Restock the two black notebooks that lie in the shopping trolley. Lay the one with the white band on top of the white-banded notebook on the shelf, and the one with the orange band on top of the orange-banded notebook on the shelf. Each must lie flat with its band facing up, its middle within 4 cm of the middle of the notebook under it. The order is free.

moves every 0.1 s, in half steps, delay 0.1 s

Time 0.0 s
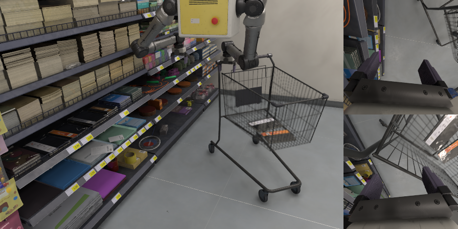C525 R592660749500600500589500454094e608621669 L505642764500600500589500454094e438602717

hold
R490500497 L507500490
R472500494 L518500473
R448500488 L530500450
R426500481 L544500433
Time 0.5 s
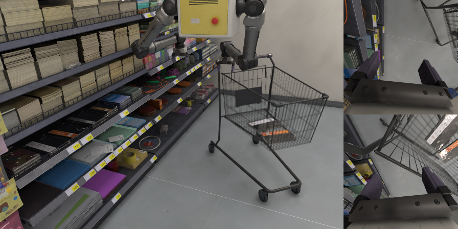C525 R586660748500600500589500454094e605622668 L508642759500600500589500454094e439603715

R411500478 L552502422
R409500478e471500498 L555500418
R423500482e491498506 L547500428
R444500488e501496508 L538500446e521520489
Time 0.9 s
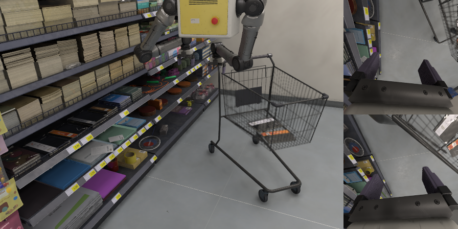C525 R569660743500600500589500454094e599622668 L519642742500600500589500454094e445610710

R466500492e502496507 L524500468e510506500
Re502498504
R497500500
L500500500
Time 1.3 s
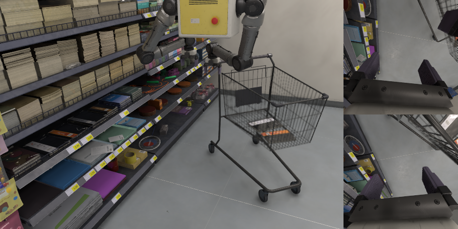C525 R564660742500600500589500454094e599622669 L522642738500600500589500454094e447611710

hold
Re511498506
Re528494513
Re537490518 L500500500
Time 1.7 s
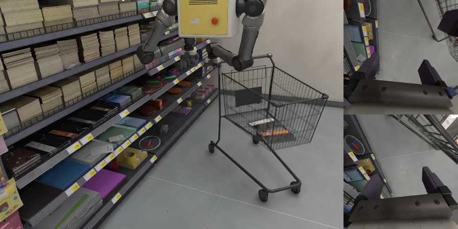C525 R564660742500600500589500454094e600622669 L522642738500600500589500454094e447611710

hold
hold
hold
hold
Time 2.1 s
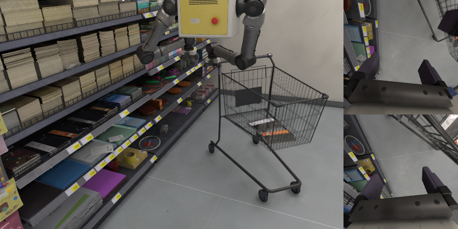C525 R564660742500600500589500454094e604620671 L522642738500600500589500454094e446611710

hold
B499500499
B491500489
B477500473
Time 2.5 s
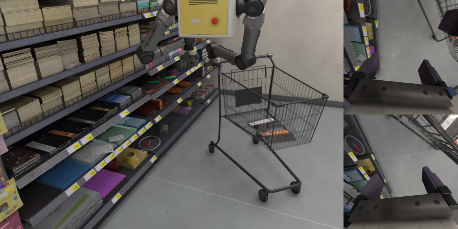C525 R565659742500600500588500453094e604620670 L522642738500600500588500453094e447611710

B466500460
B464499459
B474498470
hold
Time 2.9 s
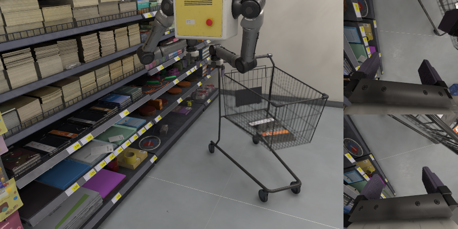C525 R568660725500600499583500444094e600620651 L525642726500600500583500444094e448611709

hold
hold
hold
hold
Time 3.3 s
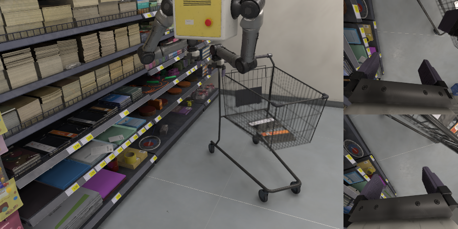C525 R569660727500600500582500443094e600620651 L526642728500600500582500443094e448611709

hold
hold
R500502500 L500502500
R500512500e500512500 L500512500e500512500
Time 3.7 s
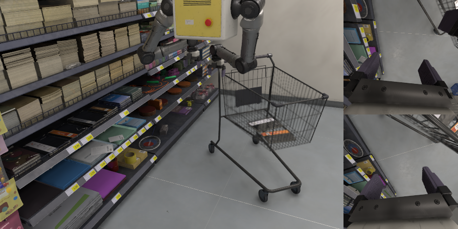C525 R569660727500600500582500443094e600620651 L526642728500600500583500443094e448611709

R500526500e500528500 L500526500e500528500
R500540500e500540500 L500540500e500540500
R500550500e498544499 L500550500e500544497
R500554500e498544499 L500554500e500544497
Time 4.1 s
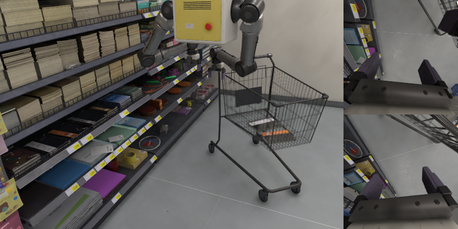C525 R569668727500600500582500443094e600628651 L526650728500600500582500443094e448618708

R500548500e500544500 L500548500e498544499
R500544500e500544500 L500544500e500542500
R500542500e500544500 L500542500e500542500
R500542500e500542500 L500542500e500542500
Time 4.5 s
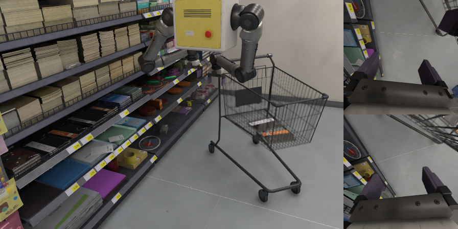C525 R569678727500600500582500443094e600637651 L526660727500600500582500443094e448627708

R500540500e500542500 L500540500e500542500
R500542500e500542500 L500542500e500542500
R500540500e500542500 L500538500e502542501
R500530500e502542501 L500530500e502542504
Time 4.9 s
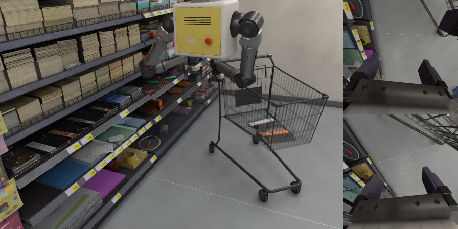C525 R569687726500600500582500443094e600646651 L526669727500600500582500443094e448636708

R500514500e502526501 Le502526504
hold
L500500500
hold
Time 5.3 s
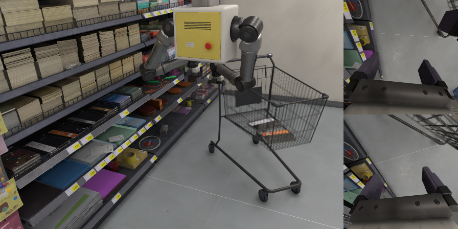C525 R569688727500600500582500443094e600649651 L526670728500600500583500444094e448639709

hold
hold
Re524494511
Re552482524
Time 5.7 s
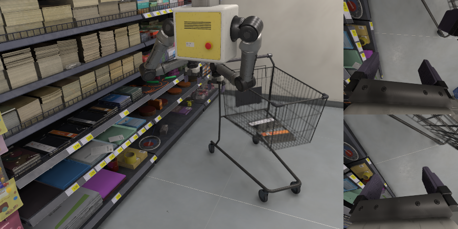C525 R568688726500600500582500443094e601648652 L526670727500600500582500443094e448639709

Re566472532 L502500501
Re565464537
Re561460539
Re557454541
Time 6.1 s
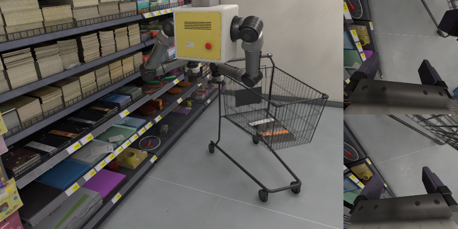C525 R569688726501600500582500443094e615642659 L526670727500600500582500443094e448639709

Re552450544
R500500500e546446545
Re540444546
Re535440547
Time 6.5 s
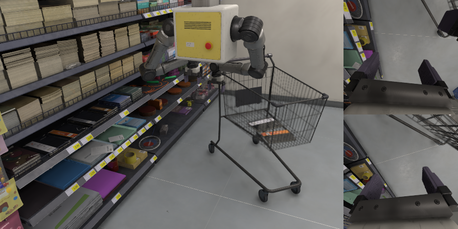C525 R568688726501600500582500443094e625630669 L526670727500600500582500443094e448639709

Re525446539
hold
hold
hold
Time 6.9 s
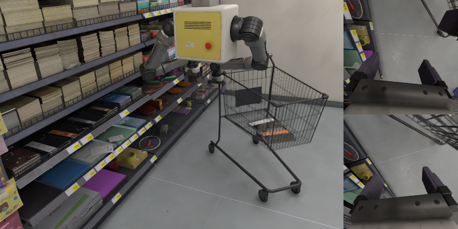C525 R569688727500600500582500443094e628624674 L526670728500600500582500443094e448639709

hold
R502496501500500500489
R502484501500498500500
R500464500500496500460
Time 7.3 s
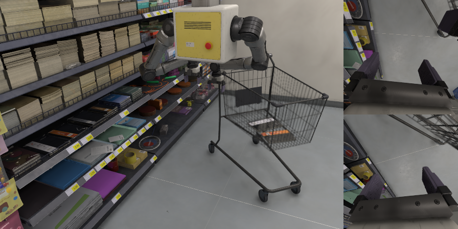C525 R569688726500600500582500443094e628624674 L526670727500600500582500443094e448639709

R500436500500494500500
R500414500500490500460e525460519
R504400498500488500460e530452520
R512402494500488500460e533454515
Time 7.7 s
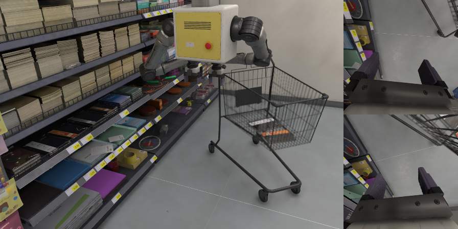C525 R569673726500600500586500448073e632619676 L526671727500600500582500443094e448639709

R530426480500486500460
R551452466500484500460
R573478450498482499464
R588496441498482499500
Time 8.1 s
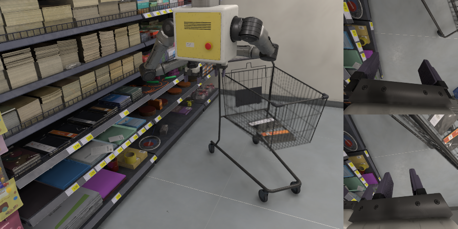C525 R579659720500600501591500459032e645610673 L526670727500600500583500443094e448640709

R593506437499482502500
R593506437499482502500e581478423
R594506436500480500500e578470421
R594504439500480500500
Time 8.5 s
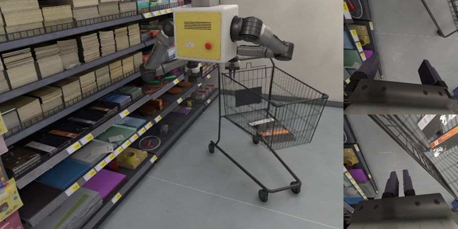C525 R598660706500600500596500472014e662606656 L526670727500600500582500443094e448639709

R594504439498482499500
R594504436498482499500
R593506437500480500500
R593506437500480500500
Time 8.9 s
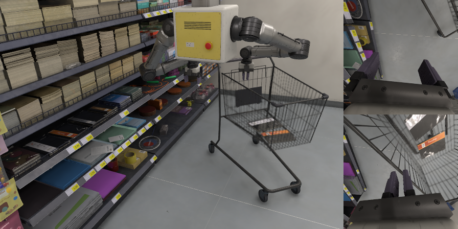C525 R618661693500600500599500486014e675600636 L526670727500600500582500443094e448639709

R593504437500482500500
R594504439498482499500e534460400
R593504437498480499500e525458404
R592506439500480500500e519458406
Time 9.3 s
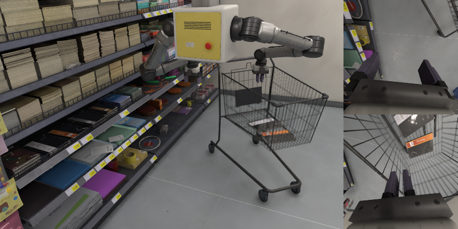C525 R635661681500600500600500498014e681595620 L526670727500600500582500443094e448639709

R586514443500484500500
R574526449500486500500
R548550464500488500500
R524576478
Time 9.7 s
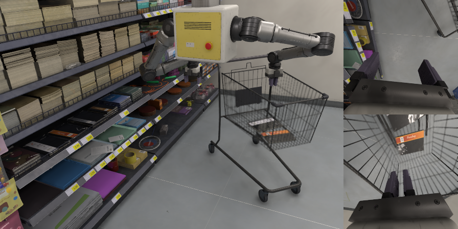C525 R652667669499600500599501511014e683588600 L526671727500600500582500443094e448640709

R503596490
R492608497
R490612497e483552535
R490612497
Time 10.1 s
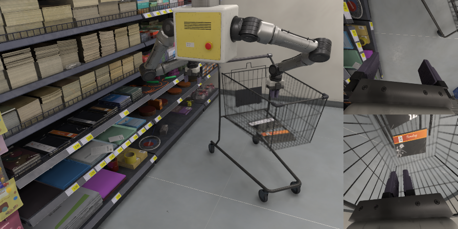C525 R652689667499600500599501512014e680598605 L526670727500600500582500443094e448640709

R490608497499500502500
R485606496499500504500
R482604497499500512500
R478600496498500519500
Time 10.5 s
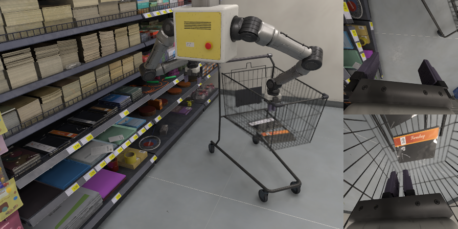C525 R649712667495600499599505512014e674611611 L526670727500600500582500443094e448639709

R478596496499500524500
R476592495497500528500
R476590495497500528500e456556534
R478582496498500526500e451558531
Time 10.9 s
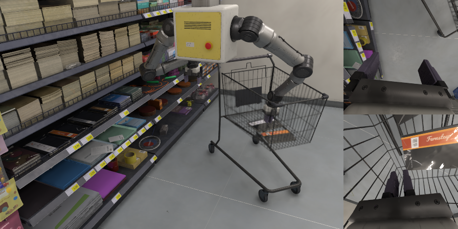C525 R644732666476597497596524511014e666623618 L526671727500600500582500443094e448639709

R485562496498500519500e457548520
R490540497499500512500e466534512
R496520499500500507500e482518507
Re493506502
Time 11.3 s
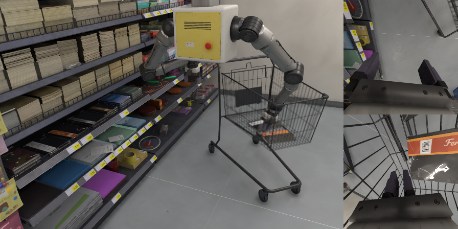C525 R641742665466594496593534511014e659630621 L526670727500600500582500443094e448640709

hold
R501498498
R498502499
R494514498
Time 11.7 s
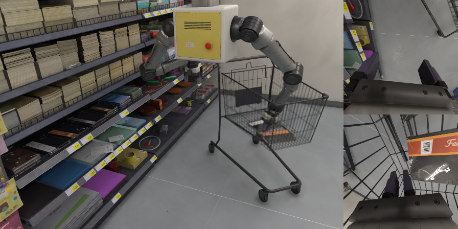C525 R642742665466594496593535511014e658631621 L526670727500600500582500443094e448639709

R487528498
R477546497
R472556497
R481554498
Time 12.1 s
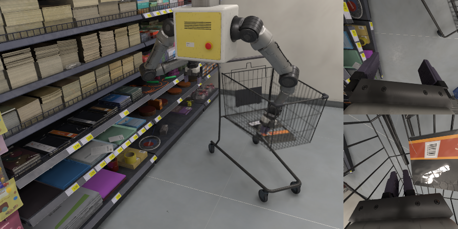C525 R638750665465594496593535511014e651637624 L526671727500600500582500443094e448640709

R496542499500498497504
R513526500500498493500
R524516501502498487513
R533510500504498475500
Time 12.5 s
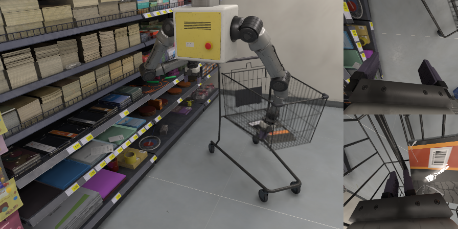C525 R639757665470595496594531512024e644641627 L526670727500600500582500443094e448639709

R538508499505498464506
R543504500506496462500
R545504504505496466500e512486517
R539502505504498478500e505492516
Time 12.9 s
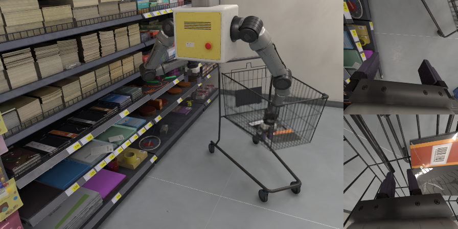C525 R647758664494600499599506515030e647639629 L526671727500600500582500443094e448640709

R531502506501500488500
R522502501
R514502501500500497500
R513500502
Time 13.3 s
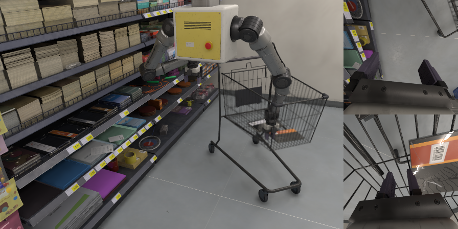C525 R652759665500600500599500516030e647639631 L526670727500600500582500443094e448639709

R513500502
R510500503
R507500500
R504496501501500498500
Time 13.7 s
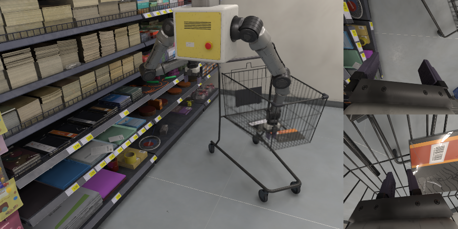C525 R654759665500600500599500516030e646639631 L526671727500600500582500443094e448639709

R506492502501500496500
R506484502500500493500
R508478503502500491500
R509470502502500487500
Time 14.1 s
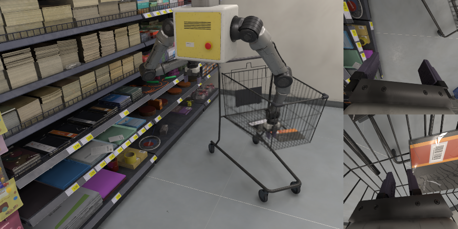C525 R654756665504600500599496516030e650636630 L526670727500600500582500443094e448639709

R509462502503500482500
R513454502504500478500e538470483
R518450503504500475500e536472482
R525448504505500474500e531474479
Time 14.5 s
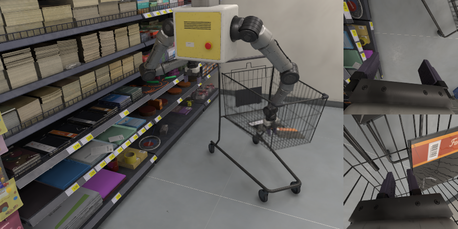C525 R655747666518598502597482516030e658630627 L526671727500600500582500443094e448639709

R529448505505500471500e527478478
R536446505506500469500e523478483
R542446507506502469500
R550448508506502469500
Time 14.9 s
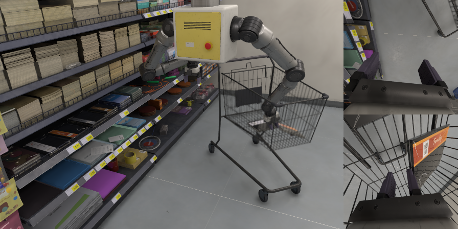C525 R660737666537593506591462515030e663626623 L526670727500600500582500443094e448639709

R552452507506500469500
R558458509506500469500
R563462510506500469500
R566466510505500471500
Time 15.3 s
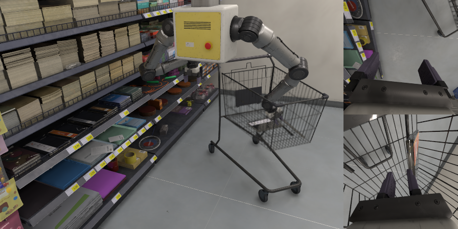C525 R669727668556582509581443513030e665623621 L526671727500600500582500443094e448639709

R564470508503502472500
R561478509504502475500
R557484508504500478500
R554490506502500481500e500498510
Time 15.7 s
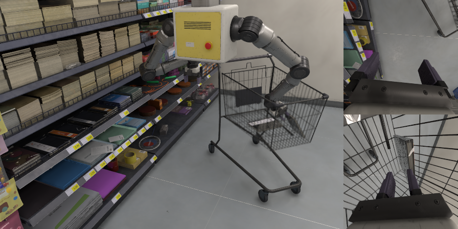C525 R678721670569571511570430511031e666622621 L526671727500600500582500443094e448639709

R549492505501500486515e500498513
R545492504500500493500
R540488503498500499531
R539482505
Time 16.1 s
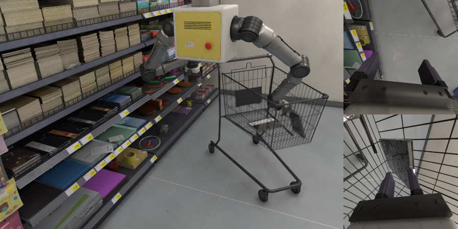C525 R688718671576564512563423510043e667620622 L526671728500600500582500443094e448639709

R536476505500500503527
R523484503
R507496500500500500500
hold
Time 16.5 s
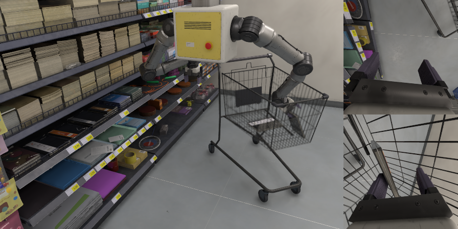C525 R693714672575565512564424510070e669617621 L526670727500600500582500443094e448639709

R497502500499500502492
R497512500499500512500
R497522500497500520483
R498526499496500525500
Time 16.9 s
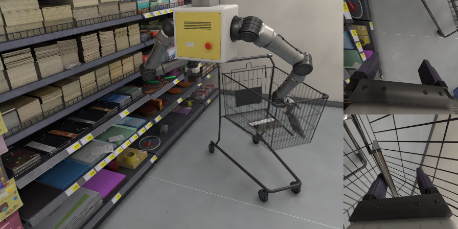C525 R692717672570570511569429511070e669617621 L526670727500600500582500443094e448639709

R496528499496500525474
R496528499496500525500
R496528499495500526483
R496526499495500526500
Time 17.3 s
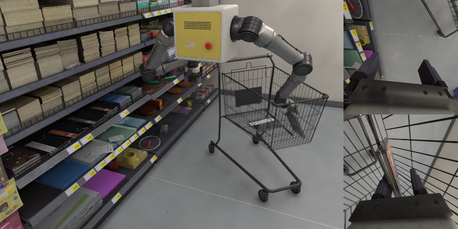C525 R691723671556582509581443513035e669617621 L526670727500600500582500443094e448639709

R496524499496500525500
R497516500
R500506500499500504500
hold
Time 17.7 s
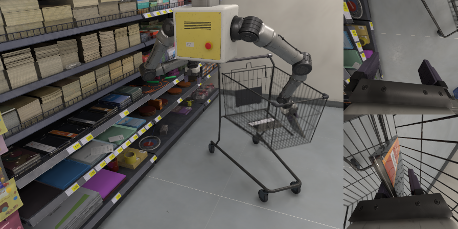C525 R691726671547588507587453514035e669617622 L526670727500600500582500443094e448639709

R500500500500500500465
hold
R500500500
hold
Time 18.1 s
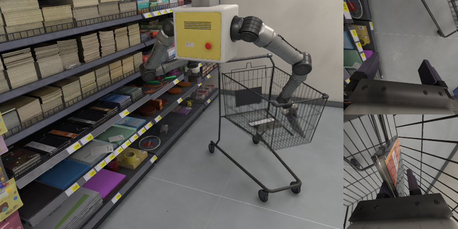C525 R691726671547588507587453514021e669618622 L526670727500600500582500443094e448639709

hold
hold
hold
hold
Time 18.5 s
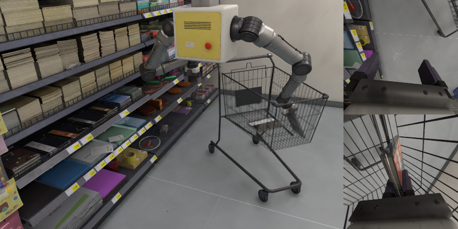C525 R690726671546589507587454514013e669617622 L526670727500600500582500443094e448639709

R500488500
R496474499e514480495
R487456498
R478440496500498497500
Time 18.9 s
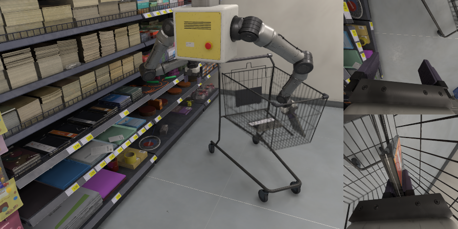C525 R689721671547588507587453514013e672614621 L526670727500600500582500443094e448639709

R466426495502492491500
R456416494504486485500
R445410493506480479500
R441406495508476476500e518468466
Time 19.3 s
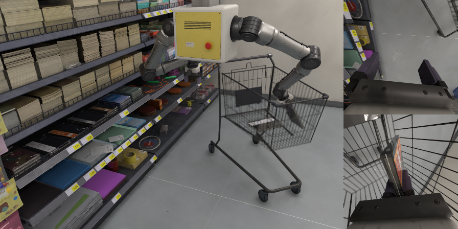C525 R680704670554583514580444521013e677606612 L526671727500600500582500443094e448639709

R440402502509474474500e515468477
R448400513510474477500e512472484
R455398529510472480500e511470488
R463400545511468483500e512468497
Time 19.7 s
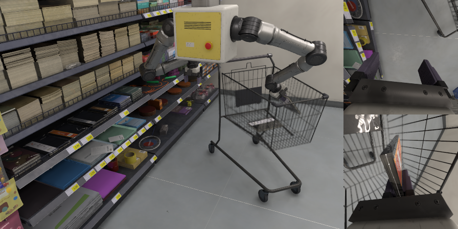C525 R669683672562572531565431530013e680599608 L526671727500600500582500443094e448640709

R466398555512466484500e512466501
R468398556511468486500e512466504
R465396556511468486500e511466506
R462398554511468486500e510466510
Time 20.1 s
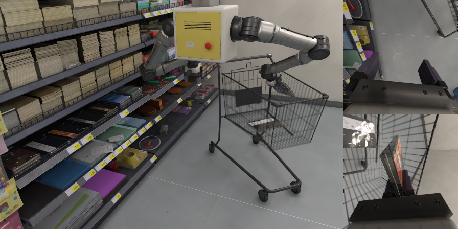C525 R662662684560563550549422539013e682592609 L526671727500600500582500443094e448640709

R460400550511468486500e509466512
R460408545510470487500e507470510
R469430534507478490500e507474510
R480454523505486494500
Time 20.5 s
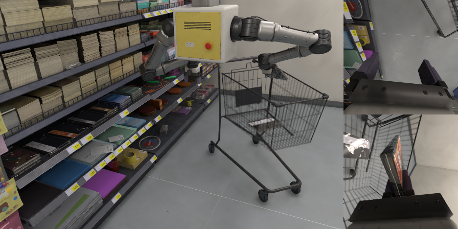C525 R654643693553554566534416542013e684585611 L526670727500600500582500443094e448639709

R490478510502492497500
R498492503
hold
R502500501503500500500
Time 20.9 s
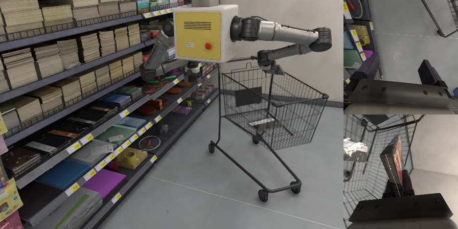C525 R653641694551553568531415543013e684584611 L526671727500600500582500443094e448640709

hold
hold
hold
B498500503
B495499509
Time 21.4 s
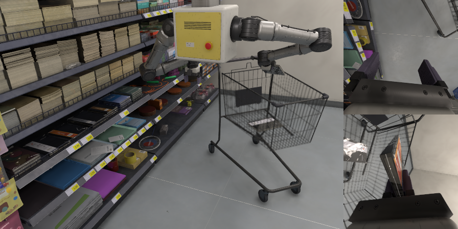C525 R653641694551552569531415542013e684584611 L526670727500600500583500444094e448640708

B490499516
B485499523
B480498529
B476498535
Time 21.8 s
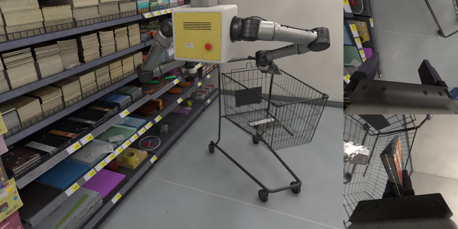C525 R646641697546552572529415544013e682584615 L517670722500600500586500449094e441640697

B472498541
B467499547
B461500552
B456502557
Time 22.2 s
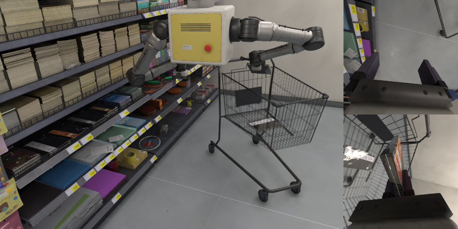C525 R630640699536552577523415547013e677584623 L499670706500600500592500461094e426640672

B452504562
B448506567
B443510571
B439514574
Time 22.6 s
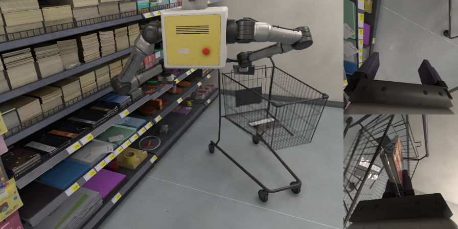C525 R602640697521552583513415551013e663584632 L473670680500600500598500479094e407640632

B436518577
B434522580
B433527582
B433532583
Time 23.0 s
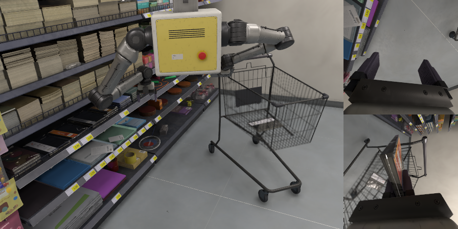C525 R564641688501552585501415552013e637584638 L442670641500600500600500502094e389640580

B434537584
B435541585
R501498498 B438545585
B442548584
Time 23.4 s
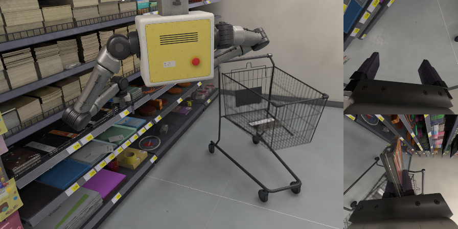C525 R518641670480553583488415551013e602584640 L411670594500600500596500527094e375640523

B446550583
B451552581
B456553579
B461553577
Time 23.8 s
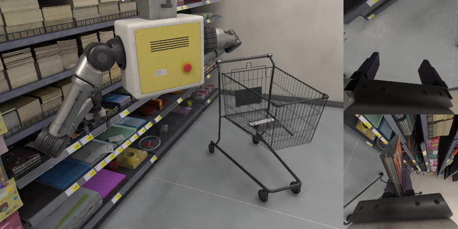C525 R474641646461553576476415547013e562584637 L387670547500600500587500549094e370640469

B466552574
B471550570
B476547565
B481543561
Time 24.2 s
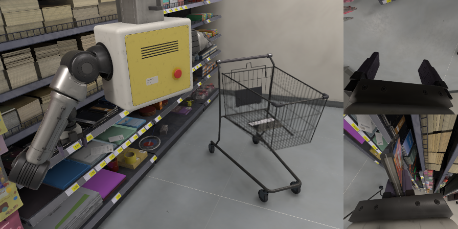C525 R435641620446553566467415541013e524584630 L371670506500600500575500566094e370640426

B485539556
B488535551
B491532546
B493527540
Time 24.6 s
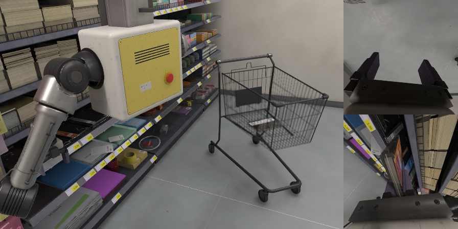C525 R409641600437553557461415536013e495584624 L363670478500600500564500576094e374640398

B495523534
B496518527
B497514521
B499509514
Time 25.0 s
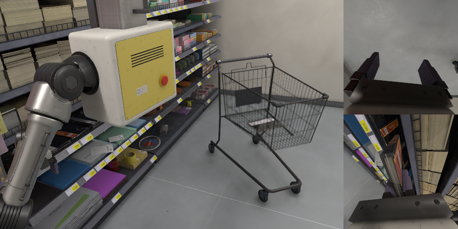C525 R395641588432552552459415532013e479584619 L360670462500600500558500582094e378640384

B500505508
hold
hold
hold
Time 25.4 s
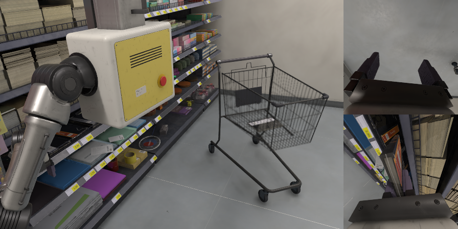C525 R393641587432552551458415531013e476584618 L360670460500600500557500582094e379640382

hold
hold
R503512502502496504500
R508528509506492509500
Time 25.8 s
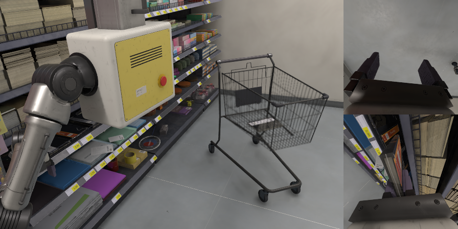C525 R393641587431552550459414531013e477585618 L360670460500600500557500582094e378640382

R512554517509486514500
R513570522511482518500
R505574526512482517500e516530492
R488568529509484514500
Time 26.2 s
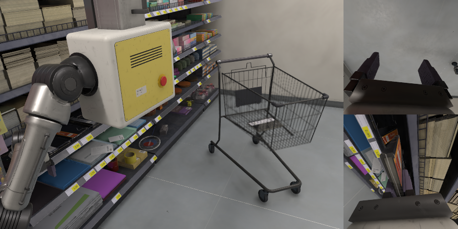C525 R395655591420540545466408520013e482591616 L360671460500600500557500582094e378640382

R463554532506490509500
R445542536504496505500
R432532536e446514494
R432528536
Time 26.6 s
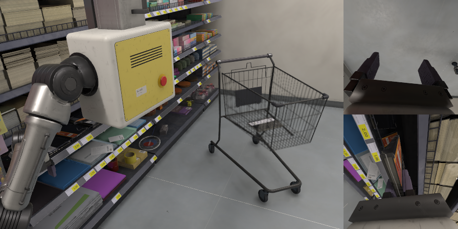C525 R387664597416535542469406515013e478595615 L360670460500600500557500582094e378640382

R433524535500500500500
R439524531
R453518525
R469512517
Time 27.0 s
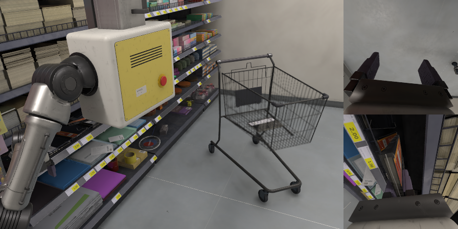C525 R372670605416535542469406515013e465599613 L360670460500600500557500582094e378639382

R487504508
hold
hold
hold
R484504508502498501500e484498498
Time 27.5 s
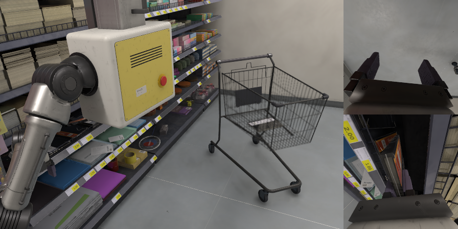C525 R371670606416535542469406516013e464599612 L360671460500600500557500582094e378639382

R467512517e468504493
R444518528
R433524532499498502500
R428526535
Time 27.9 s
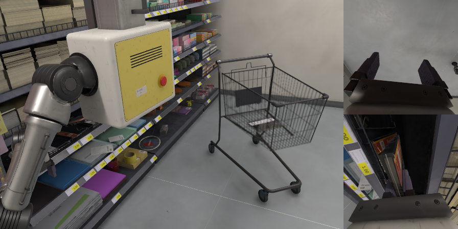C525 R362674610416535541469406515013e456601610 L360671460500600500557500582094e378640382

R428526535e440522470
R431526535e438522466
R432526534502498501500
R441524531
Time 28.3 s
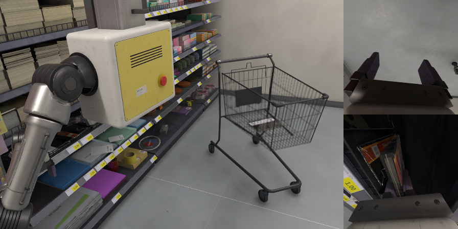C525 R347679618415534540469406515013e443607603 L360670460500600500557500582094e378639382

R452522526
R464518521500502500500
R472516514
R480510510
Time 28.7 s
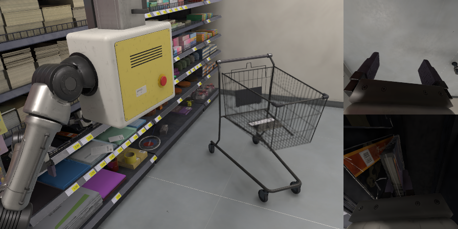C525 R338684623415535539469406515013e435612595 L360670460500600500557500582094e378639382

R490508507
hold
hold
hold
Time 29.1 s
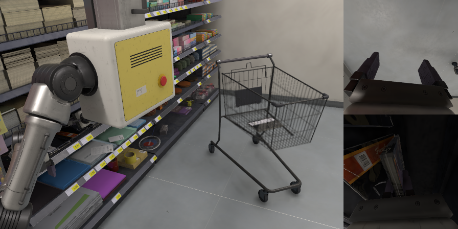C525 R336686624415535540469406515013e433614593 L360670460500600500557500582094e378639382

hold
hold
hold
R499498502
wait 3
R500498500500500500514
hold
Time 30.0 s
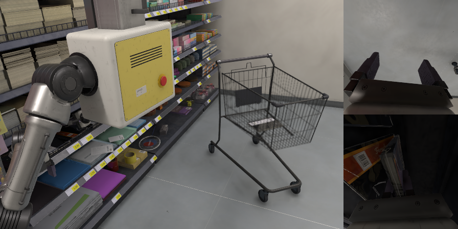C525 R336685624415535540469406515013e433613593 L360671460500600500557500582094e378639382

hold
hold
R500500500
hold
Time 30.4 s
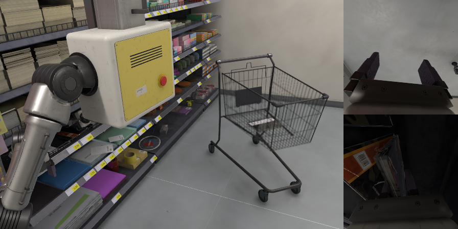C525 R335685624415535540468406515027e433613593 L360670460500600500557500582094e378639382

R497506500498500496523
R493514502496500489500
R494520501492500484533
R504520498490500480500
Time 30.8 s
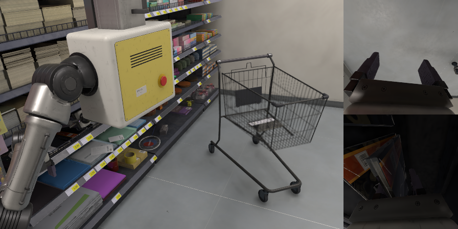C525 R335687624417540539464408517049e431613592 L360671460500600500557500582094e378639382

R519516492489500474500
R534508485487498470500e492438534
R546494482488500476500e504430544
R552480482492500484500e525440549
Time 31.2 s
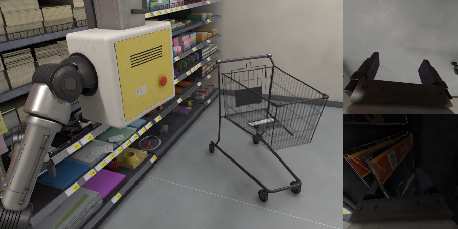C525 R339690622425557534448418524069e431603598 L360671460500600500557500582094e379639382

R555470477498500493500e548456549
R557462475504500505500e559470545
R559462472506500515504e568484539
R567468465509500522500e579502532
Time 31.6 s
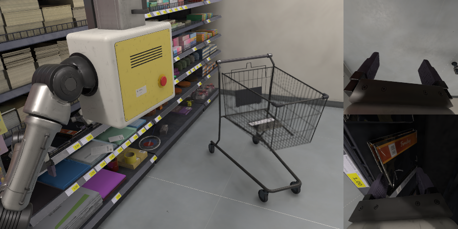C525 R351683617426558535447419524069e442596607 L360670460500600500557500582094e378640382

R576474460507500520516e579508528
R583480457505500514500e573502523
R573478463
R559472469
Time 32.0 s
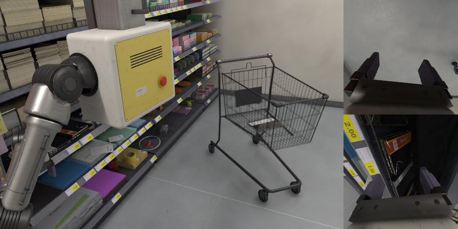C525 R367678608421548537456412520085e458596612 L360670460500600500557500582094e378640382

R545462477498500493487
R536448482490500480500
R531434486487500470474e527426523
R530426487485500466500e534426521
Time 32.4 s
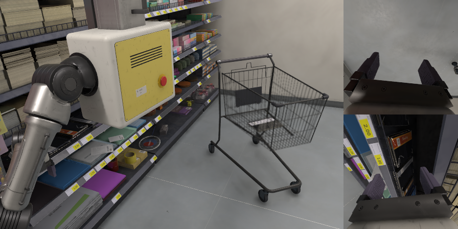C525 R376671604424554536451416523085e463590616 L360671460500600500557500582094e378640382

R531432486484498468474e531432516
R528440486485498471500e527444511
R520456490490500480500e522462507
R508478496494500491500e510482503
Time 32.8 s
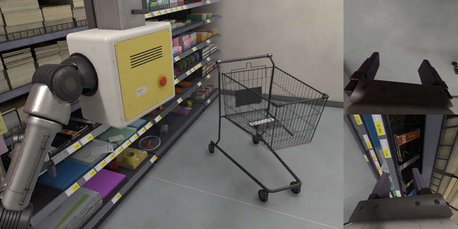C525 R382657601438573529433432531050e470576619 L360671460500600500557500582094e378640382

Re500496500
hold
hold
B500499499
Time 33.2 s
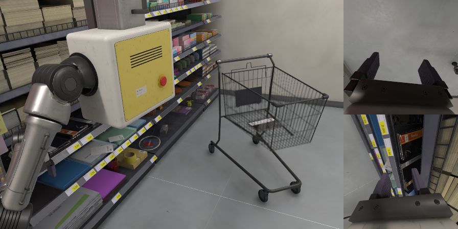C525 R383654600441576527431436532050e471573619 L360670460500600500557500582094e378640382

B501495496
B501490491
B502485485
B503480480
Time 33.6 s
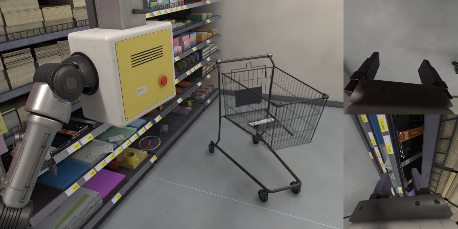C525 R388654605442576528431436534050e476573622 L361670465500600500559500581094e378640387

R500498503 B503475475
B504470471
B507465467
B509460462
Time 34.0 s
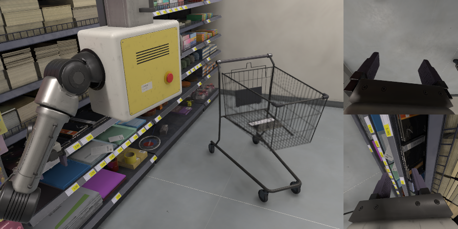C525 R405654621445576533434436540050e494573631 L366671484500600500565500576094e377640405

B510456458
B512452455
B515448451
B519444448
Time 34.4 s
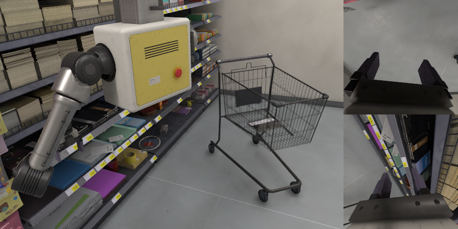C525 R432654645449576540440436548050e522573643 L377671514500600500574500567094e376640434

B522441445
B525438443
B529436441
B534436439
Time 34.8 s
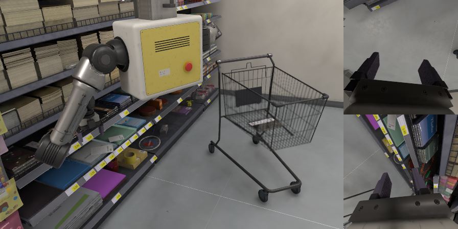C525 R469654674457576548449436557050e557573657 L393671554500600500584500554094e379640475

B538436438
B540436437
B544437436
B547440436
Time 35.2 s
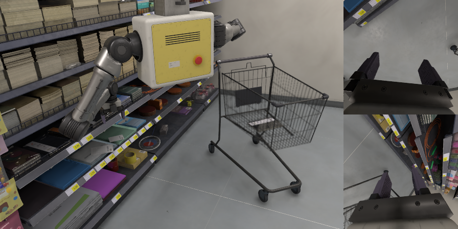C525 R511654702466576555460436565050e594573669 L414671599500600500593500537094e386640523

B549443437
B551446438
B552449439
B552453441
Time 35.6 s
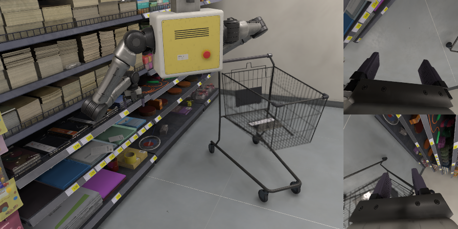C525 R552654725477576560473435571050e628573678 L437670641500600500598500520094e396640572

B552458443
B551463445
B550467447
B547471451
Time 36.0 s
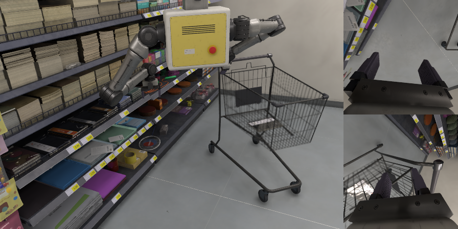C525 R583654740485576563483435575050e648573681 L457670673500600500600500505094e405640605

B544474454
B541478458
B538482462
B533486466
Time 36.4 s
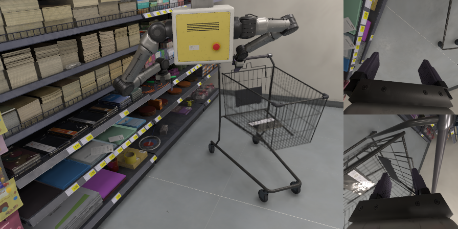C525 R612654750495576564494435576050e671573682 L478671702500600500600500491094e419640648

B528488471
B524491475
B520493480
B514495485
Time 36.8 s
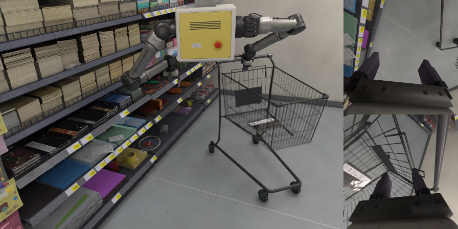C525 R627654754500576565500435576050e681573682 L489671716500600500599500483094e426640666

B509497490
B505499495
hold
hold
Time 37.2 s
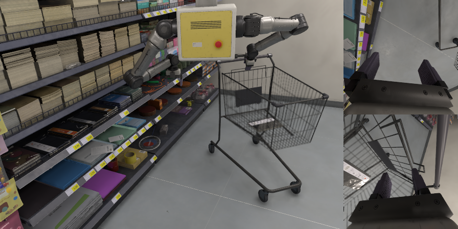C525 R630654754501576564502436576050e683573682 L492670720500600500598500481094e428640671

hold
hold
hold
R504502488499504502500
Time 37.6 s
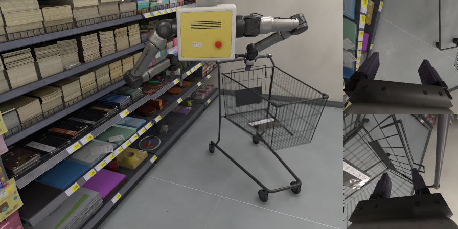C525 R630654754501576564502436576050e682573682 L492670719500600500598500481094e428640671

R512504471495510504494
R524508445490520507500
R530508427486526509490
R534510413483532512500
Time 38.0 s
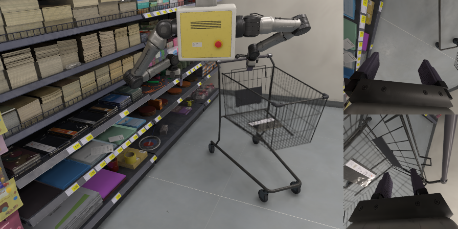C525 R634655744505581559514441579040e686574674 L492670720500600500598500481094e428640671

R533512410483534512495
R531512406483534512500
R530512405483532512496
R527516408483532512500
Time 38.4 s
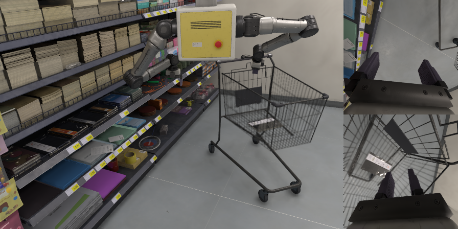C525 R641657725510588547539453579031e691575659 L492670720500600500598500481094e428640671

R525526418483534512500
R515546441482534514500
R506570462480534513500
R499588482482532511500
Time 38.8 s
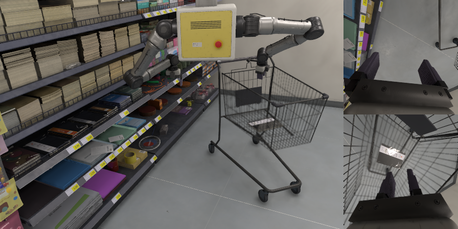C525 R644667711511594532562468572031e692577654 L492671719500600500598500481094e428640671

R494596491483532512500
R493600492483534512500
R490598493483534512500
R489596494483534512500
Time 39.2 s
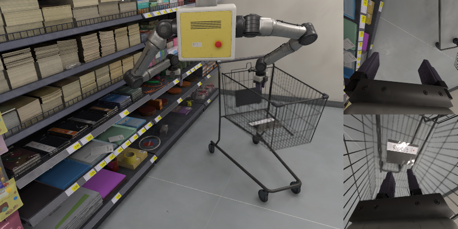C525 R643685709510598520578480560031e689585662 L492670719500600500598500481094e428640671

R486596495483532512500e468550549
R484596495483530512500
R482594497486526512500
R480594493489520512500
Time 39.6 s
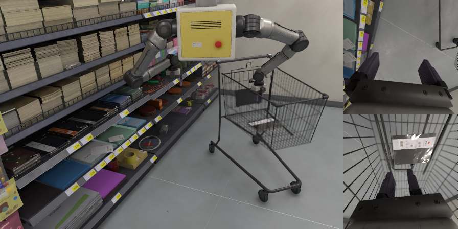C525 R639708708503600505592496540031e680599674 L492670720500600500598500481094e428640671

R479594491492512511500
R478594493493508510500
R478594496496504509500e448560526
R479592494496504509500e445558526
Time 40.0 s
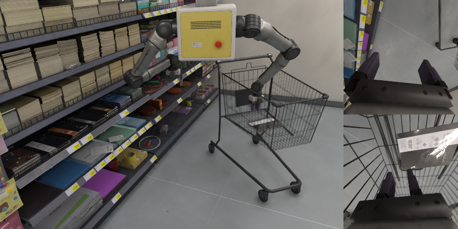C525 R635728707495600499594505533031e670613679 L492670719500600500598500481094e428640671

R481584495496504509500
R486564495
R491540498499502504500
R497518500
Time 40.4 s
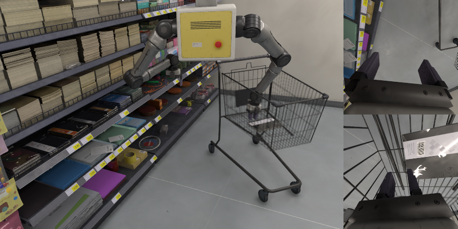C525 R632742706490599497595510531031e661622681 L492670719500600500598500481094e428640671

R500506500
hold
hold
hold
hold
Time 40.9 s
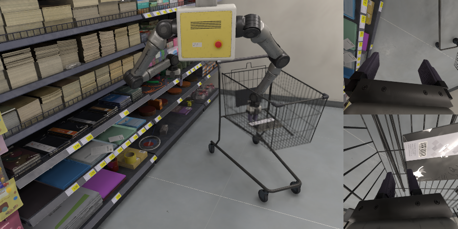C525 R632743706490599497595511531031e660623681 L492670719500600500598500481094e428640671

R494510498
R486524495
R476540492
R472548491
R478548493
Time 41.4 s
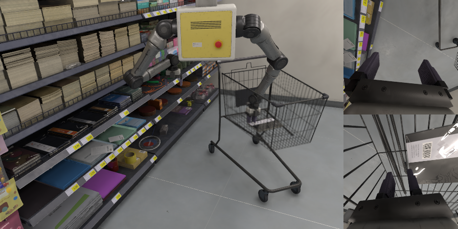C525 R628749705490599497595511531031e654629681 L492671719500600500598500481094e428640671

R489542494
R501532498
R508524506
R516516515500504497500
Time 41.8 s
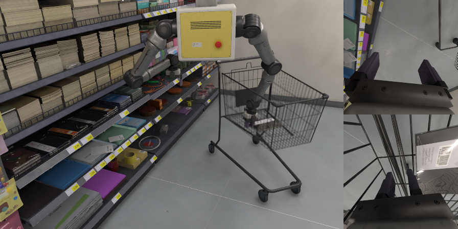C525 R627757704490599497595511531031e647635680 L492670719500600500598500481094e428640671

R523508523502510494500
R530502530502514491500
R533500535502516491500
R535500534502516491500
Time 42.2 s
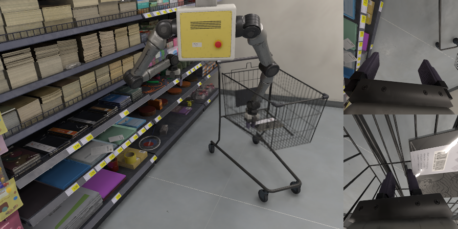C525 R631759709494600498597506524031e644637681 L492671719500600500598500481094e428640671

R535502529502514491500
R531502519502508491500
R526502509502504494500
R519502505
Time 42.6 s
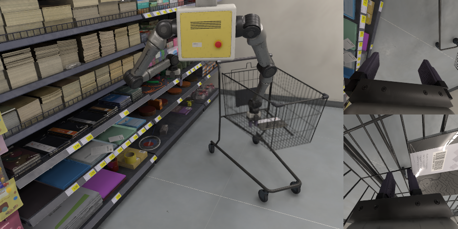C525 R637759714499600500599501516031e641638681 L492670719500600500598500481094e428640671

R516502502
R514500501
R514500501
R513500502
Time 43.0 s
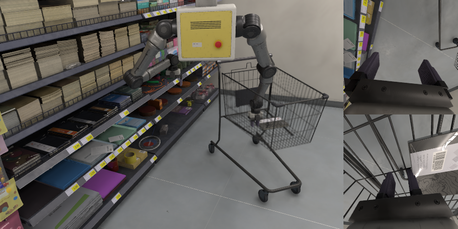C525 R640759715500600500599500515031e641638680 L492670719500600500598500481094e428640671

hold
R507496500500500497500
R507490500501500496500e512484514
R507482500500500493500e521474521
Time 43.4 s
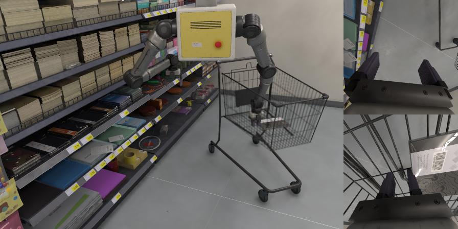C525 R641759715501600500599499516031e642638681 L492670719500600500598500481094e428640671

R507476500501500488500e528470519
R507466500501500486500e536466515
R509458502503500482500
R513452502504500478500
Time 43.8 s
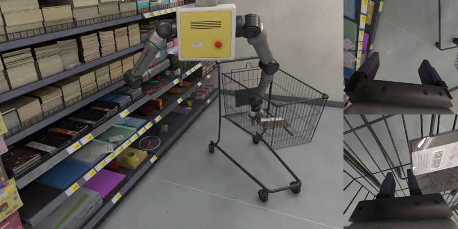C525 R642753715509600501598491516031e649631685 L492670719500600500598500481094e428640671

R518448503505502476500
R525442504505502474500
R529440505505500471500
R538440506505500471500
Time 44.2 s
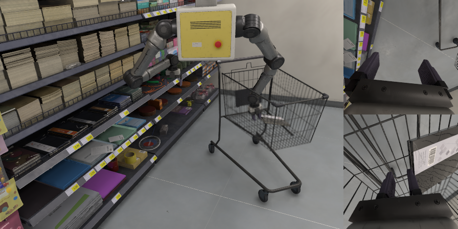C525 R645742715526597504595474515030e656623686 L491670719500600500598500481094e428640671

R542442507505500471500e530476493
R550444508506500469500
R556448510506500469500
R563452510504500468500
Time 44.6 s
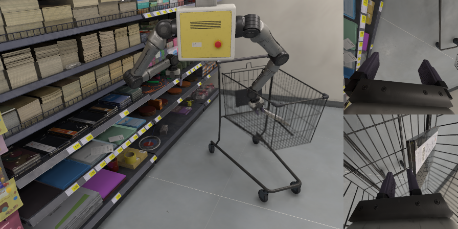C525 R651730716544589507588455514030e662618685 L491670719500600500598500481094e428640671

R567458511504500468500
R570462511505500471500
R568468509503500472500
R567476508504500475500
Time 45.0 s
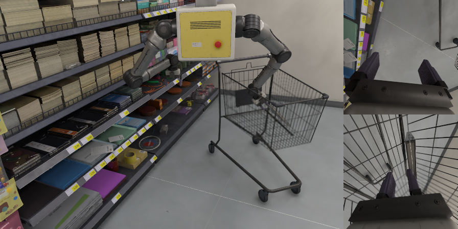C525 R662721718562578510577437512031e665615685 L491670719500600500598500481094e428640671

R564482508504500478500
R560488508503500480500e504506488
R554492506502500484514
R548492504
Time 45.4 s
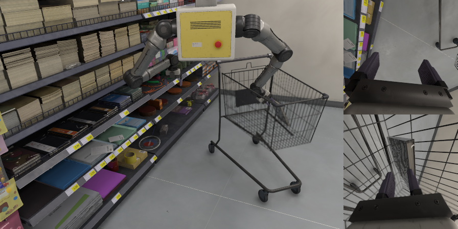C525 R672715720575565512565424510032e665615684 L492671719500600500598500481094e428640671

R546488502500500500530
R545482504
R536478505499500502525
R519486505
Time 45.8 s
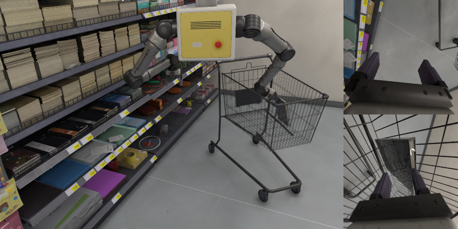C525 R681712721576564512563423510059e669611682 L492671719500600500598500481094e428640671

hold
hold
R500502500502500501491
R500510500500500510500
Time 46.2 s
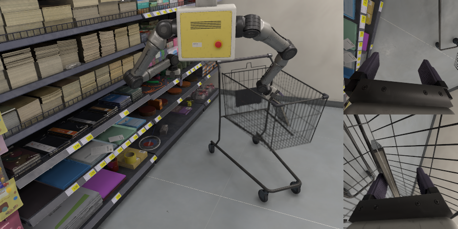C525 R683711721575564512564424510071e670610681 L492670719500600500598500481094e428640671

R498522499497500520483
R496528499496500525500
R494528498495500526475
R496528499495500526500
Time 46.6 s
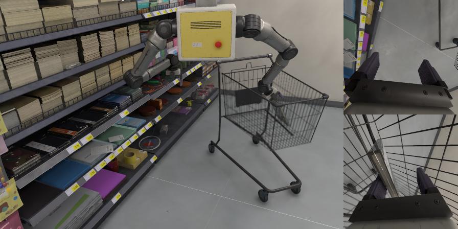C525 R682715721565575511574434511071e671610680 L492670719500600500598500481094e428640671

R497528500496500525469
R496528499496500525500
R496524499496500525500e498500506
R497516500e498498503
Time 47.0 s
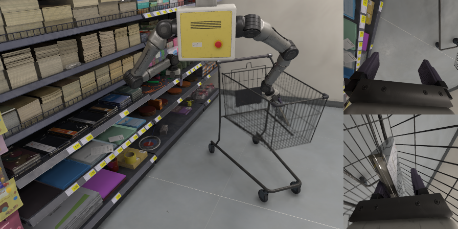C525 R681721721550586508585449513038e671611679 L492670719500600500598500481094e428640671

R499504502499500504500
hold
R501500498500500500462
hold
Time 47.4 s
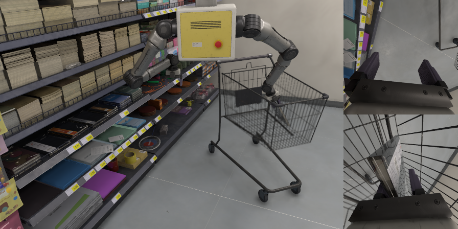C525 R680723721547588508587453514038e671611679 L492670719500600500598500481094e428640671

hold
R502500501
hold
hold
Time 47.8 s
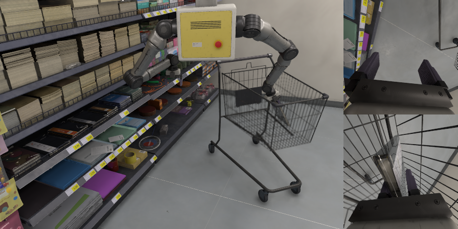C525 R680723721547588508587453514017e671611679 L492670719500600500598500481094e428640671

hold
hold
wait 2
R498490499
R494478498
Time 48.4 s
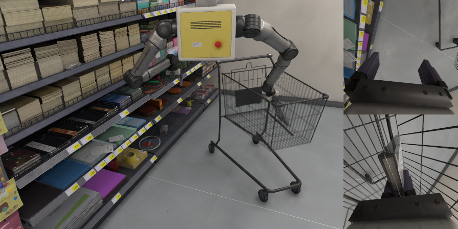C525 R680723721546588508587453514016e671610679 L492670719500600500598500481094e428640671

R488458499
R481440498
R477424497501496498500
R476414499500492497500e535444484
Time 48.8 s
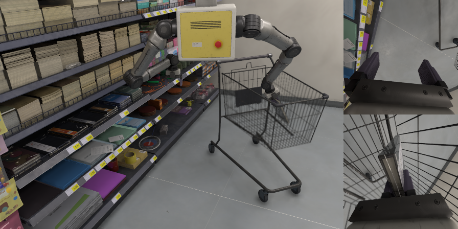C525 R677713720546588508587453514016e677603676 L492670719500600500598500481094e428640671

R474404498501488496500e535440481
R473396499501486496500e534438475
R471392495502486494500e530444470
R472390497502486494500e526444472
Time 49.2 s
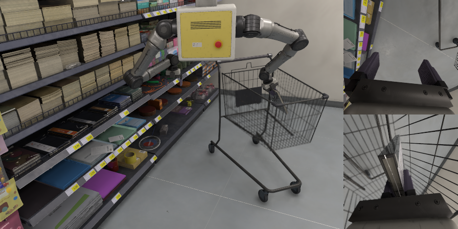C525 R671692720548587513584451521016e684590670 L492670719500600500598500482094e428640671

R472392501502484494500e523452470
R472392507503482492500e519456472
R473394515506478489500e514460478
R476396525508474486500e512460484
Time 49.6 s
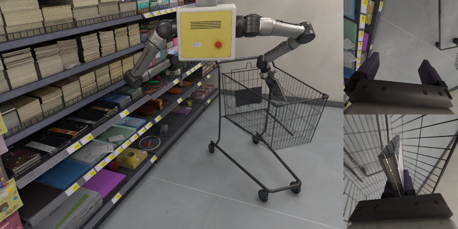C525 R665670720550584520579446530016e689580664 L492670719500600500598500481094e428639671

R478398536511470483500
R476398542512468481500
R472396544513468482500
R470396543513468482500
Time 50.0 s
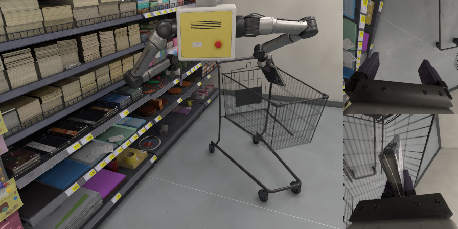C525 R660648727553576538564435542016e690574663 L492670719500600500598500481094e428640671

R470402540512468484500e502468501
R471410535509470484500e502466504
R477430527510478487500
R484452518507486490500
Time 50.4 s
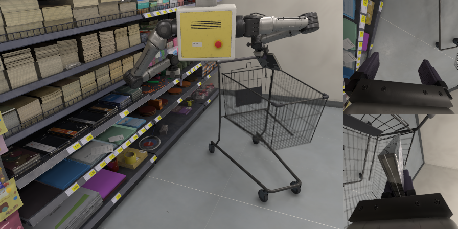C525 R654629735550567555546426549016e690568663 L492671719500600500598500481094e428640671

R491476508
hold
hold
R502498501
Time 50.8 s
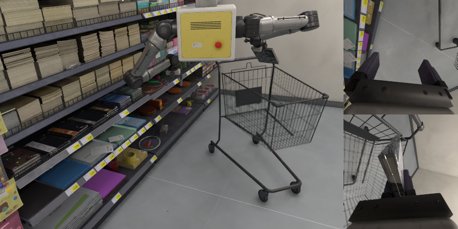C525 R652624737550564558542424549016e690567663 L492670719500600500598500481094e428640671

hold
B497500502
B493502507
R500500497501500498500 B488504512
B483505516
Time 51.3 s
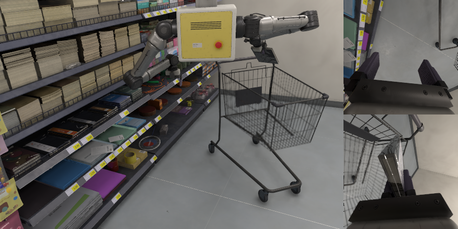C525 R649624737549564559541423549016e689567663 L490670716500600500599500483094e426640667

B478507521
B474509526
B469511530
B464514534
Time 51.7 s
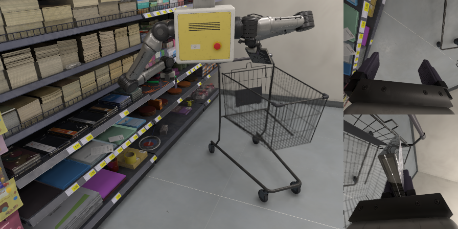C525 R637624734545564562537423552016e681567664 L479670703500600500600500490094e419640649

B460516538
B456519542
B452523545
B449526548
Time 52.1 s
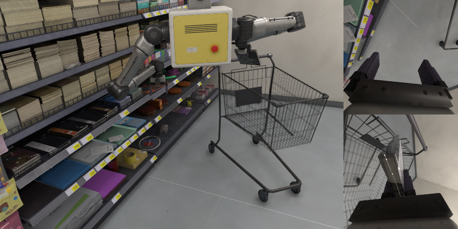C525 R614624728537564567531423556016e666567664 L461670678500600500600500502094e408640617

B446529551
B445533554
B443538556
B442542558
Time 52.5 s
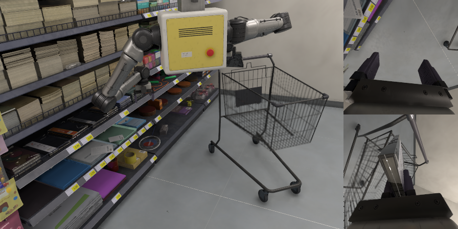C525 R582624717526564572521423560016e644567662 L439671643500600500598500518094e396640575

B442545559
B443548560
B444552561
B446555561
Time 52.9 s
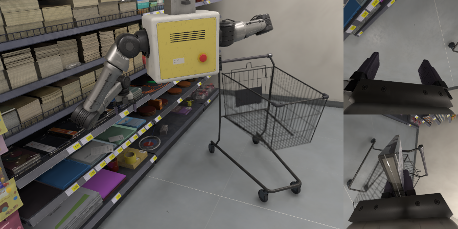C525 R543624699513564576511423563016e614567655 L415671601500600500594500535094e385640527

B449557561
B452558561
B456559560
B460559558
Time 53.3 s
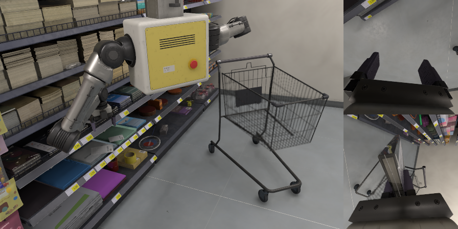C525 R502624676499564577499423564016e579567646 L393671557500600500586500551094e377640479

B464558556
B467558555
B472556552
B476553549
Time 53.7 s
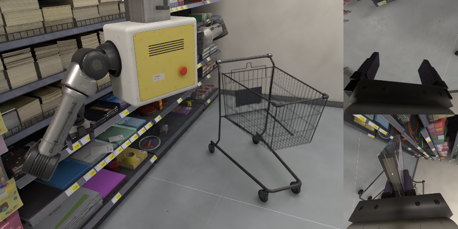C525 R465624652487564575489423563016e546567635 L377670518500600500577500564094e374640438

B479550546
B482546543
B486543540
B489538536
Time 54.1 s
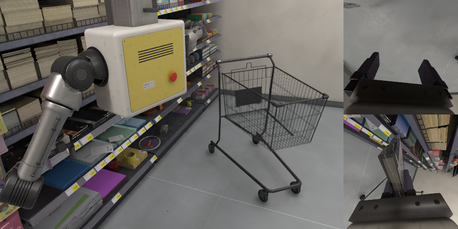C525 R437625632477564573481423561016e519567625 L366671487500600500568500573094e373640407

B491534532
B493529527
B494524523
B496519518
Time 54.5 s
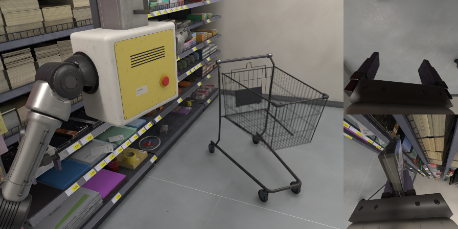C525 R420624619472564571476423560016e504567620 L360670469500600500562500578094e374640392

B498514513
B499509508
hold
hold
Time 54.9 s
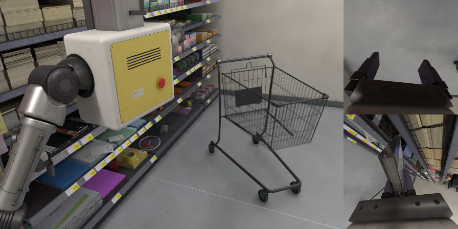C525 R412624613469564570474423559016e495567616 L358670461500600500559500580094e374640383

hold
R500498503502500501500
hold
hold
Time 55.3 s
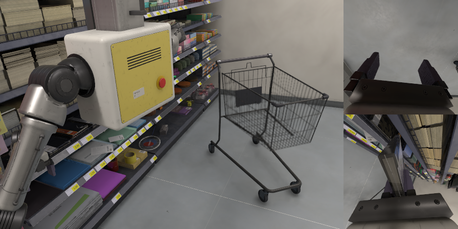C525 R412624613469564570475423559016e495567616 L358670462500600500559500580094e374640383

R500498500
hold
hold
R494508485503496502500
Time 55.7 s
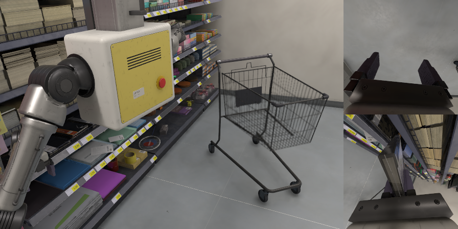C525 R412624613469564570474423559016e495567616 L358670462500600500559500580094e374640383

R489518469505490504500
R478532443508482506500
R471544423510476510500
R467552407512472511500e423544502
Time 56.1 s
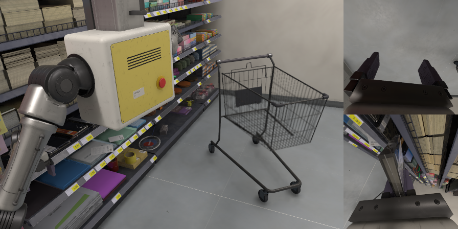C525 R408631603458559569472419552016e487572617 L358671462500600500559500580094e374640383

R467554402512472511500e414552497
R464552399513472510500e408560493
R462552401513472510500e416576481
R456550403513470512500e425584473
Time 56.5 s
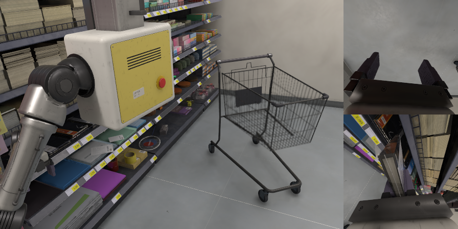C525 R401642582440549563469413538016e469585615 L358670462500600500559500580094e374640383

R450550404512470511500e428582465
R446550406512472511500e439588458
R445548408512472511500e440578454
R449548416512474511500e437562454
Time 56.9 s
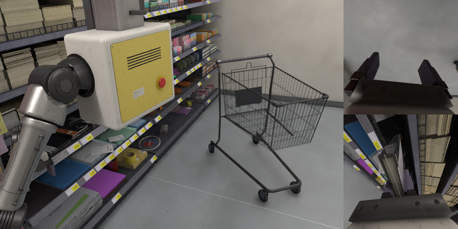C525 R389653562424539553469408524016e455603606 L358671462500600500559500580094e374640383

R446544429510478510500e436544456
R439540464508486506500
R432534496505492504500
R426530524
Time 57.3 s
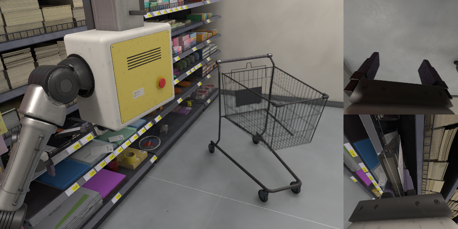C525 R377662553417532545472405515016e444610599 L358670461500600500559500580094e374640383

R424528537e472492491
R424526543e469488491
R428522541
R446516532
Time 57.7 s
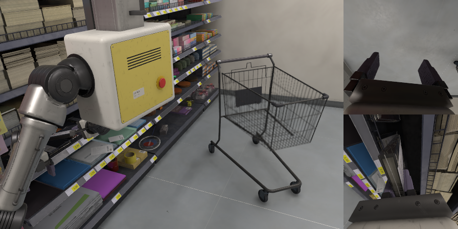C525 R361668560417532545472405515016e438609596 L358671462500600500559500580094e374640383

R466510522
R485504513
hold
R499498504
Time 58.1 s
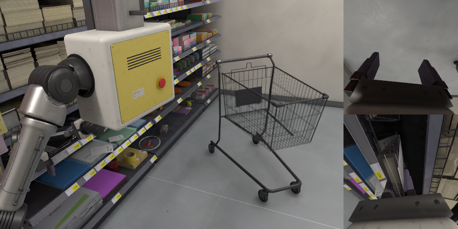C525 R357670563417533545471405515016e437609596 L358670462500600500559500580094e374640383

hold
R498498503
R487502508
R471508515
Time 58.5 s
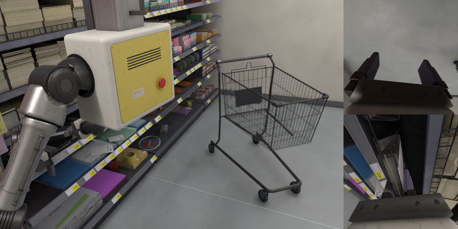C525 R356670564417533545471405515016e436609595 L358671461500600500559500580094e374640383

R452514524e477498487
R439518531e469498481
R432518536e467500477
R431520538
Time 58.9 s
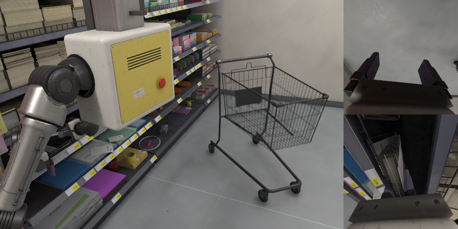C525 R344674570417533545471405515016e431609592 L358670462500600500559500580094e374640383

R431520538
R432520536
R435518533e465510463
R440520530e467510460
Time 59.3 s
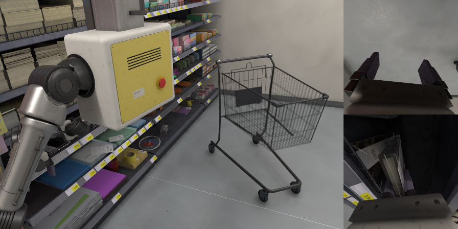C525 R329679578417533545471405515016e424611585 L358671462500600500559500580094e374640383

R449518527e469512461
R457516523
R467514517
R475512513
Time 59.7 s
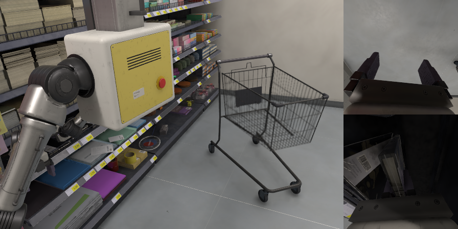C525 R320682582417533545471405515016e418614577 L358671462500600500559500580094e374640383

R483510509
R491506506
hold
hold
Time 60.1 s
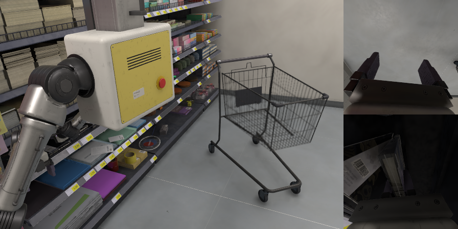C525 R318684584417533545471405515016e417615574 L358670462500600500559500580094e374640383

hold
R499498502500500500514
hold
hold
hold
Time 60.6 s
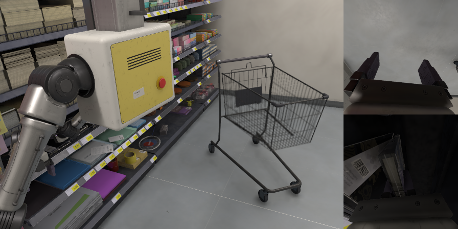C525 R317684584417533545471406516016e416615574 L358671462500600500559500580094e374640383

hold
hold
hold
hold
R499506502498500496509
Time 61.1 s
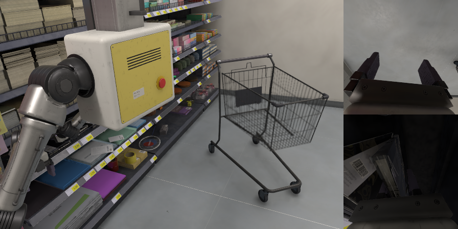C525 R317684584417533545471405515030e417615574 L358671462500600500559500580094e374640383

R496514502494500491500
R495524504491500483514
R495530504487500475500
R501528498486500472507
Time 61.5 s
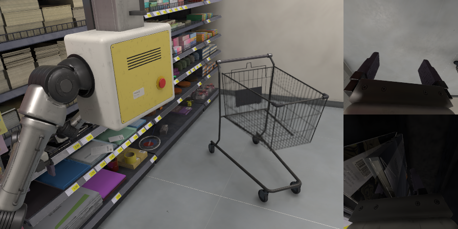C525 R317688584420542543463409520052e415615572 L358671462500600500559500580094e374640383

R516518489487500475500
R529508485485500476500
R539502482485500473500e499456537
R540492480488500476500
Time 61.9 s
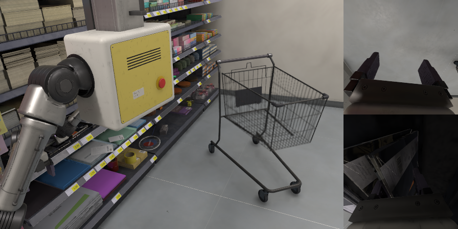C525 R321691582430560538448420529055e414609576 L358670461500600500559500580094e374640383

R539480479494500485500
R543470477500500497500
R548464476504500508500
R556466472508500516506
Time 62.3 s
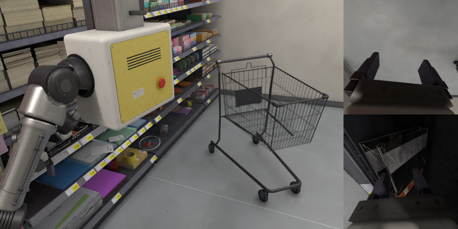C525 R329687577434566536442425531055e419603586 L358670462500600500559500580094e374640383

R563470467510500520500e541500536
R569476462509500517526
R573482460506500512500
R569488465501500506539
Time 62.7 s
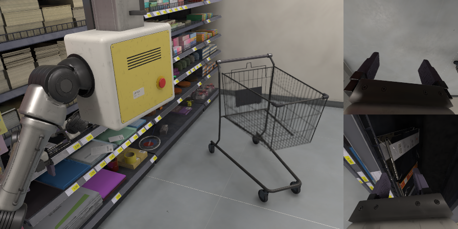C525 R341681571428557540450418527055e425603591 L358670462500600500559500580094e374640383

R557492471
R537494481
hold
hold
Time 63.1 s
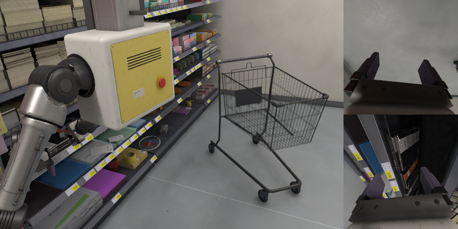C525 R354679565426555540452416526094e432605595 L358671462500600500559500580094e374640383

hold
hold
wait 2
R501502498
hold
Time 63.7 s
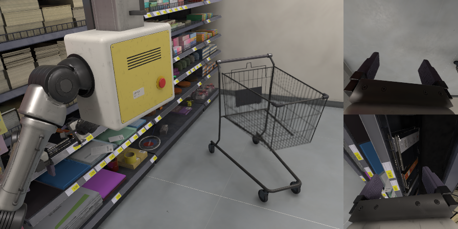C525 R353679565426555540452416526094e432605595 L358670462500600500559500580094e374640383

hold
hold
hold
hold
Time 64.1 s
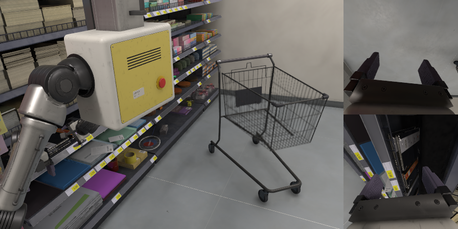C525 R354679565426555540452416526094e432605595 L358670462500600500559500580094e374640383

hold
hold
hold
hold
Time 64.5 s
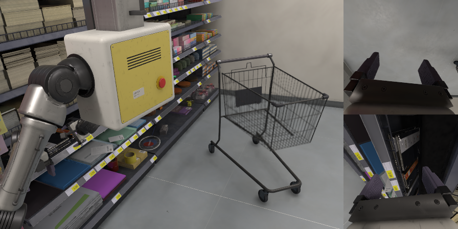C525 R354679565426555540452416526094e432605595 L358670462500600500559500580094e374640383

hold
hold
hold
hold
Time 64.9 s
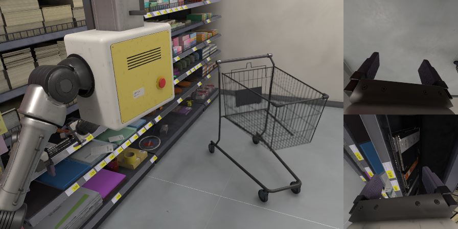C525 R354679565426555540452416526094e432605595 L358670462500600500559500580094e374640383

done
